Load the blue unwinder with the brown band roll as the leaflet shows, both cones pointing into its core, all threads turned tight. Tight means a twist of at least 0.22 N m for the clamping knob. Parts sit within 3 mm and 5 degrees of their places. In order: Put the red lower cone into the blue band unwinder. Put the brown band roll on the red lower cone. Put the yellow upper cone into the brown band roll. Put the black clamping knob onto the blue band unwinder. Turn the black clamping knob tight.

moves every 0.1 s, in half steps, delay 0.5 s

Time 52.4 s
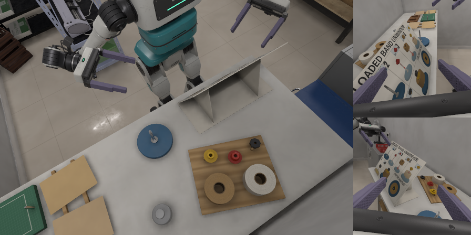C563 R445649367595528487488494401128e367687424 L555658410440545434426500567128e591670516

hold
B500500505
B499500517
B498500533
R502500500 L502500502 B497500548
B497500559
R502500501 B497500565
B497500566
B496500562
B497500555
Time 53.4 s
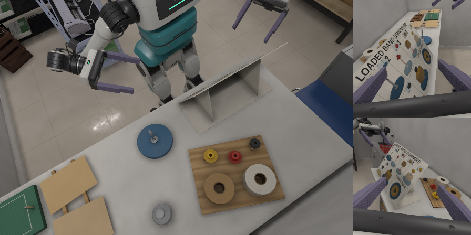C563 R455649366596528496497494400128e372687415 L561658419446545428420500560128e586670528

B498499543
B498499528
R498500499 B499500512
R496500500 L498500499
R498500499
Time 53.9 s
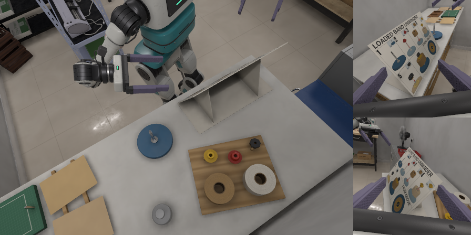C563 R481649368594529519522494403128e388687395 L570658445465545417408501539128e568670557

hold
hold
hold
hold
R499506487497502501460
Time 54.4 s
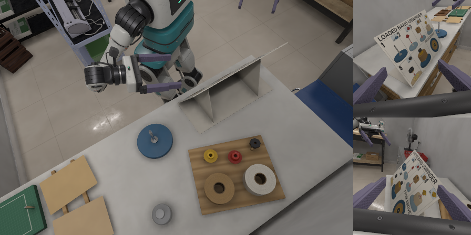C563 R485649369593528524526494404128e392687392 L572658450469545416406500534128e564670562

R495514471492506502460
R490528449485510502460
R488540426478514501500
R487546409475518503460
R487548402473520505466
R492548398475522506500
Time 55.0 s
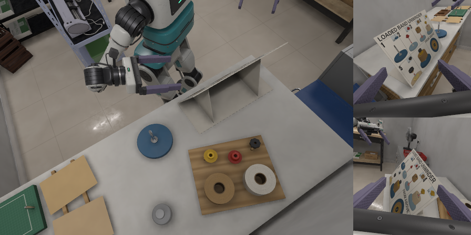C563 R485650367593529522525492404128e392687392 L571658450469545416406500534128e564670562

R497546396480522506500
R507544396484524506500
R520544397487524509500
R535544404495522508500
R548544412502522508500
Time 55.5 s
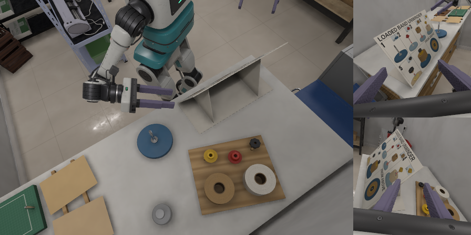C563 R482663341594534498509469405058e395690393 L571658450469545416406500534128e564670562

R564542429510520511500
R578540445518518513500
R588538461524514515500
R596536476526510514500
R596530490528508515500
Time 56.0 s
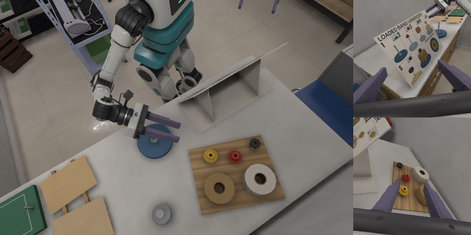C563 R488675317590539479495462408058e398690388 L571658450469545416406500534128e564670562

R592526501528506515500
R583518508525502513500
R573510508522500514500
R561504508519500512500
R545500507512500507500
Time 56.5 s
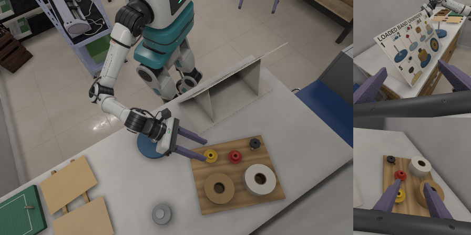C563 R511686305580556478488479403058e405679369 L571658450470545416406501534128e564670562

R528500508507500504500
R512498503
R503498499500500500500
hold
hold
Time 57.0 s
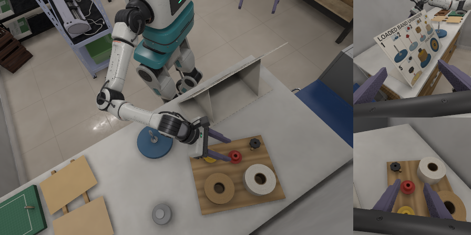C563 R531690307571569491489498401058e421666352 L572658450470545416406500534128e564670562

R504512500
R513526499
R524550499
R533566497
R530570498
R523562498e522530514
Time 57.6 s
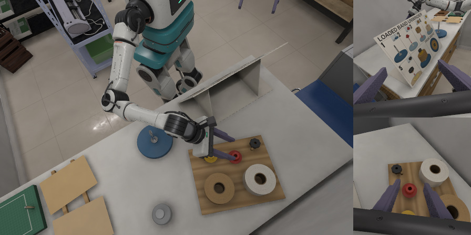C563 R534691307570571492489500401058e426667351 L571658450469545416406500534128e564670562

R510548499e514524511
R503532499
R500516500
hold
hold
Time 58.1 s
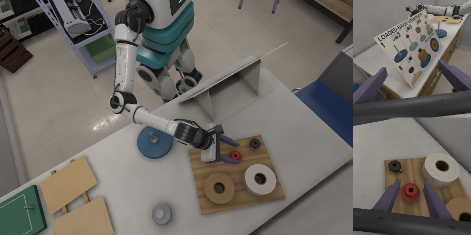C563 R541708307570571492489500401058e433674353 L571658450469545416406500534128e564670562

R500498500500500500460
R500500500500500500460
R500500500500500500460
hold
R500500500500500500460
R500500500500500500464
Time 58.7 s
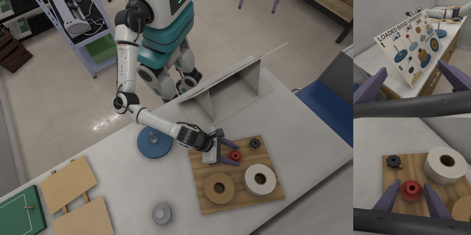C563 R542712307570571492489500401058e433676354 L571658450469545416406500534128e564670562

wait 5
R500488500
R498472499
R490450501
R477436502500502500500
R450440504500506500500
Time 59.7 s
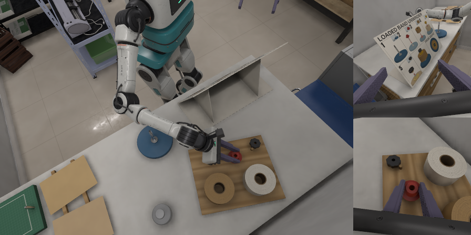C563 R542712307570571492489500401035e433676354 L571658450469545416406500534128e564670562

R422452507502508501500
R412460508503508499500e410460512
R414466509501510498500e418470521
R415468510500510500500e429488531
R414468512502510501500e445514538
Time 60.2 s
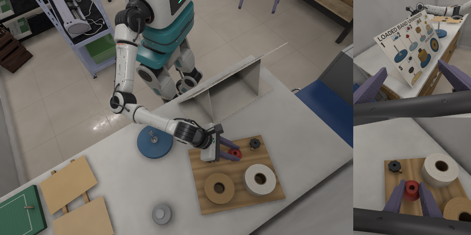C563 R538700307570570491487499401035e426670352 L572658450469545416406500534128e564670562

R409470513502512501500e457536546
R404472513501514503500e462544552
R401476518501518503500
R402480521502522501500
R401486525502524501500
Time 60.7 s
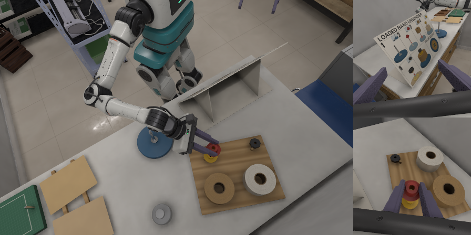C563 R514689309570570484478500402035e405666359 L571658450469545416406500534128e564670562

R401488530502526501500
R409492532502526501500
R419498531502526501500
R437502524502520501500
R460502515502514501500
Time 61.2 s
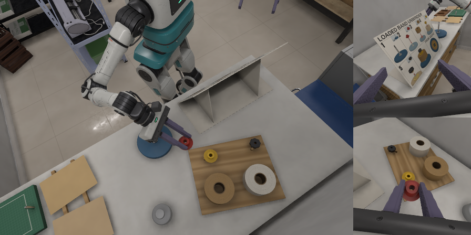C563 R488682314566570473462500408035e396678376 L571658450469545416406500534128e564670562

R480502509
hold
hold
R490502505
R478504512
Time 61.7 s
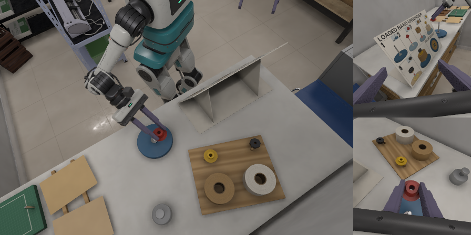C563 R466680322558570459443500418035e392686391 L571658450469545416406500534128e564670562

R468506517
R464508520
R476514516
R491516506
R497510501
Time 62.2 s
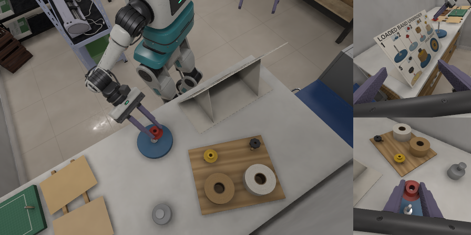C563 R463681324557571458441500419035e392687394 L571658450469545416406500534128e564670562

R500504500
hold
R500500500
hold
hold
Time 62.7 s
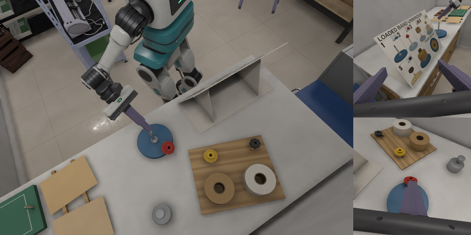C563 R457684327558570458441500419000e392690400 L571658450469545416406500534128e564670562

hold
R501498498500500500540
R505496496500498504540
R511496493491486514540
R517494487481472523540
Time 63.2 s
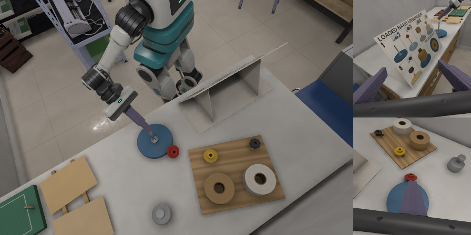C563 R457684327557571458441500419000e392690400 L571658450469545416406500534128e564670562

R522490483471454534540
R526486481463440543526
R533486478462434549500
R537486476463432550500
R538494474467428548500
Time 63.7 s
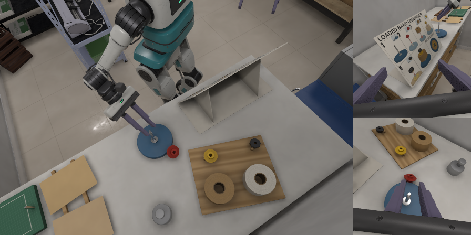C563 R460683326555573459451489414051e390686395 L571658450469545416406500534128e564670562

R538504474470426547500
R534520476471426546500
R529534480472424541500
R519546486471422538500
R511552490471420534500
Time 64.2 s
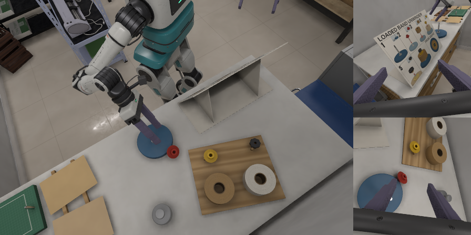C563 R468680320545582464516453413077e388672380 L571658450469545416406500534128e564670562

R508554495471418531500e491486504
R506552494471418531500
R505548496471418531500e500500500
R504540498472418530500e502510501
R504532498474424526500
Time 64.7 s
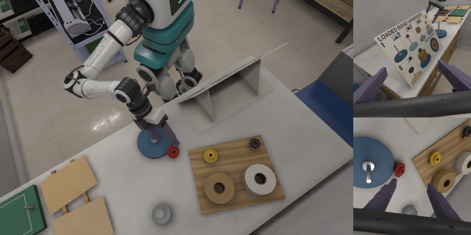C563 R475690314534589470587458475077e391657367 L571658450469545416406500534128e564670562

R503526499478434524500
R501516498481448519500
R501510498487462513500
R500504500494480506500
hold
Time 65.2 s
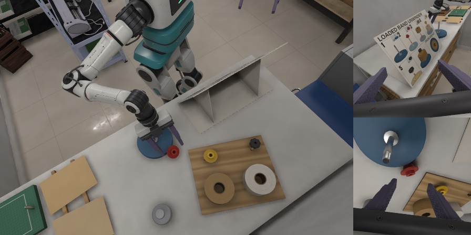C563 R477702313531590471583488554077e390656367 L571658450469545416406501534128e564670562

hold
hold
R500514500
R500528500
R500538500
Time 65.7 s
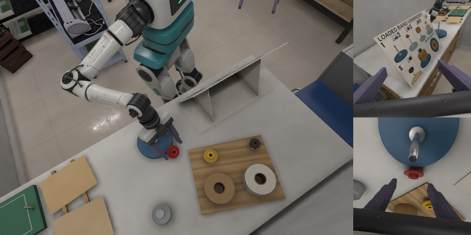C563 R477705313531590471564503577077e390655367 L571658450469545416406500534128e564670562

R500544500
R500540500
R500530500
R500516500
hold
hold
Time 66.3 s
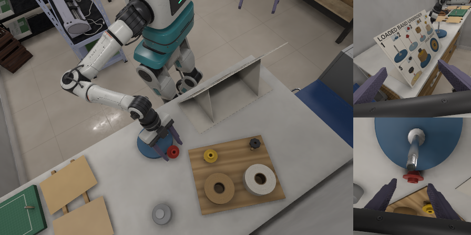C563 R477710313531591471564503577077e390655367 L571658450469545416406500534128e564670562

R502498501500500500460
R502500501500500500460
R500500500500500500460
hold
R500500500500500500460
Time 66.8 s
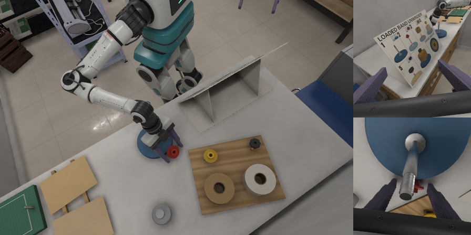C563 R477717313531590471564503576077e390656368 L571658450469545416406500534128e564670562

R500500500500500500490
R500500500500500500490
R500500500500500500490
hold
hold
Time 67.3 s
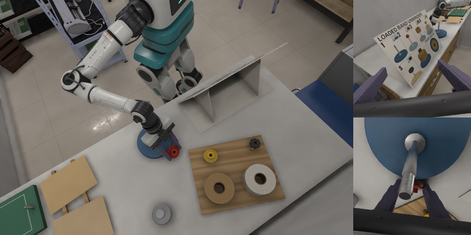C563 R477717313531590471564503576054e390656368 L571658450469545416406500534128e564670562

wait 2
R500486500498500499500
R501470498498502496500
R503444499503516488500
R504420498509534478500e495512511
R504404498518552469500e497510508
R501398498525568461500
R491396504529572454500
R475402510530570448500
R448426519532566442500
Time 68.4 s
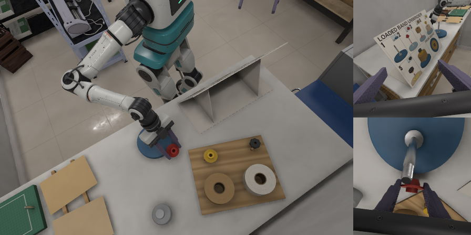C563 R478708313535588469571497570054e388658370 L571658450469545416406500534128e564670562

R426452527534562439500
R413478533539558439500
R408496537543556440500
R410506538547552437500
R415516534548546436500
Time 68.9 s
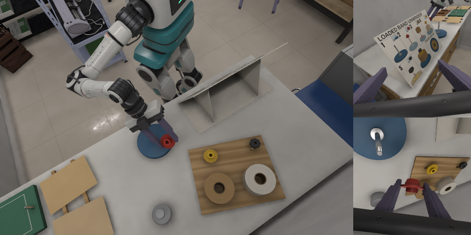C563 R475682314547580464588456516054e388665374 L572658450469545416406500534128e564670562

R435536528552540433500
R461556520553536432500
R488576511556530431500
R508588505559524433500
R518586502557518439500
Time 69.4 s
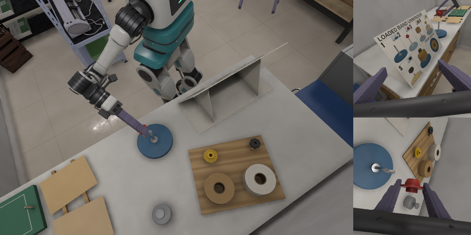C563 R452676323568560458540422452054e390689401 L571658450469545416406500534128e564670562

R518576502550514447500
R513556501542508460500
R507534500530504474500
R503516499516502489500
hold
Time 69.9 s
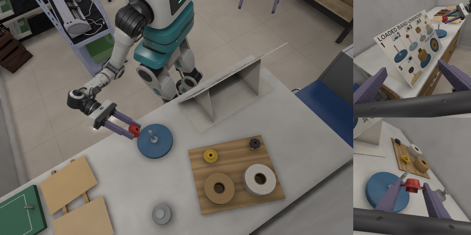C563 R444695328586528459470463412054e408704423 L571658450469545416406500534128e564670562

hold
R500506500500500500500
R500514500
R503520499
R503520499
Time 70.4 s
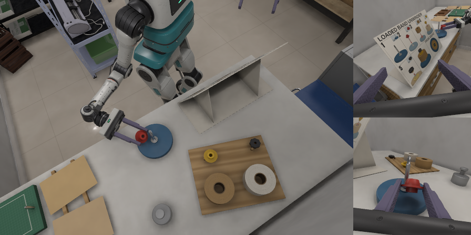C563 R446706328590515460459500409054e412706425 L571658450469545416406500534128e564670562

R503518499
R503516499500500500522
hold
R500504500
hold
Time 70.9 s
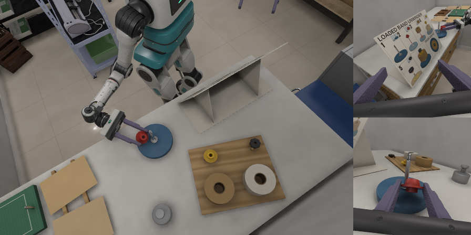C563 R447709328590515460459500409054e413706425 L571658450469545416406500534128e564670562

hold
hold
hold
R498496499502502504500
R497492501505504508500
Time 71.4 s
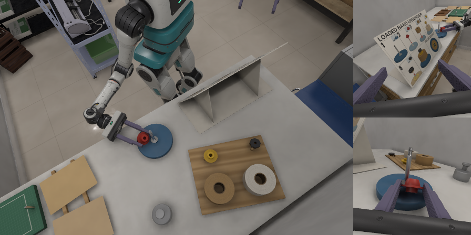C563 R447711328590515460459500409064e413707425 L571658450469545416406500534128e564670562

R496484502506506513500e492496509
R493476503510506518500e483492508
R491472504514508523500
R488472504516510527500
R489476507516510527500
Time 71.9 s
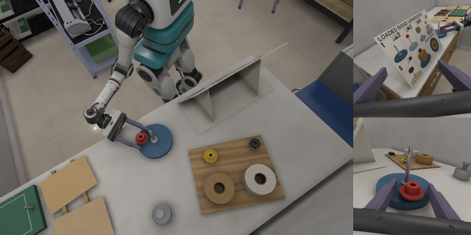C563 R447711328590517459459500409076e413706425 L571658450469545416406500534128e564670562

R489482507516510527482
R487484506516510527500
R487486509514510526500
R487488509514510523500
R490490505513508520500
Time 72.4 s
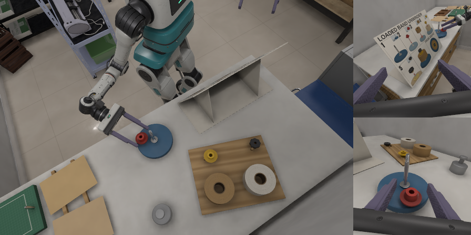C563 R444704329580541456451502413076e404702428 L571658450469545416406500534128e564670562

R493492503509504515500
R495496504505502510500
hold
hold
hold
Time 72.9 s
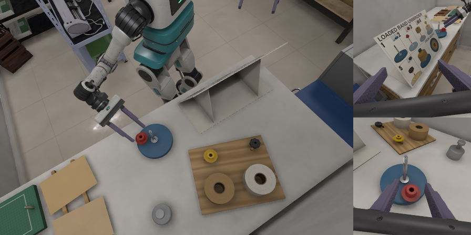C563 R441701331564563456443501418058e395695425 L571658450469545416406500534128e564670562

R508506495
R514514490
R516528486
R515538488e519516503
R509536494
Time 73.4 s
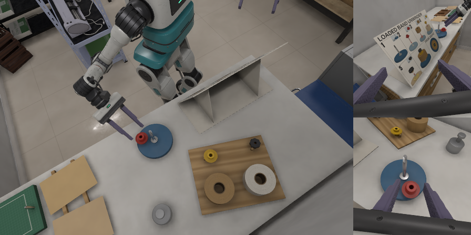C563 R440699332557570458441500419058e391692422 L571658450469545416406500534128e564670562

R504526498
R500514500
hold
hold
R500498500500500500460
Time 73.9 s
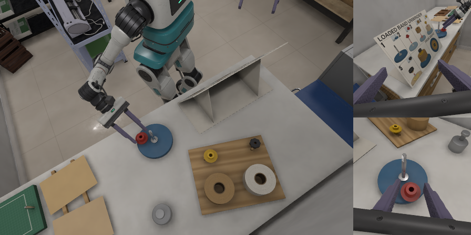C563 R443706329557570458441500419058e394695422 L571658450469545416406500534128e564670562

R500498500500500500460
R500500500500500500460
hold
hold
R500500500500500500460
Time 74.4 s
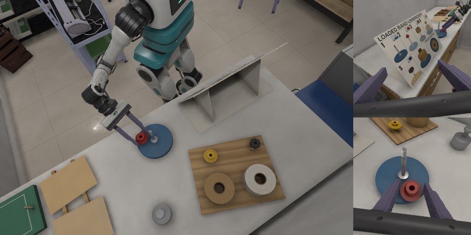C563 R444709329557570458441500419058e395696423 L571658450469545416406500534128e564670562

hold
hold
hold
hold
hold
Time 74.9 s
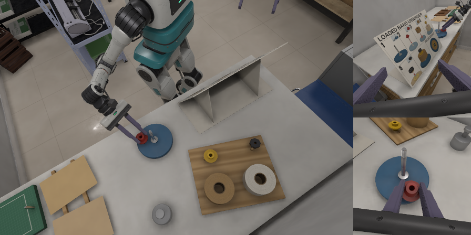C563 R444709329557570458441500419036e395695423 L571658450469545416406500534128e564670562

hold
R500490500
R500476500
R500456500
R500436500
R502420501
R506410499
R515408495
R527416491
R549440486
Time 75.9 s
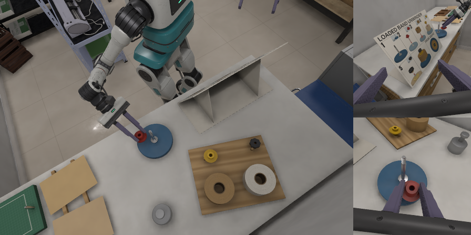C563 R443699329557570458441500419036e391693419 L571658450469545416406500534128e564670562

R569470480
R571500478
R561520482
R541524488
R523516493
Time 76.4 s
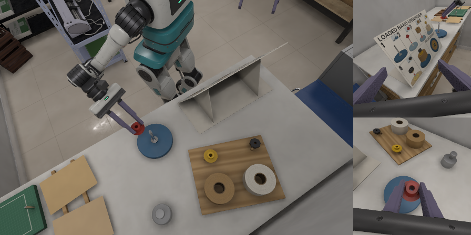C563 R450677327557571458441500419036e385683400 L571658450469545416406500534128e564670562

R509508496
hold
hold
hold
R491502506
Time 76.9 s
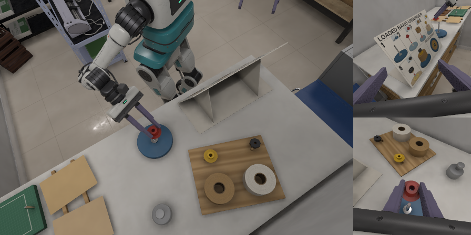C563 R464680323557571458441500419036e387681393 L571658450469545416406500534128e564670562

R480504513
R468504520
R466506521
R477512514
R491518506502500501500
R499522502
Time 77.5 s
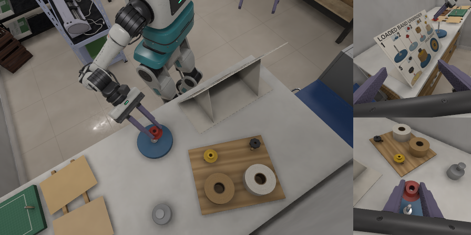C563 R464680323557570458441500419036e387682394 L571658450469545416406500534128e564670562

R499526502
R500538500
R500552500
R500560500
R500562500
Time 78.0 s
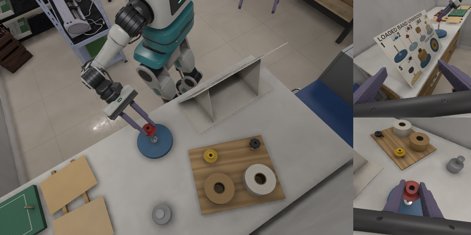C563 R457684327557571458441500419036e387685403 L571658450469545416406500534128e564670562

R500560500
R498552499
R498536499
R500522500500500500520
hold
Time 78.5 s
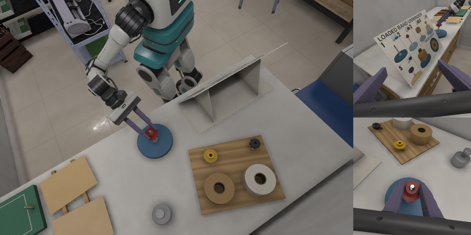C563 R457697327557571458441500419036e389690412 L571658450469545416406500534128e564670562

hold
hold
R500500500
hold
hold
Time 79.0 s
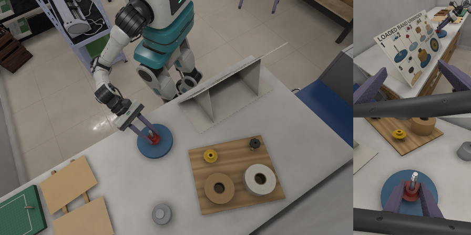C563 R457707327557570458441500419036e391692417 L571658450469545416406501534128e564670562

R500486500
R500468500
R500444500
R504422498
R517416487500502500500
R535426470500504500540
R559458452498508499540
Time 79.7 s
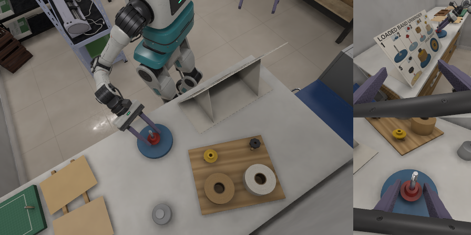C563 R457706327557571458441500419056e390692416 L571658450469545416406500534128e564670562

R576492437498510499540
R583506432498510499540
R584508430498510499540
R583512432498510499532
R583516432499510497500
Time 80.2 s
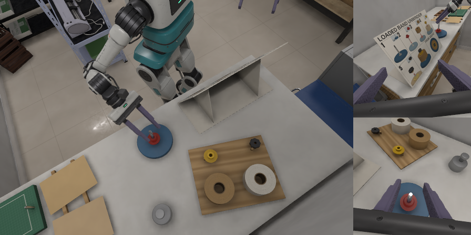C563 R461687324556571457440500420056e388686400 L571658450469545416406501534128e564670562

R583518432499510497500
R582518434498510499500
R574518440498510499500
R565518446497508498500
R560518450498506496500e551478461
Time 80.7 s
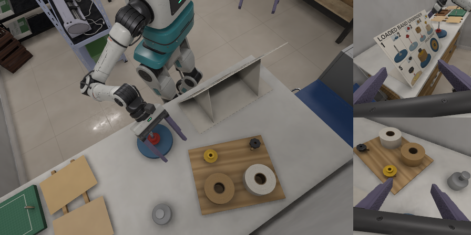C563 R486688304552571452432500427104e397674371 L571658450470545416406500534128e564670562

R556518453499506497500e562512473
R557518455499506497500
R547514466498504499500
R534510479498502499500
R520506491
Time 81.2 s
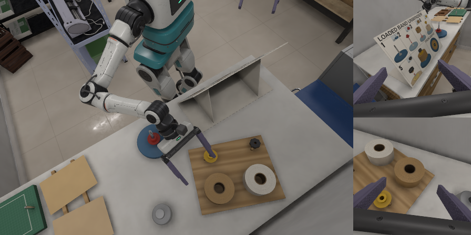C563 R505693289547570447426500433128e407661356 L571658450470545416406501534128e564670562

hold
hold
hold
R507506493
R511516486
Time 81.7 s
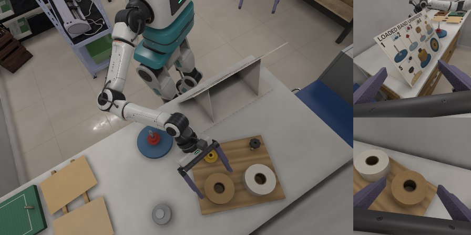C563 R518696278545569444422500437128e424667352 L571658450470545416406501534128e564670562

R516530482
R519542481
R513546487
R503548495
R500540500
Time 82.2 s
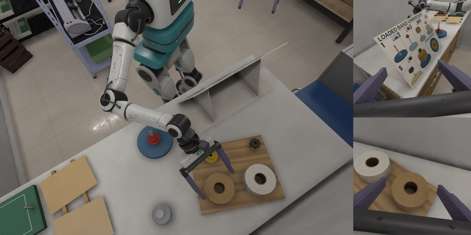C563 R519697277546569444422500437128e426668352 L571658450469545416406500534128e564670562

R500528500
R500514500
hold
hold
R500500500500500500460
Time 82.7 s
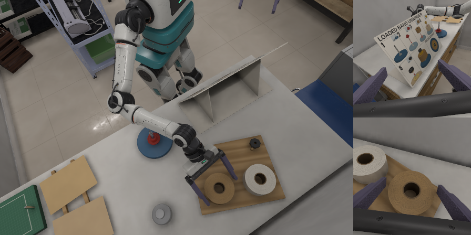C563 R522708273546569444422500437128e430672353 L571658450469545416406500534128e564670562

R500500500500500500460
R500500500500500500460
R500500500500500500460
R500500500500500500490
R500500500500500500490
R500500500500500500490
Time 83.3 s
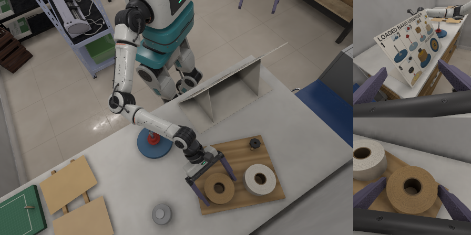C563 R522712273546569444422500437128e430673353 L571658450469545416406500534128e564670562

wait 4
R500488500
R500472500
R499444502
R493422507
R475416520500498500500
R457422534500496500500
R447440542500494500500
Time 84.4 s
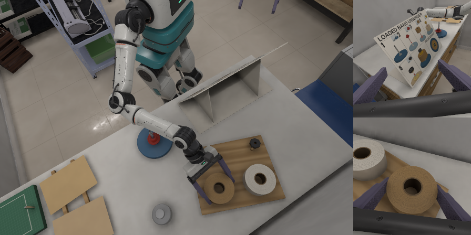C563 R522712273545569444422500437109e430673353 L571658450469545416406500534128e564670562

R446458548500492500500e421452512
R449468551500492500500e436484523
R447470550502494501500e452516531
R444470547502494501500
R436474552500492500500
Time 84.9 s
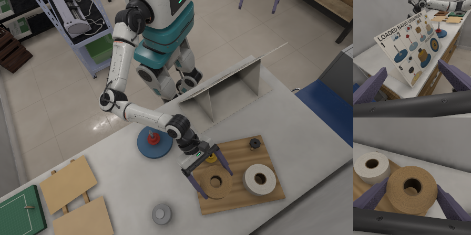C563 R515691279547569445423500436109e418661351 L571658450469545416406500534128e564670562

R426478560500492500500
R420482563500492500500
R422488564499492502500
R421494566501492503500e467540567
R421498566502492501500e465534570
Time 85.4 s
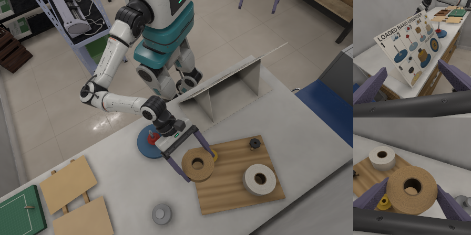C563 R500682292551569448428500430109e404667361 L571658450469545416406500534128e564670562

R421502566502492501500e473536576
R422506564502492501500e481536578
R428508561500492500500e485532576
R437510555500492500500e490526567
R452508538
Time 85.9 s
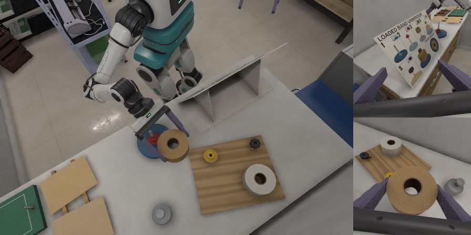C563 R479678310555569452434500424109e395681380 L571658450469545416406500534128e564670562

R471504524502498501500
R485504512502498501500
hold
hold
R500498500
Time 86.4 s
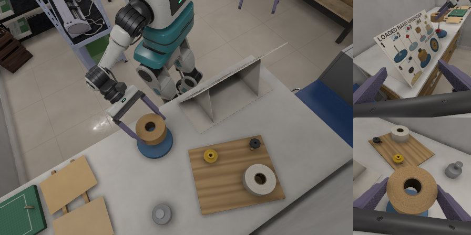C563 R461680325558569456440500420109e392688396 L571658450469545416406500534128e564670562

hold
R505506496
R509518489
R506540490
R503562495
R501568498
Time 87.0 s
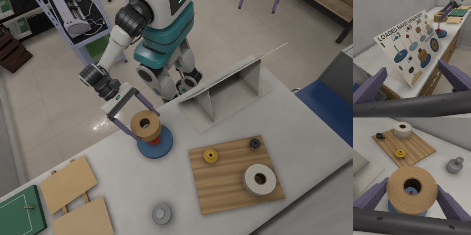C563 R457680329558569457441500419109e391689400 L571658450469545416406500534128e564670562

R500564500
R499550502
R499536502
R499526502
R500520500500500500519
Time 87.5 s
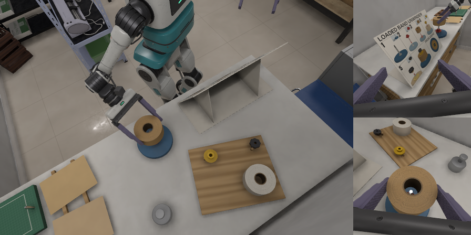C563 R458692326558569457441500419109e394694408 L571658450469545416406500534128e564670562

R502510501
hold
hold
R500502500
hold
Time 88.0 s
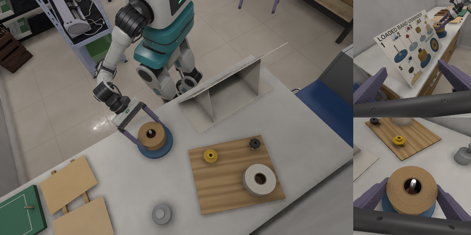C563 R458703327558569457441500419109e396696414 L571658450469545416406500534128e564670562

hold
hold
R500490500
R500474500
R500452500
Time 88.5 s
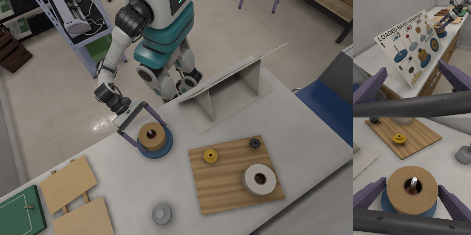C563 R458704327558569457441500419128e396697415 L571658450469545416406500534128e564670562

R503434499
R519430488500496500500
R539438475500494500460
R561466460502490501460
R576494451501486503460
R582508450499486502500
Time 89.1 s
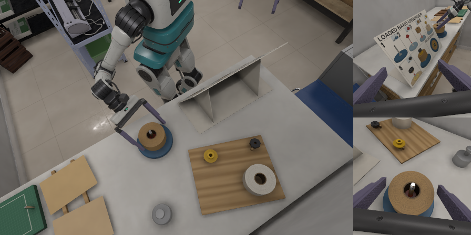C563 R459694327558569457441500419128e394694409 L571658450469545416406500534128e564670562

R583512455500486500500
R587518463500484500460
R590524470499482502462
R591530480499482502500
R588534487500482500500e534480453
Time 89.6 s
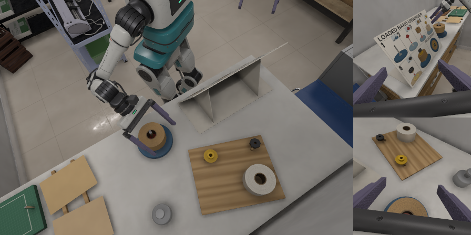C563 R476687316561571464450500413112e395685385 L571658450469545416406500534128e564670562

R583534493500482500500e536486461
R572530498498484499500
R549522501498490499500
R529514502500494500500
R515508502
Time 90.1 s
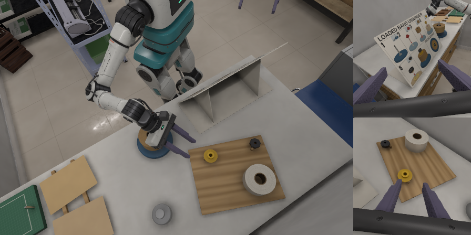C563 R500694309565572476465500406052e403676367 L571658450470545416406501534128e564670562

hold
hold
hold
R508508498
R515520498
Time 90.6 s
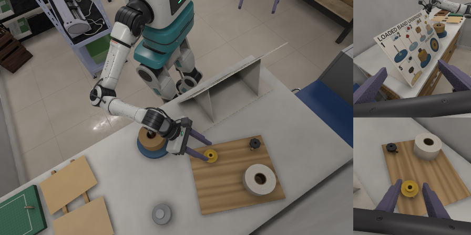C563 R512699308566573482473500404052e409674362 L571658450470545416406500534128e564670562

R521536497
R521546497
R513542499
R503530499
R500516500
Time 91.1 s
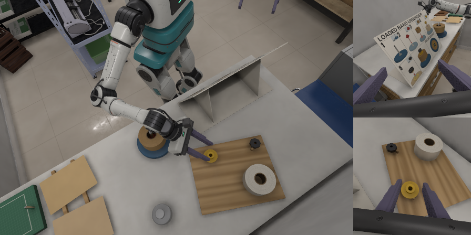C563 R514701308566573482474500404052e411675361 L571658450469545416406500534128e564670562

hold
hold
R500500500500500500460
R500500500500500500460
R500500500500500500460
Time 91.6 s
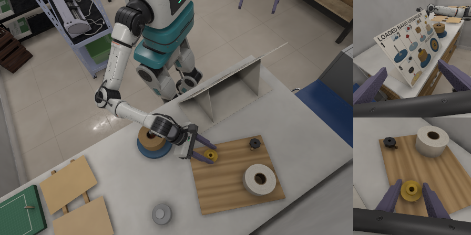C563 R517711308566573482474500404052e413678363 L571658450469545416406500534128e564670562

R500500500500500500460
R500500500500500500473
hold
hold
hold
hold
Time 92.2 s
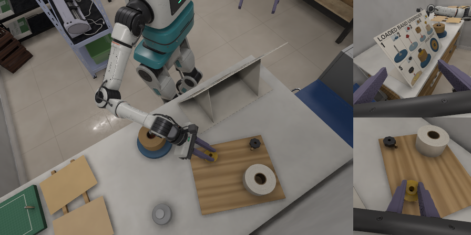C563 R517711308566573482474500404027e413678363 L571658450469545416406500534128e564670562

hold
R500488500
R497472501
R492450502
R481434507500502500500
R458432514501508498500e470488510
R433438519501514498500e461506528
R418448524502516501500e461518539
R415454526502518501500e466522542
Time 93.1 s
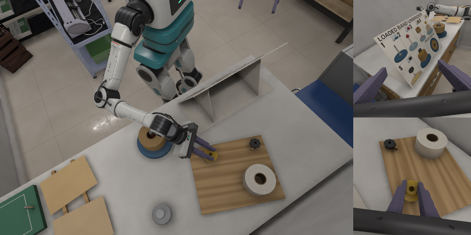C563 R516704308566572481473500404027e412675361 L571658450469545416406500534128e564670562

R412462527502518501500
R407468527501518503500
R406474526501518503500
R407478527502518501500
R413482525500518500500
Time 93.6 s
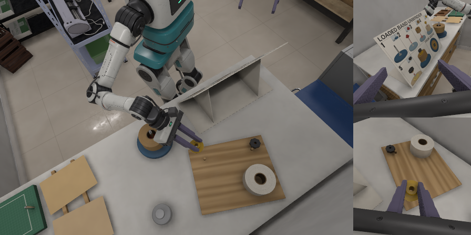C563 R501689313565572474463500407027e404676367 L571658450469545416406500534128e564670562

R424488523502516501500
R444494517502510501500
R466498509502506501500
R483500504
hold
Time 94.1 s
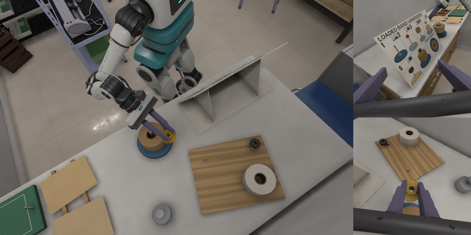C563 R475681320559572463447500415027e397683381 L571658450469545416406500534128e564670562

R500500500
hold
R499500502
R491502506
R480504513
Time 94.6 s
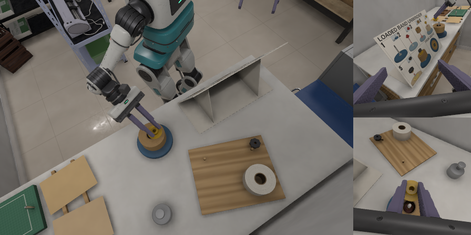C563 R464679323556572459441500419027e395687388 L571658450469545416406500534128e564670562

R472506518
R469508518e484504537
R481514512e479496534
R492518505e485498528
R499524502e494504525
R500532500
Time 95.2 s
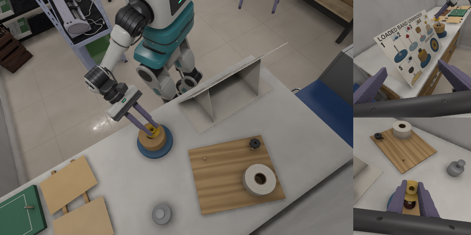C563 R460680326556572459441500419027e394689392 L571658450469545416406500534128e564670562

R501542498
R501548498
R500540500
R500524500500500500521
R500512500
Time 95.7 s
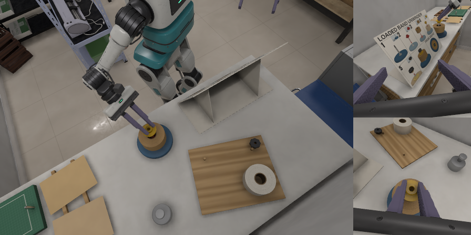C563 R457686327556572460441500419027e391689400 L571658450469545416406500534128e564670562

hold
hold
hold
hold
hold
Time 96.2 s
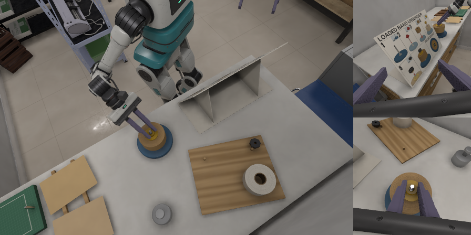C563 R457694327556572459441500419027e393692407 L571658450469545416406500534128e564670562

hold
R500488500
R506472499500500500500
R527458491500494500500
R551456483500486500504
R578474474498478499500
R596494468498472499500
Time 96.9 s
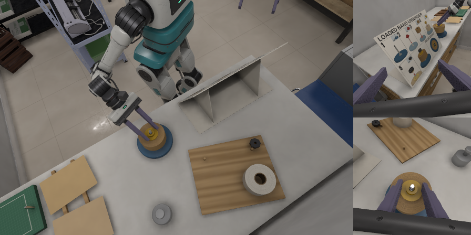C563 R457694327556572460441500419048e392692406 L571658450469545416406500534128e564670562

R604502466499470497500
R604504467499470497500
R605504469499470497500
R605504472499470497500
R606506475499470497500
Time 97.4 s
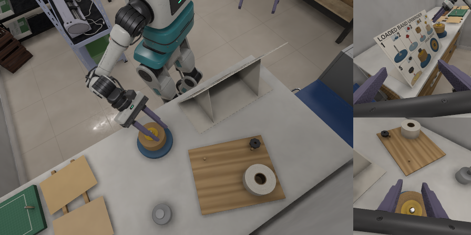C563 R474686322562572469455500411052e394685386 L571658450469545416406500534128e564670562

R604508481498470496500
R593508488498474496500
R583510493498480496500e549466456
R579512495498482496500e564496467
R583514500499480497500e589528476
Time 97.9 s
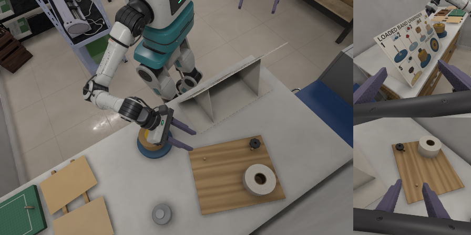C563 R504688314569572489483501402052e403670363 L571658450470545416406501534128e564670562

R588516506499478497500e603540483
R599520513499476497500
R604524519498476499500
R598524524498478499500
R587522527498480499500
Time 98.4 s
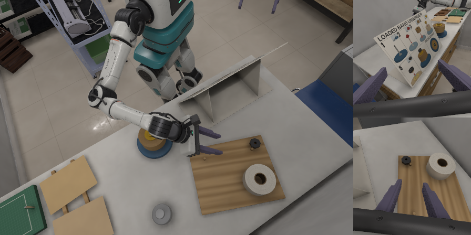C563 R527691312570571504504501400052e421664351 L571658450470545416406501534128e564670562

R564518522498484499500
R542512512498492499500
R520506506499498497500
hold
R500500500500500500500
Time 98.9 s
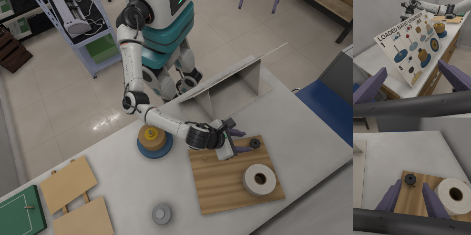C563 R553697318568571519527501404052e450669350 L571658450470545416406501534128e564670562

hold
hold
R503510502
R510520504
R517536506
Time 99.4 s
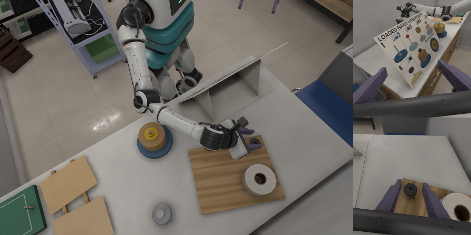C563 R559699319568570522531500405052e456669351 L571658450469545416406500534128e564670562

R522548507
R518552505
R512548503
R504538500
R502526501
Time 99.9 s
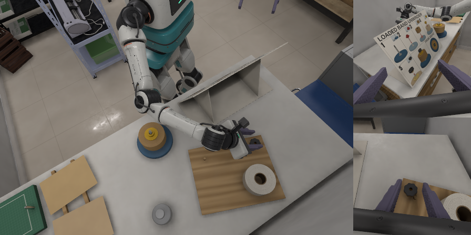C563 R560702320568570522531500405052e457669351 L571658450469545416406500534128e564670562

R500512500
hold
hold
R498500499500500500460
R500500500500500500460
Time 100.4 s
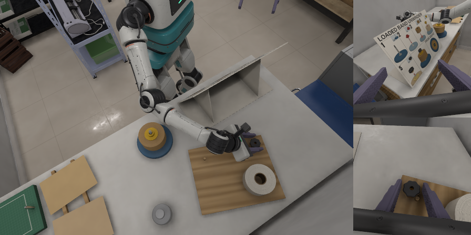C563 R564715321568570522531500405052e460673354 L571658450469545416406500534128e564670562

R500500500500500500460
hold
R500500500500500500460
R500500500500500500490
R500500500500500500490
R500500500500500500490
hold
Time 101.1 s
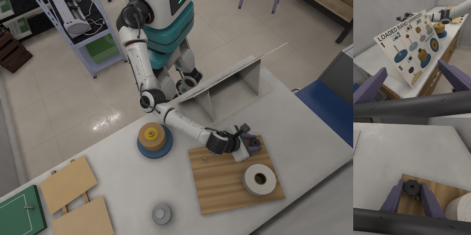C563 R564715321568570522531500405039e460673354 L571658450469545416406500534128e564670562

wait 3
R500488500
R498472499
R490448496500502500500
R480432494500504500500e479486489
R453430484500510500500e453490489
R429440474500516500500
R417448471501518498500
R414454471503518499500
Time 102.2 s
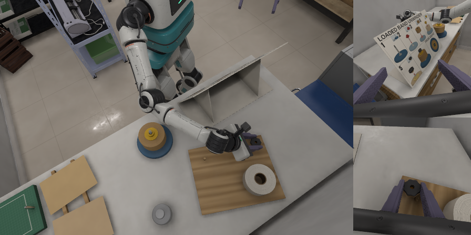C563 R563709321568570521530500405039e459672353 L572658450469545416406500534128e564670562

R410458478503520499500
R405464485500524500500
R408472492500524500500e394472514
R416480501502520501500e414490524
R420486506502520501500e433518535
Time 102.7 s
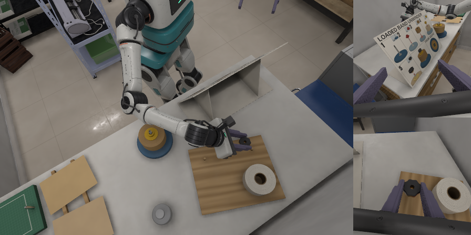C563 R546694315570570512517499401039e444669350 L571658450469545416406500534128e564670562

R416488509502522501500e443536545
R410492512502526501500e449548555
R403496514500528500500
R398498516502528501500
R396502519502530501500
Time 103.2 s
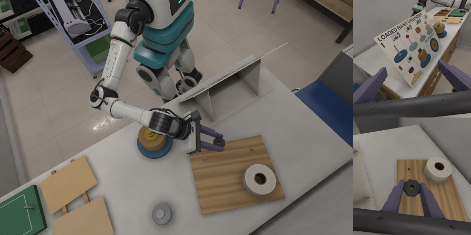C563 R519685313571570495493499400039e413665355 L571658450469545416406500534128e564670562

R396504522502530501500
R395504524502530501500
R400504524502530501500
R408506522502526501500
R423506517503522502500
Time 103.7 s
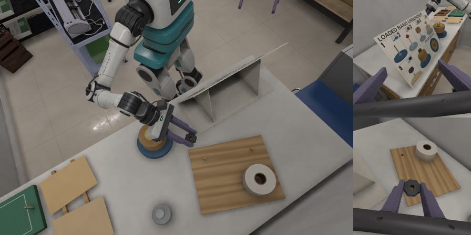C563 R493683317568569476467500406039e400680373 L571658450469545416406500534128e564670562

R446504511503516502500
R468504506502508501500
R486504503500504500500
R497502501
hold
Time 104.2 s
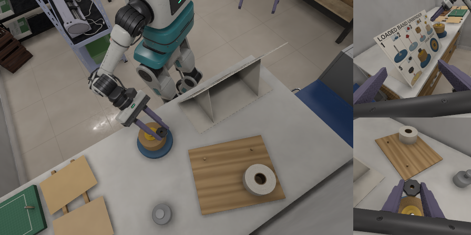C563 R467683323560570460444500417039e395689393 L571658450469545416406500534128e564670562

hold
R492502505
R485504509
R477506514
R474508514
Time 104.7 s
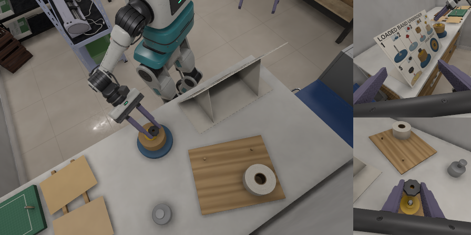C563 R463684324557570458441500419039e394690396 L571658450469545416406500534128e564670562

R482512510
R492516505
R499518502
R500516500
R500514500
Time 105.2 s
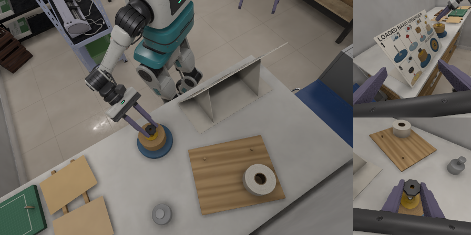C563 R458685327558570457441500419039e394692401 L571658450469545416406500534128e564670562

R501514498500500500515
hold
R501504498
hold
hold
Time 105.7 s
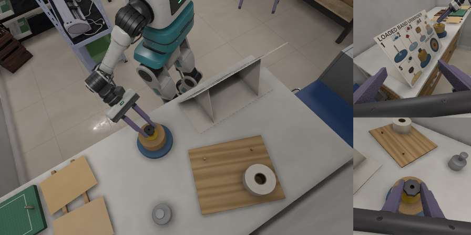C563 R457689327557570458441500419039e394693404 L571658450469545416406500534128e564670562

hold
hold
hold
R500500500503500502500
R500502500505498508500
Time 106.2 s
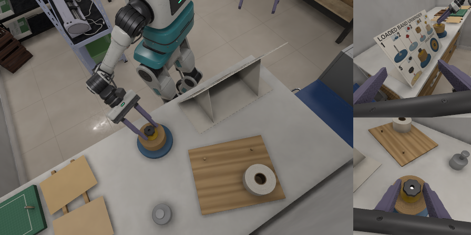C563 R457690327557570458441500419054e395694406 L571658450469545416406500534128e564670562

R497502501508498514500
R497504501513498520500
R499504502517496525500e470444436
R499504502519496526500e464426434
R498504503518496528500e468418435
R498504503518496528500e480418435
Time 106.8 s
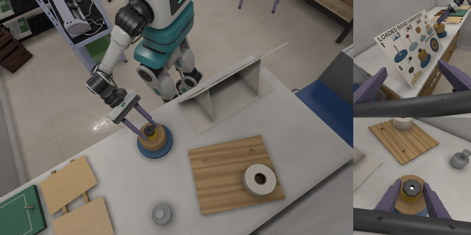C563 R457691327554575461441499419054e393691401 L571658450469545416406500534128e564670562

R496504502518496528500
R496502502518496528500
R498502503519496526500
R497500501519496526500
R497500501517496525500
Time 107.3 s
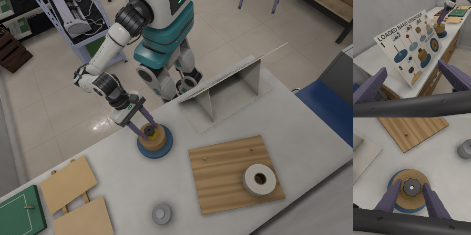C563 R457692328533591477445499417054e385671383 L571658450469545416406500534128e564670562

R498500503514496523500
R499500502509498515500
R497500501506492509500
R497500501502456504500
R500500500499418502500
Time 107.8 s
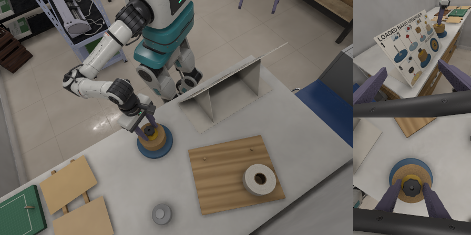C563 R456692328511599493448500415054e389658369 L571658450469545416406500534128e564670562

R502500501500402500500e497494501
R502500501500398500500
R501500498500398500500
R501500498500398500500
R500500500500398500500
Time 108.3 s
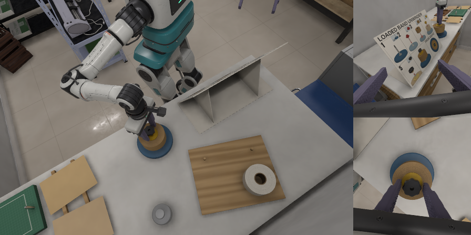C563 R455692329500600500480500402054e393651362 L571658450469545416406500534128e564670562

R500500500500406500500e497494501
R500500500500442500500
hold
hold
R498500499500500500479
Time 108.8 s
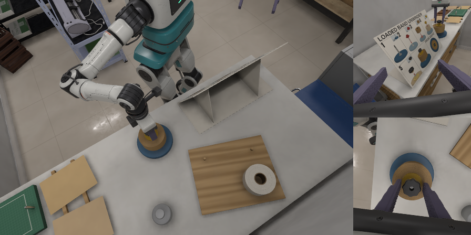C563 R456692329500600500571500429054e393650362 L571658450469545416406500534128e564670562

hold
R500500500
hold
hold
hold
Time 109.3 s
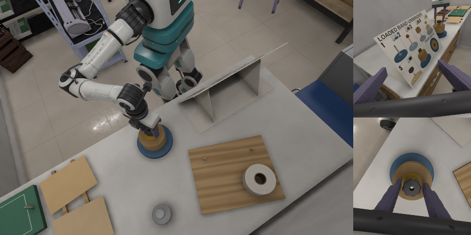C563 R456692329500600500586500450054e393649362 L571658450469545416406500534128e564670562

R500500500500504500500
R500502500500516500500
R502502501500534500500
R502502501500566500500
R502502501500594500500
R502502501500606500500
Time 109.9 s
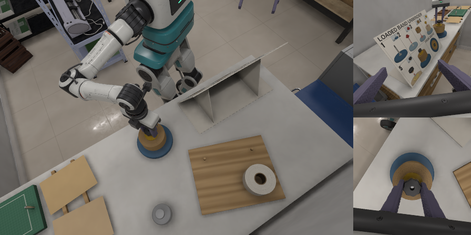C563 R455692329500600500586500450040e393649363 L571658450469545416406500534128e564670562

R502502501500610500500e500500500
R502502501500610500500
R503502499501608498500
R501502498501608498500
R501502498500608500500e497498501
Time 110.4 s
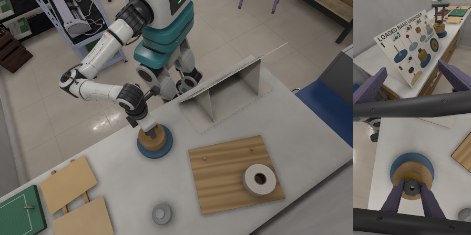C563 R455692329500600500544500410040e393650362 L571658450469545416406500534128e564670562

R501502498500608500500
R501502498499608497500
R501502498498608499500
R501502498500610500500e500498500
R501502498501610498500
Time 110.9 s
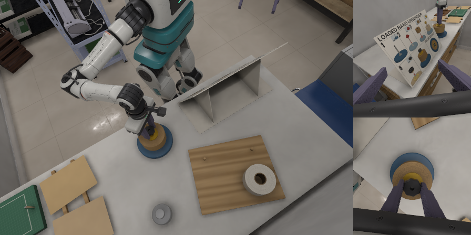C563 R455692329500600500444500417040e393651362 L571658450469545416406500534128e564670562

R501502498501608498500
R499500497501608498500
R499500497501608498500e500500500
R499500497498608499500
R499500497498608499500
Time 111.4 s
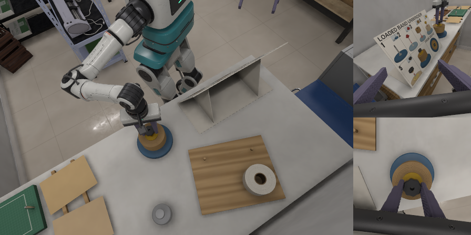C563 R455692329500600500400500497040e393651363 L571658450469545416406500534128e564670562

R498500499500608500500
R498500499498602499500e499500502
R498500499498562499500
R498500499500520500500
hold
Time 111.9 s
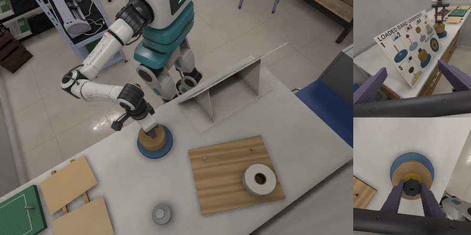C563 R456693329500600500456500590040e394652362 L571658450469545416406500534128e564670562

hold
R498500499500500500512
hold
hold
hold
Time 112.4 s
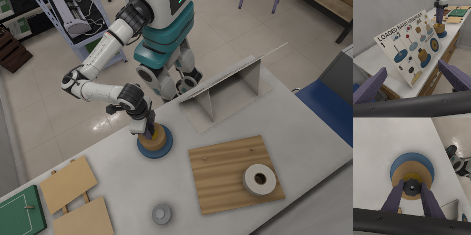C563 R456693329500600500513500599040e394652362 L571658450469545416406500534128e564670562

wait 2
R500500500500474500500
R500500500500430500500
R500500500500402500500
R500500500500394500500
R500500500498392499500e496496502
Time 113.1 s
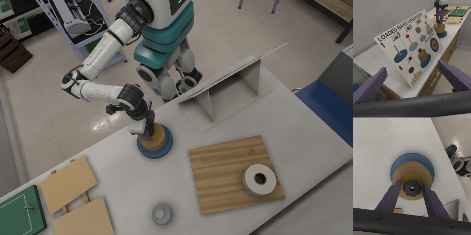C563 R455693329500600500514500599052e394652362 L571658450469545416406500534128e564670562

R500500500498390499500
R502500501499390502500
R502500501499392502500
R500500500500392500500
R500500500500392500500
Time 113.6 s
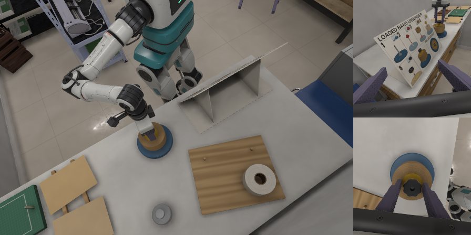C563 R455693329500600500450500586052e394652362 L571658450469545416406500534128e564670562

R500500500500392500500e497494501
R500500500500392500500
R500500500500392500500
R500500500500392500500
R500500500500392500500
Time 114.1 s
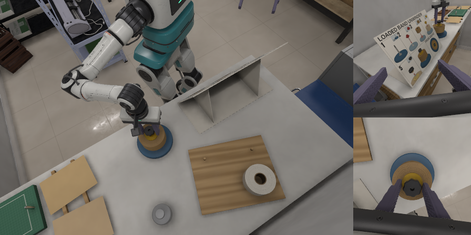C563 R455693329500600500401500489052e394651362 L571658450469545416406500534128e564670562

R500500500500392500500e497494501
R500500500500392500500
R500500500500392500500
R500500500500392500500
R500502500500392500500
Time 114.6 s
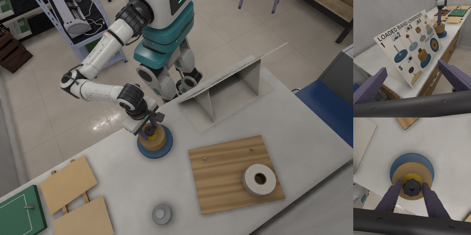C563 R455693329500600500451500413052e394651362 L571658450469545416406500534128e564670562

R500500500500392500500e497494501
R500500500499392502500
R500500500499392502500
R500500500500392500500
R500500500500392500500
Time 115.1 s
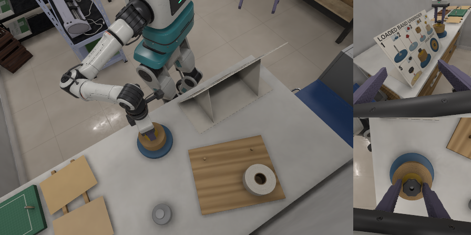C563 R456693329500600500559500420052e393650362 L571658450469545416406500534128e564670562

R500500500500392500500e497494501
R500500500500418500500
R500500500500462500500
hold
hold
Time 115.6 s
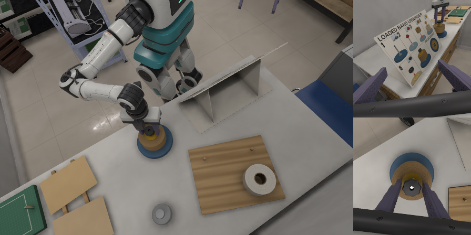C563 R456693329500600500599500511052e393650363 L571658450469545416406500534128e564670562

R500500500499500502481
hold
hold
hold
hold
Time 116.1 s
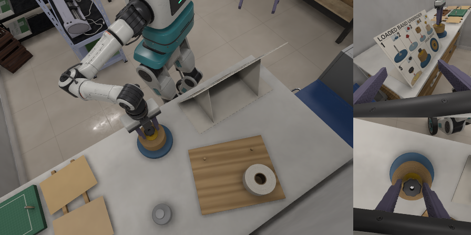C563 R456693329501600500583499556052e393649363 L571658450469545416406500534128e564670562

R500500500
hold
hold
R500500500501526498500
R500500500501570498500
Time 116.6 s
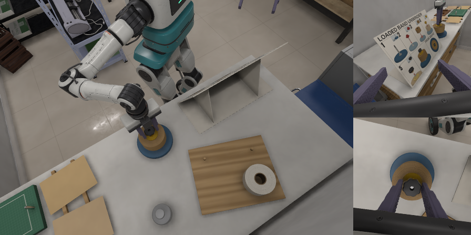C563 R455693329500600500583500556040e393649362 L571658450469545416406500534128e564670562

R500500500500598500500
R500500500500606500500
R500500500501608498500e500496500
R500500500501608498500
R500500500498608499500
R500498500498610499500
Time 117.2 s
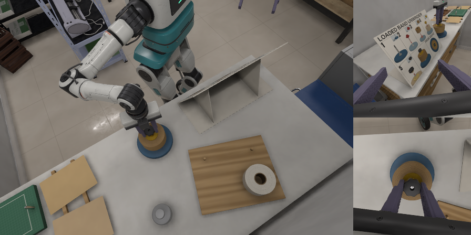C563 R455693329500600500599500514040e393650362 L571658450469545416406500534128e564670562

R500498500501610498500
R502498501499608497500
R501498498498608499500e496498502
R501498498498608499500
R501498498498608499500
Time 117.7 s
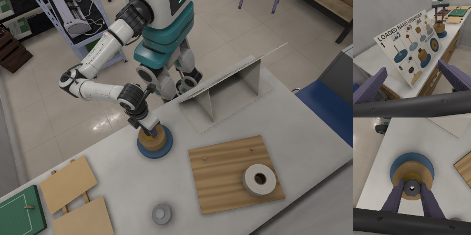C563 R455693329500600500561500421039e393650362 L571658450469545416406500534128e564670562

R501498498498608499500
R501498498498608499500
R501498498498608499500e500498500
R501498498498608499500
R501498498498608499500
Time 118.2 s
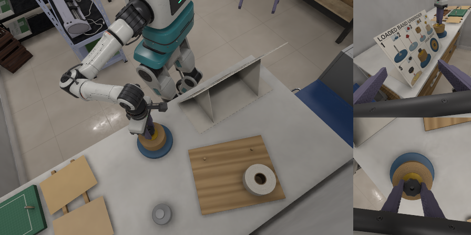C563 R455693329500600500473500404039e393650362 L571658450469545416406500534128e564670562

R501498498498610499500
R501498498498610499500e500498500
R501498498500608500500
R499498497500608500500
R499498497498608499500
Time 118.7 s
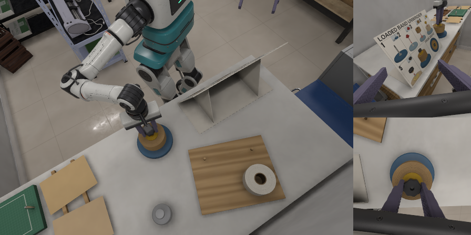C563 R455693329500600500401500485039e394651362 L571658450469545416406500534128e564670562

R499498497498608499500
R498498499500608500500e501496498
R498498499500608500500
R498498499498584499500
R498498499500540500500
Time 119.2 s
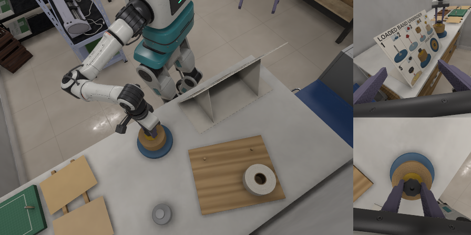C563 R456693329500600500430500572039e394651362 L571658450469545416406500534128e564670562

hold
hold
R498496499500500500513
hold
hold
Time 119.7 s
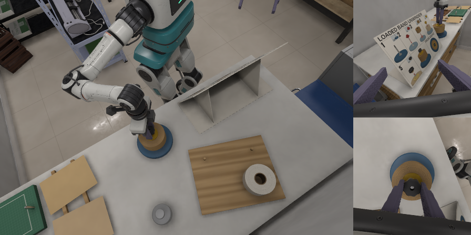C563 R456693329500600500512500599039e394652362 L571658450469545416406500534128e564670562

hold
R500498500
hold
R500502500500492500500
R499502502500452500500
R499500502500412500500
R500500500500396500500e497494501
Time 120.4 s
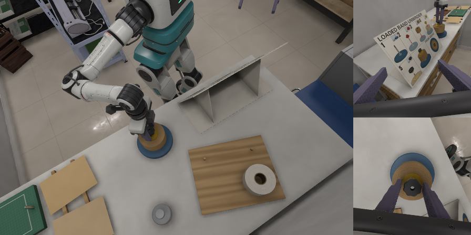C563 R455692329500600500514500599052e394652362 L571658450469545416406500534128e564670562

R500500500500392500500
R500500500497392501500
R500500500498392499500
R500500500500392500500
R500500500499392502500e498492499
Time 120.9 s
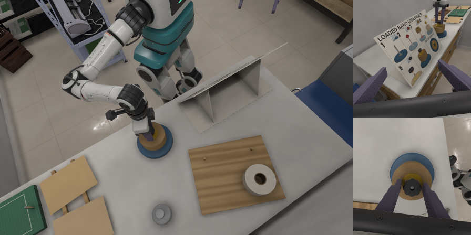C563 R455693329500600500478500598052e394652362 L571658450469545416406500534128e564670562

R500500500499392502500
R502500501500392500500
R500500500500392500500
R500500500500392500500
R500500500500392500500e496496502
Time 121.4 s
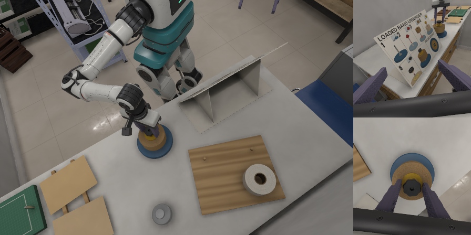C563 R455693329501600500405501531052e394652363 L571658450469545416406500534128e564670562

R500500500500392500500
R500500500500390500500
R500500500500392500500
R500500500500392500500
R500500500500392500500e497492501
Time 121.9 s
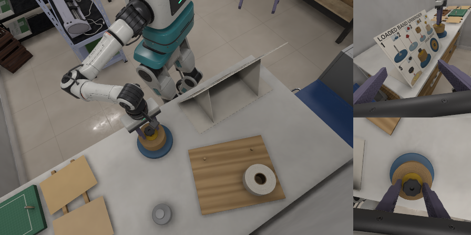C563 R455693329500600500433500426052e393651363 L571658450469545416406500534128e564670562

R500500500499392502500
R500500500499392502500
R500500500500392500500
R500500500500392500500
R500500500500392500500
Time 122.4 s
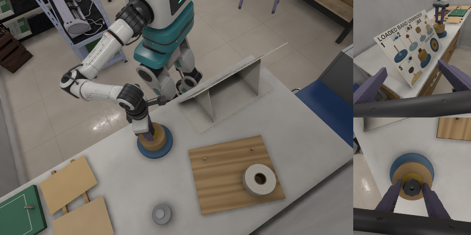C563 R455693329501600500521500402052e393651363 L571658450469545416406500534128e564670562

R500500500499392502500e498494499
R500500500499392502500
R500500500500400500500
R500500500500438500500
hold
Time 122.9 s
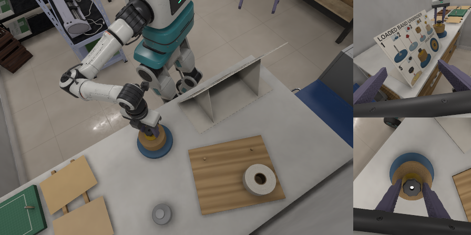C563 R456693329501600500595499469052e393650363 L571658450469545416406500534128e564670562

hold
R500500500500500500481
hold
hold
hold
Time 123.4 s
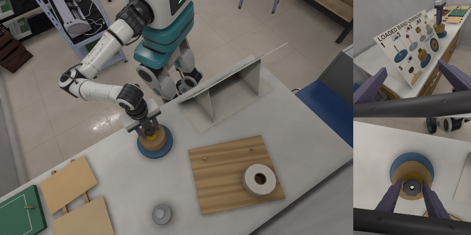C563 R455693329501600500583500556052e393650363 L571658450469545416406500534128e564670562

hold
hold
R500500500500508500500
R500500500500546500500
R500500500500588500500e500496500
R500500500500606500500
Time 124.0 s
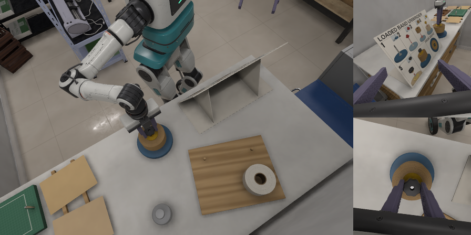C563 R455693329501600500583500556039e393650363 L571658450469545416406500534128e564670562

R500500500500608500500
R500500500501608498500
R500500500501608498500
R500500500500608500500e497498501
R500498500501608498500
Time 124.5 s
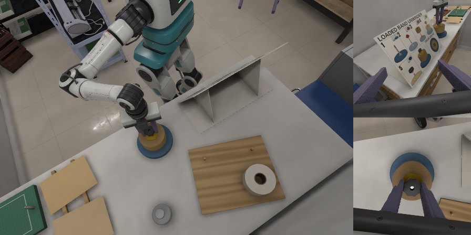C563 R455693329500600500599500513039e393650363 L571658450469545416406500534128e564670562

R500498500501608498500
R500498500500608500500
R500498500500608500500e500500500
R500498500501608498500
R500498500500608500500
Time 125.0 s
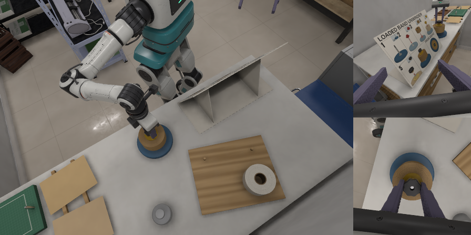C563 R455693329500600500553500415039e393650363 L571658450469545416406500534128e564670562

R501498498500608500500e501500498
R501498498499608497500
R501498498499610497500e496496502
R501498498500610500500
R501498498498608499500
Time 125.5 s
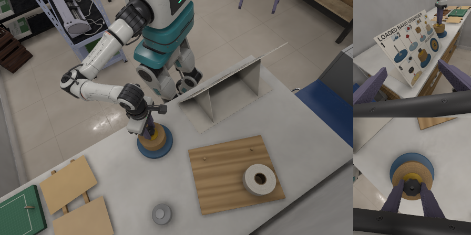C563 R455693329500600500463500407039e393651363 L571658450469545416406500534128e564670562

R501498498499608497500
R500498500499608497500
R501498498498608499500
R501498498498608499500
R501498498498608499500e500498500
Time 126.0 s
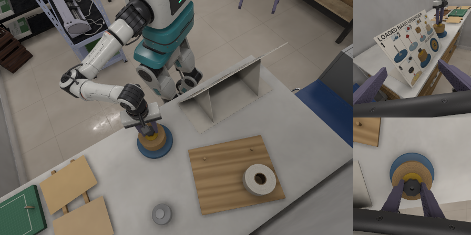C563 R455693329500600500401500486039e393650362 L571658450469545416406500534128e564670562

R500498500498608499500
R500498500498608499500
R500498500498602499500
R500498500498562499500
R500496500500520500500
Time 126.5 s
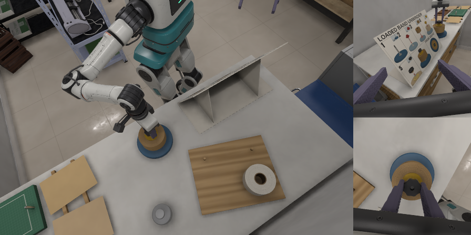C563 R455693329500600500438500578039e394652362 L571658450469545416406500534128e564670562

hold
hold
hold
hold
R500494500
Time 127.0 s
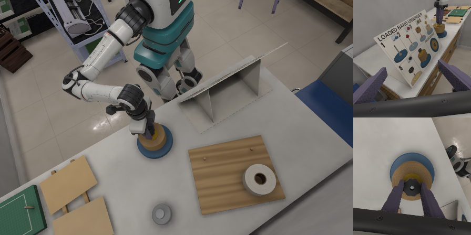C563 R455693329500600500513500599039e394652362 L571658450469545416406500534128e564670562

hold
hold
R500492500500500500513
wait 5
R500504500500476500500
R500502500500432500500e497494501
R499500502500402500500
R499500502500392500500
R500502500499390502500
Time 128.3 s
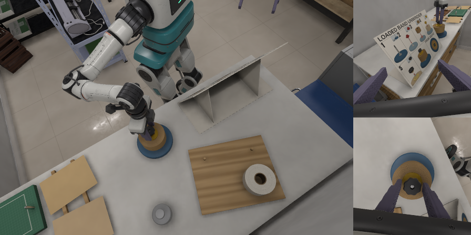C563 R456692329500600500513500599052e394652362 L571658450469545416406500534128e564670562

R500502500499392502500
R500500500500392500500e497494501
R500498500500392500500
R500500500500392500500
R500500500500392500500
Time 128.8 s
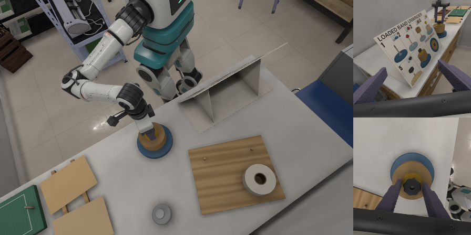C563 R455692329500600500441500580052e394652362 L571658450469545416406500534128e564670562

R500500500500392500500
R500500500500392500500e497496501
R500500500500392500500
R500500500500392500500
R500500500500392500500
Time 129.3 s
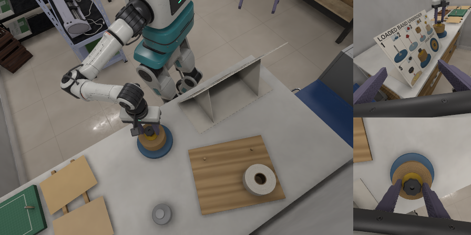C563 R456692329500600500401500489052e394651362 L571658450469545416406500534128e564670562

R500500500500392500500e496496502
R500500500500392500500
R500500500500392500500
R500500500500392500500
R500500500500392500500
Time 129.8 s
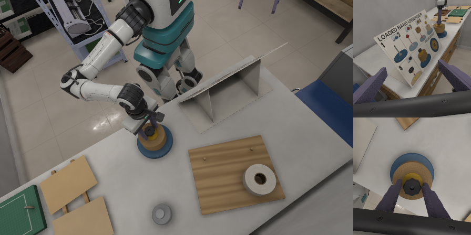C563 R455692329500600500451500413052e394651362 L571658450469545416406500534128e564670562

R500500500500392500500e497494501
R500500500500392500500
R500500500499392502500
R500500500499392502500
R500500500500392500500
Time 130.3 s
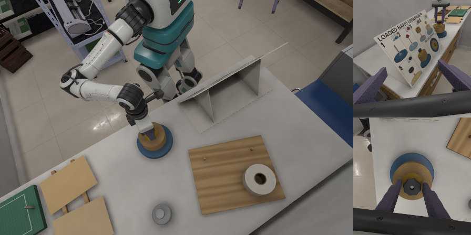C563 R455692329500600500559500419052e393650362 L571658450469545416406500534128e564670562

R500500500500392500500e497494501
R500500500500416500500
R500500500500462500500
R500500500500492500500
hold
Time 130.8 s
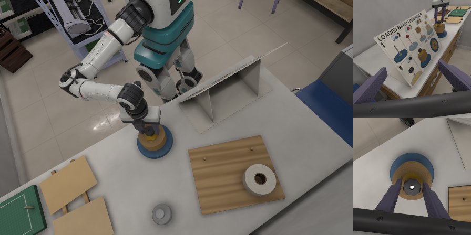C563 R455692329500600500600500500052e393650362 L571658450469545416406500534128e564670562

R500500500500500500481
hold
hold
hold
hold
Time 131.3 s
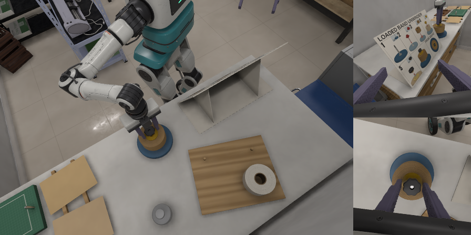C563 R456692329501600500583499556052e393649363 L571658450469545416406500534128e564670562

hold
R500500500500526500500
R500500500500570500500
R500500500500598500500
R500500500500606500500
R500500500500608500500e501494498
R500498500500608500500
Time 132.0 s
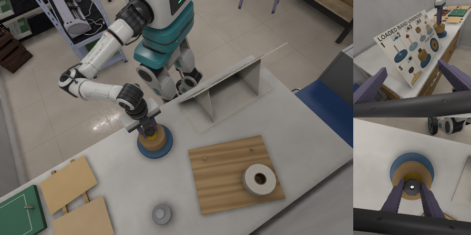C563 R455692329501600500584500554040e393649363 L571658450469545416406500534128e564670562

R500498500500608500500
R500498500501608498500
R500498500501610498500
R500498500500610500500
R500498500500608500500e501496498
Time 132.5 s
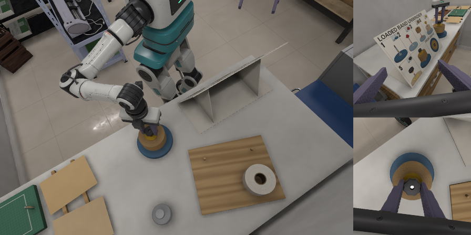C563 R455692329500600500593500463040e393650363 L571658450469545416406500534128e564670562

R500498500500608500500
R500498500501608498500
R500498500501608498500
R500498500500608500500e501496498
R500498500501608498500
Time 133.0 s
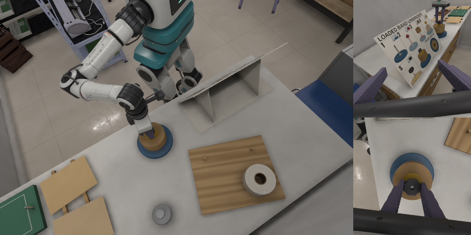C563 R455692329500600500524500403040e393651363 L571658450469545416406500534128e564670562

R500498500501608498500
R500498500500608500500
R500498500498610499500
R500498500498610499500e500496500
R500498500500608500500
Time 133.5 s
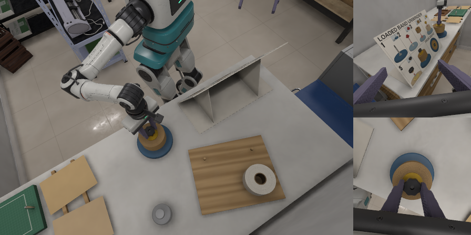C563 R455692329500600500421500438040e393651362 L571658450469545416406500534128e564670562

R500498500501608498500
R500498500499608497500
R500498500498608499500
R500498500500608500500e500500500
R500498500500608500500
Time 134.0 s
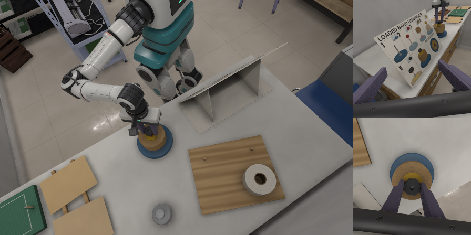C563 R455692329500600500404500528040e394651362 L571658450469545416406500534128e564670562

R500498500500584500500
R500496500500540500500
hold
hold
R500496500500500500512
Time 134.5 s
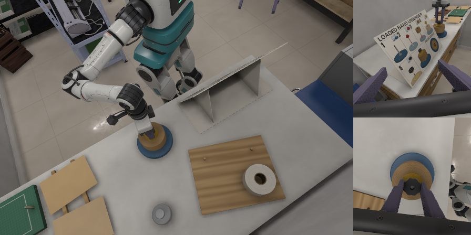C563 R455692329501600500476500597040e394652363 L571658450469545416406500534128e564670562

hold
hold
hold
R500502500500492500500
R500502500500452500500
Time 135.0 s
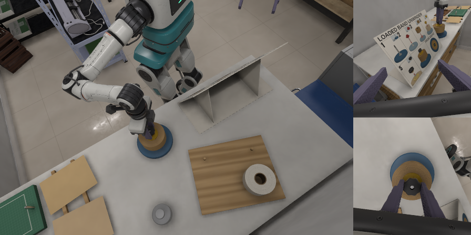C563 R455692329500600500514500599040e394652362 L571658450469545416406500534128e564670562

R500500500500412500500e497494501
R500500500499396502500
R499500502499392502500
R499500502500392500500
R500500500500392500500
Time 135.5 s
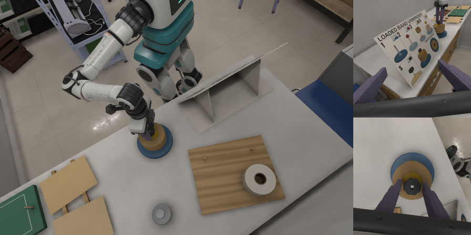C563 R456692329501600500498500600052e394652362 L571658450469545416406500534128e564670562

R500502500500392500500e497494501
R500500500499392502500
R500500500499392502500
R500500500500392500500
R500500500500392500500
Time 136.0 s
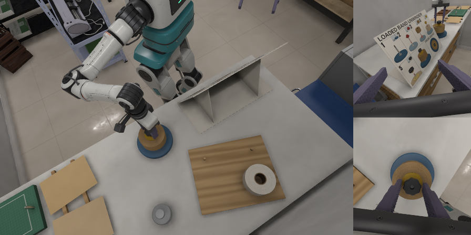C563 R455692329500600500413500550052e394652362 L571658450469545416406500534128e564670562

R500500500500392500500e497496501
R500500500500392500500
R500500500500392500500
R500500500500392500500
R500500500500392500500
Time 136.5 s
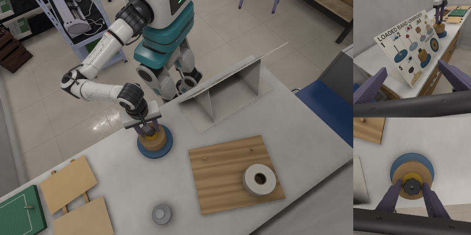C563 R455692329500600500409500459052e394651362 L571658450469545416406500534128e564670562

R500500500500392500500e497492501
R500500500500392500500
R500500500499392502500
R500500500499392502500
R500500500500392500500
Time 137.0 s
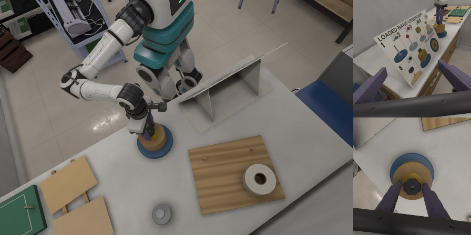C563 R455692329500600500490500401052e393651362 L571658450469545416406500534128e564670562

R500500500500392500500
R500500500500392500500e497492501
R500500500499392502500
R500500500499392502500
R500500500500398500500
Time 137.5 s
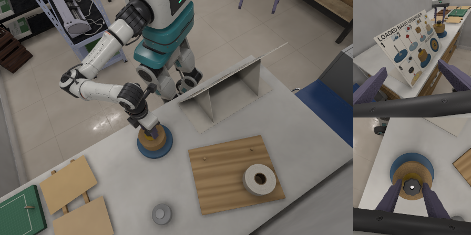C563 R455692329500600500587499450052e393650363 L571658450469545416406500534128e564670562

R498500499500438500500
R498500499500480500500
hold
R500500500500500500481
hold
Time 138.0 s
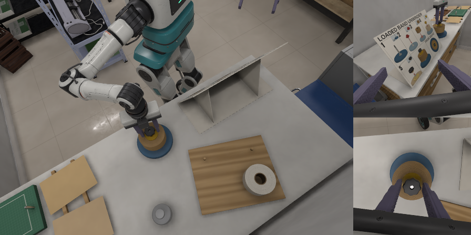C563 R456692329501600500587499548052e393650363 L571658450469545416406500534128e564670562

hold
hold
R500500500499508502500
R500500500499546502500
R500500500500584500500
R500500500500602500500e501494498
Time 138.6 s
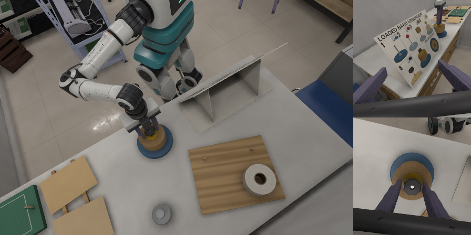C563 R455692329501600500583499556044e393650363 L571658450469545416406500534128e564670562

R500500500500604500500
R500500500501604498500
R500500500501604498500
R500500500501604498500
R500500500501604498500
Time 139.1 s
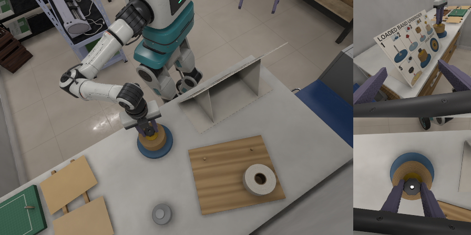C563 R455692329500600500597500525040e393650363 L571658450469545416406500534128e564670562

R500498500501604498500e500498500
R500498500500604500500
R500498500500604500500
R500498500500604500500
R500498500501604498500e500498500
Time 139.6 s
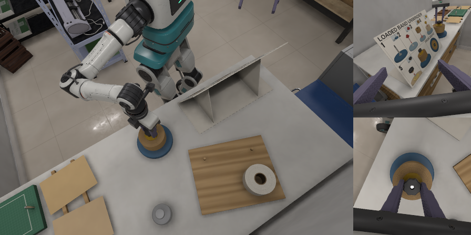C563 R455692329500600500566500425040e393651363 L571658450469545416406500534128e564670562

R500498500501604498500
R500498500500604500500
R500498500501604498500
R500498500501604498500
R500498500500606500500e497498501
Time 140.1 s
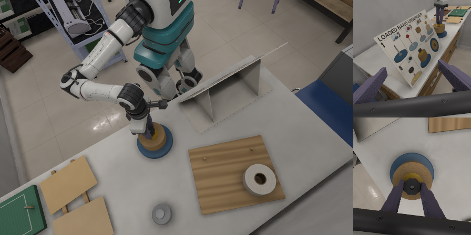C563 R455692329500600500482500402040e393651362 L571658450469545416406500534128e564670562

R500498500498606499500
R500498500498604499504
R500498500499604497500
R500498500499600497500
R500498500500578500500e497496501
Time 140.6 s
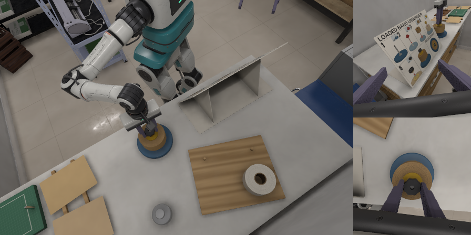C563 R455692329500600500404500472040e394651362 L571658450469545416406500534128e564670562

R500498500500556500500
R500498500500548500500
R500498500500546500500
R500498500500546500500
R500498500500542500500
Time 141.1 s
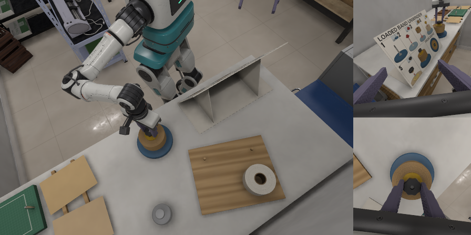C563 R455692329500600500418500558040e394652362 L571658450469545416406500534128e564670562

R500498500500526500500
R500498500500512500500
hold
hold
hold
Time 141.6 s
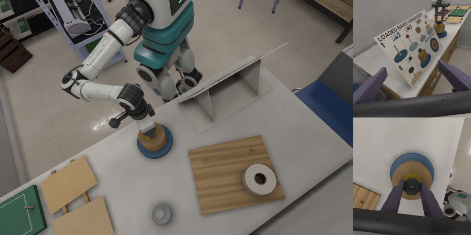C563 R455692329500600500458500591040e394652362 L571658450469545416406500534128e564670562

hold
hold
R500500500
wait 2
R500500500498520499500
R500500500498534499500
R500500500500526500500
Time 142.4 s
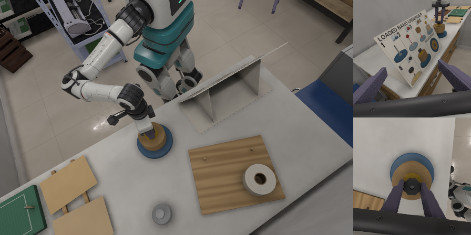C563 R455692329500600500464500593040e394652362 L571658450469545416406500534128e564670562

hold
hold
hold
hold
R498500499
R498502499
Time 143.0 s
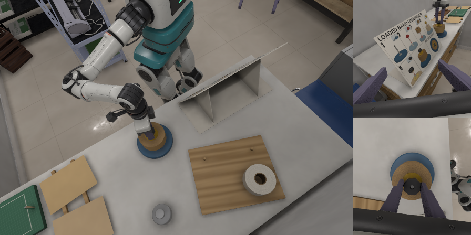C563 R456692329500600500478500598041e394652362 L571658450469545416406500534128e564670562

hold
hold
R498502499500504500519
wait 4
R500500500
R502494501500500500530
R500484500
R501466498
R503444499499500497500e507476488
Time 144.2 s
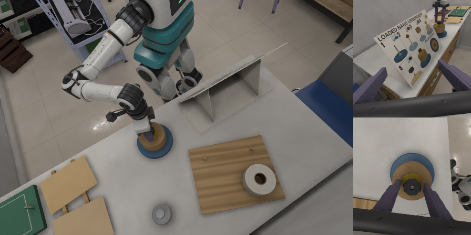C563 R455693329500600500480500598060e394652362 L571658450469545416406500534128e564670562

R511430498496500491500e504470490
R525426494494500480500e504482493
R534432491493500474500
R534442491493500474500
R526458493494500480500
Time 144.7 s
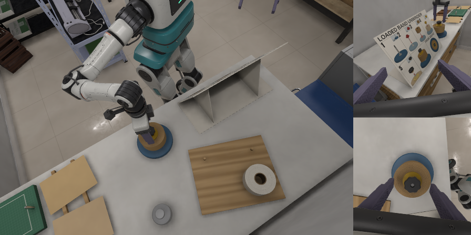C563 R456685328501600499480501598090e395649361 L571658450469545416406500534128e564670562

R518474495497500486500
R509486496498500492500
R504494498
hold
hold
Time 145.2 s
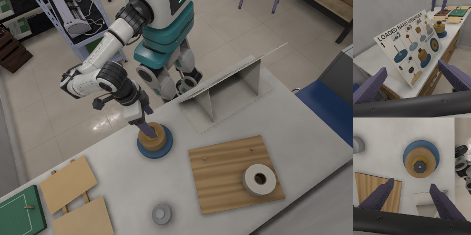C563 R463669327520598494481510598090e396647360 L571658450469545416406500534128e564670562

hold
hold
hold
hold
hold
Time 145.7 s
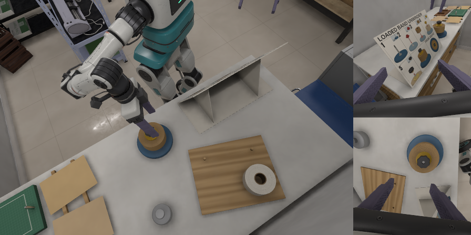C563 R465666326525596492482512598090e396648359 L571658450469545416406500534128e564670562

hold
hold
hold
hold
hold
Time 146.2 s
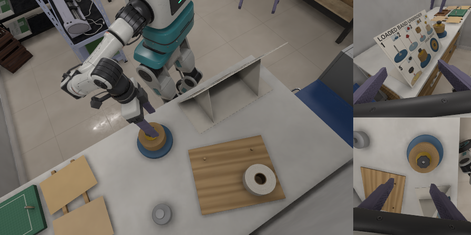C563 R465666326525596492482512598090e396648359 L571658450469545416406500534128e564670562

done
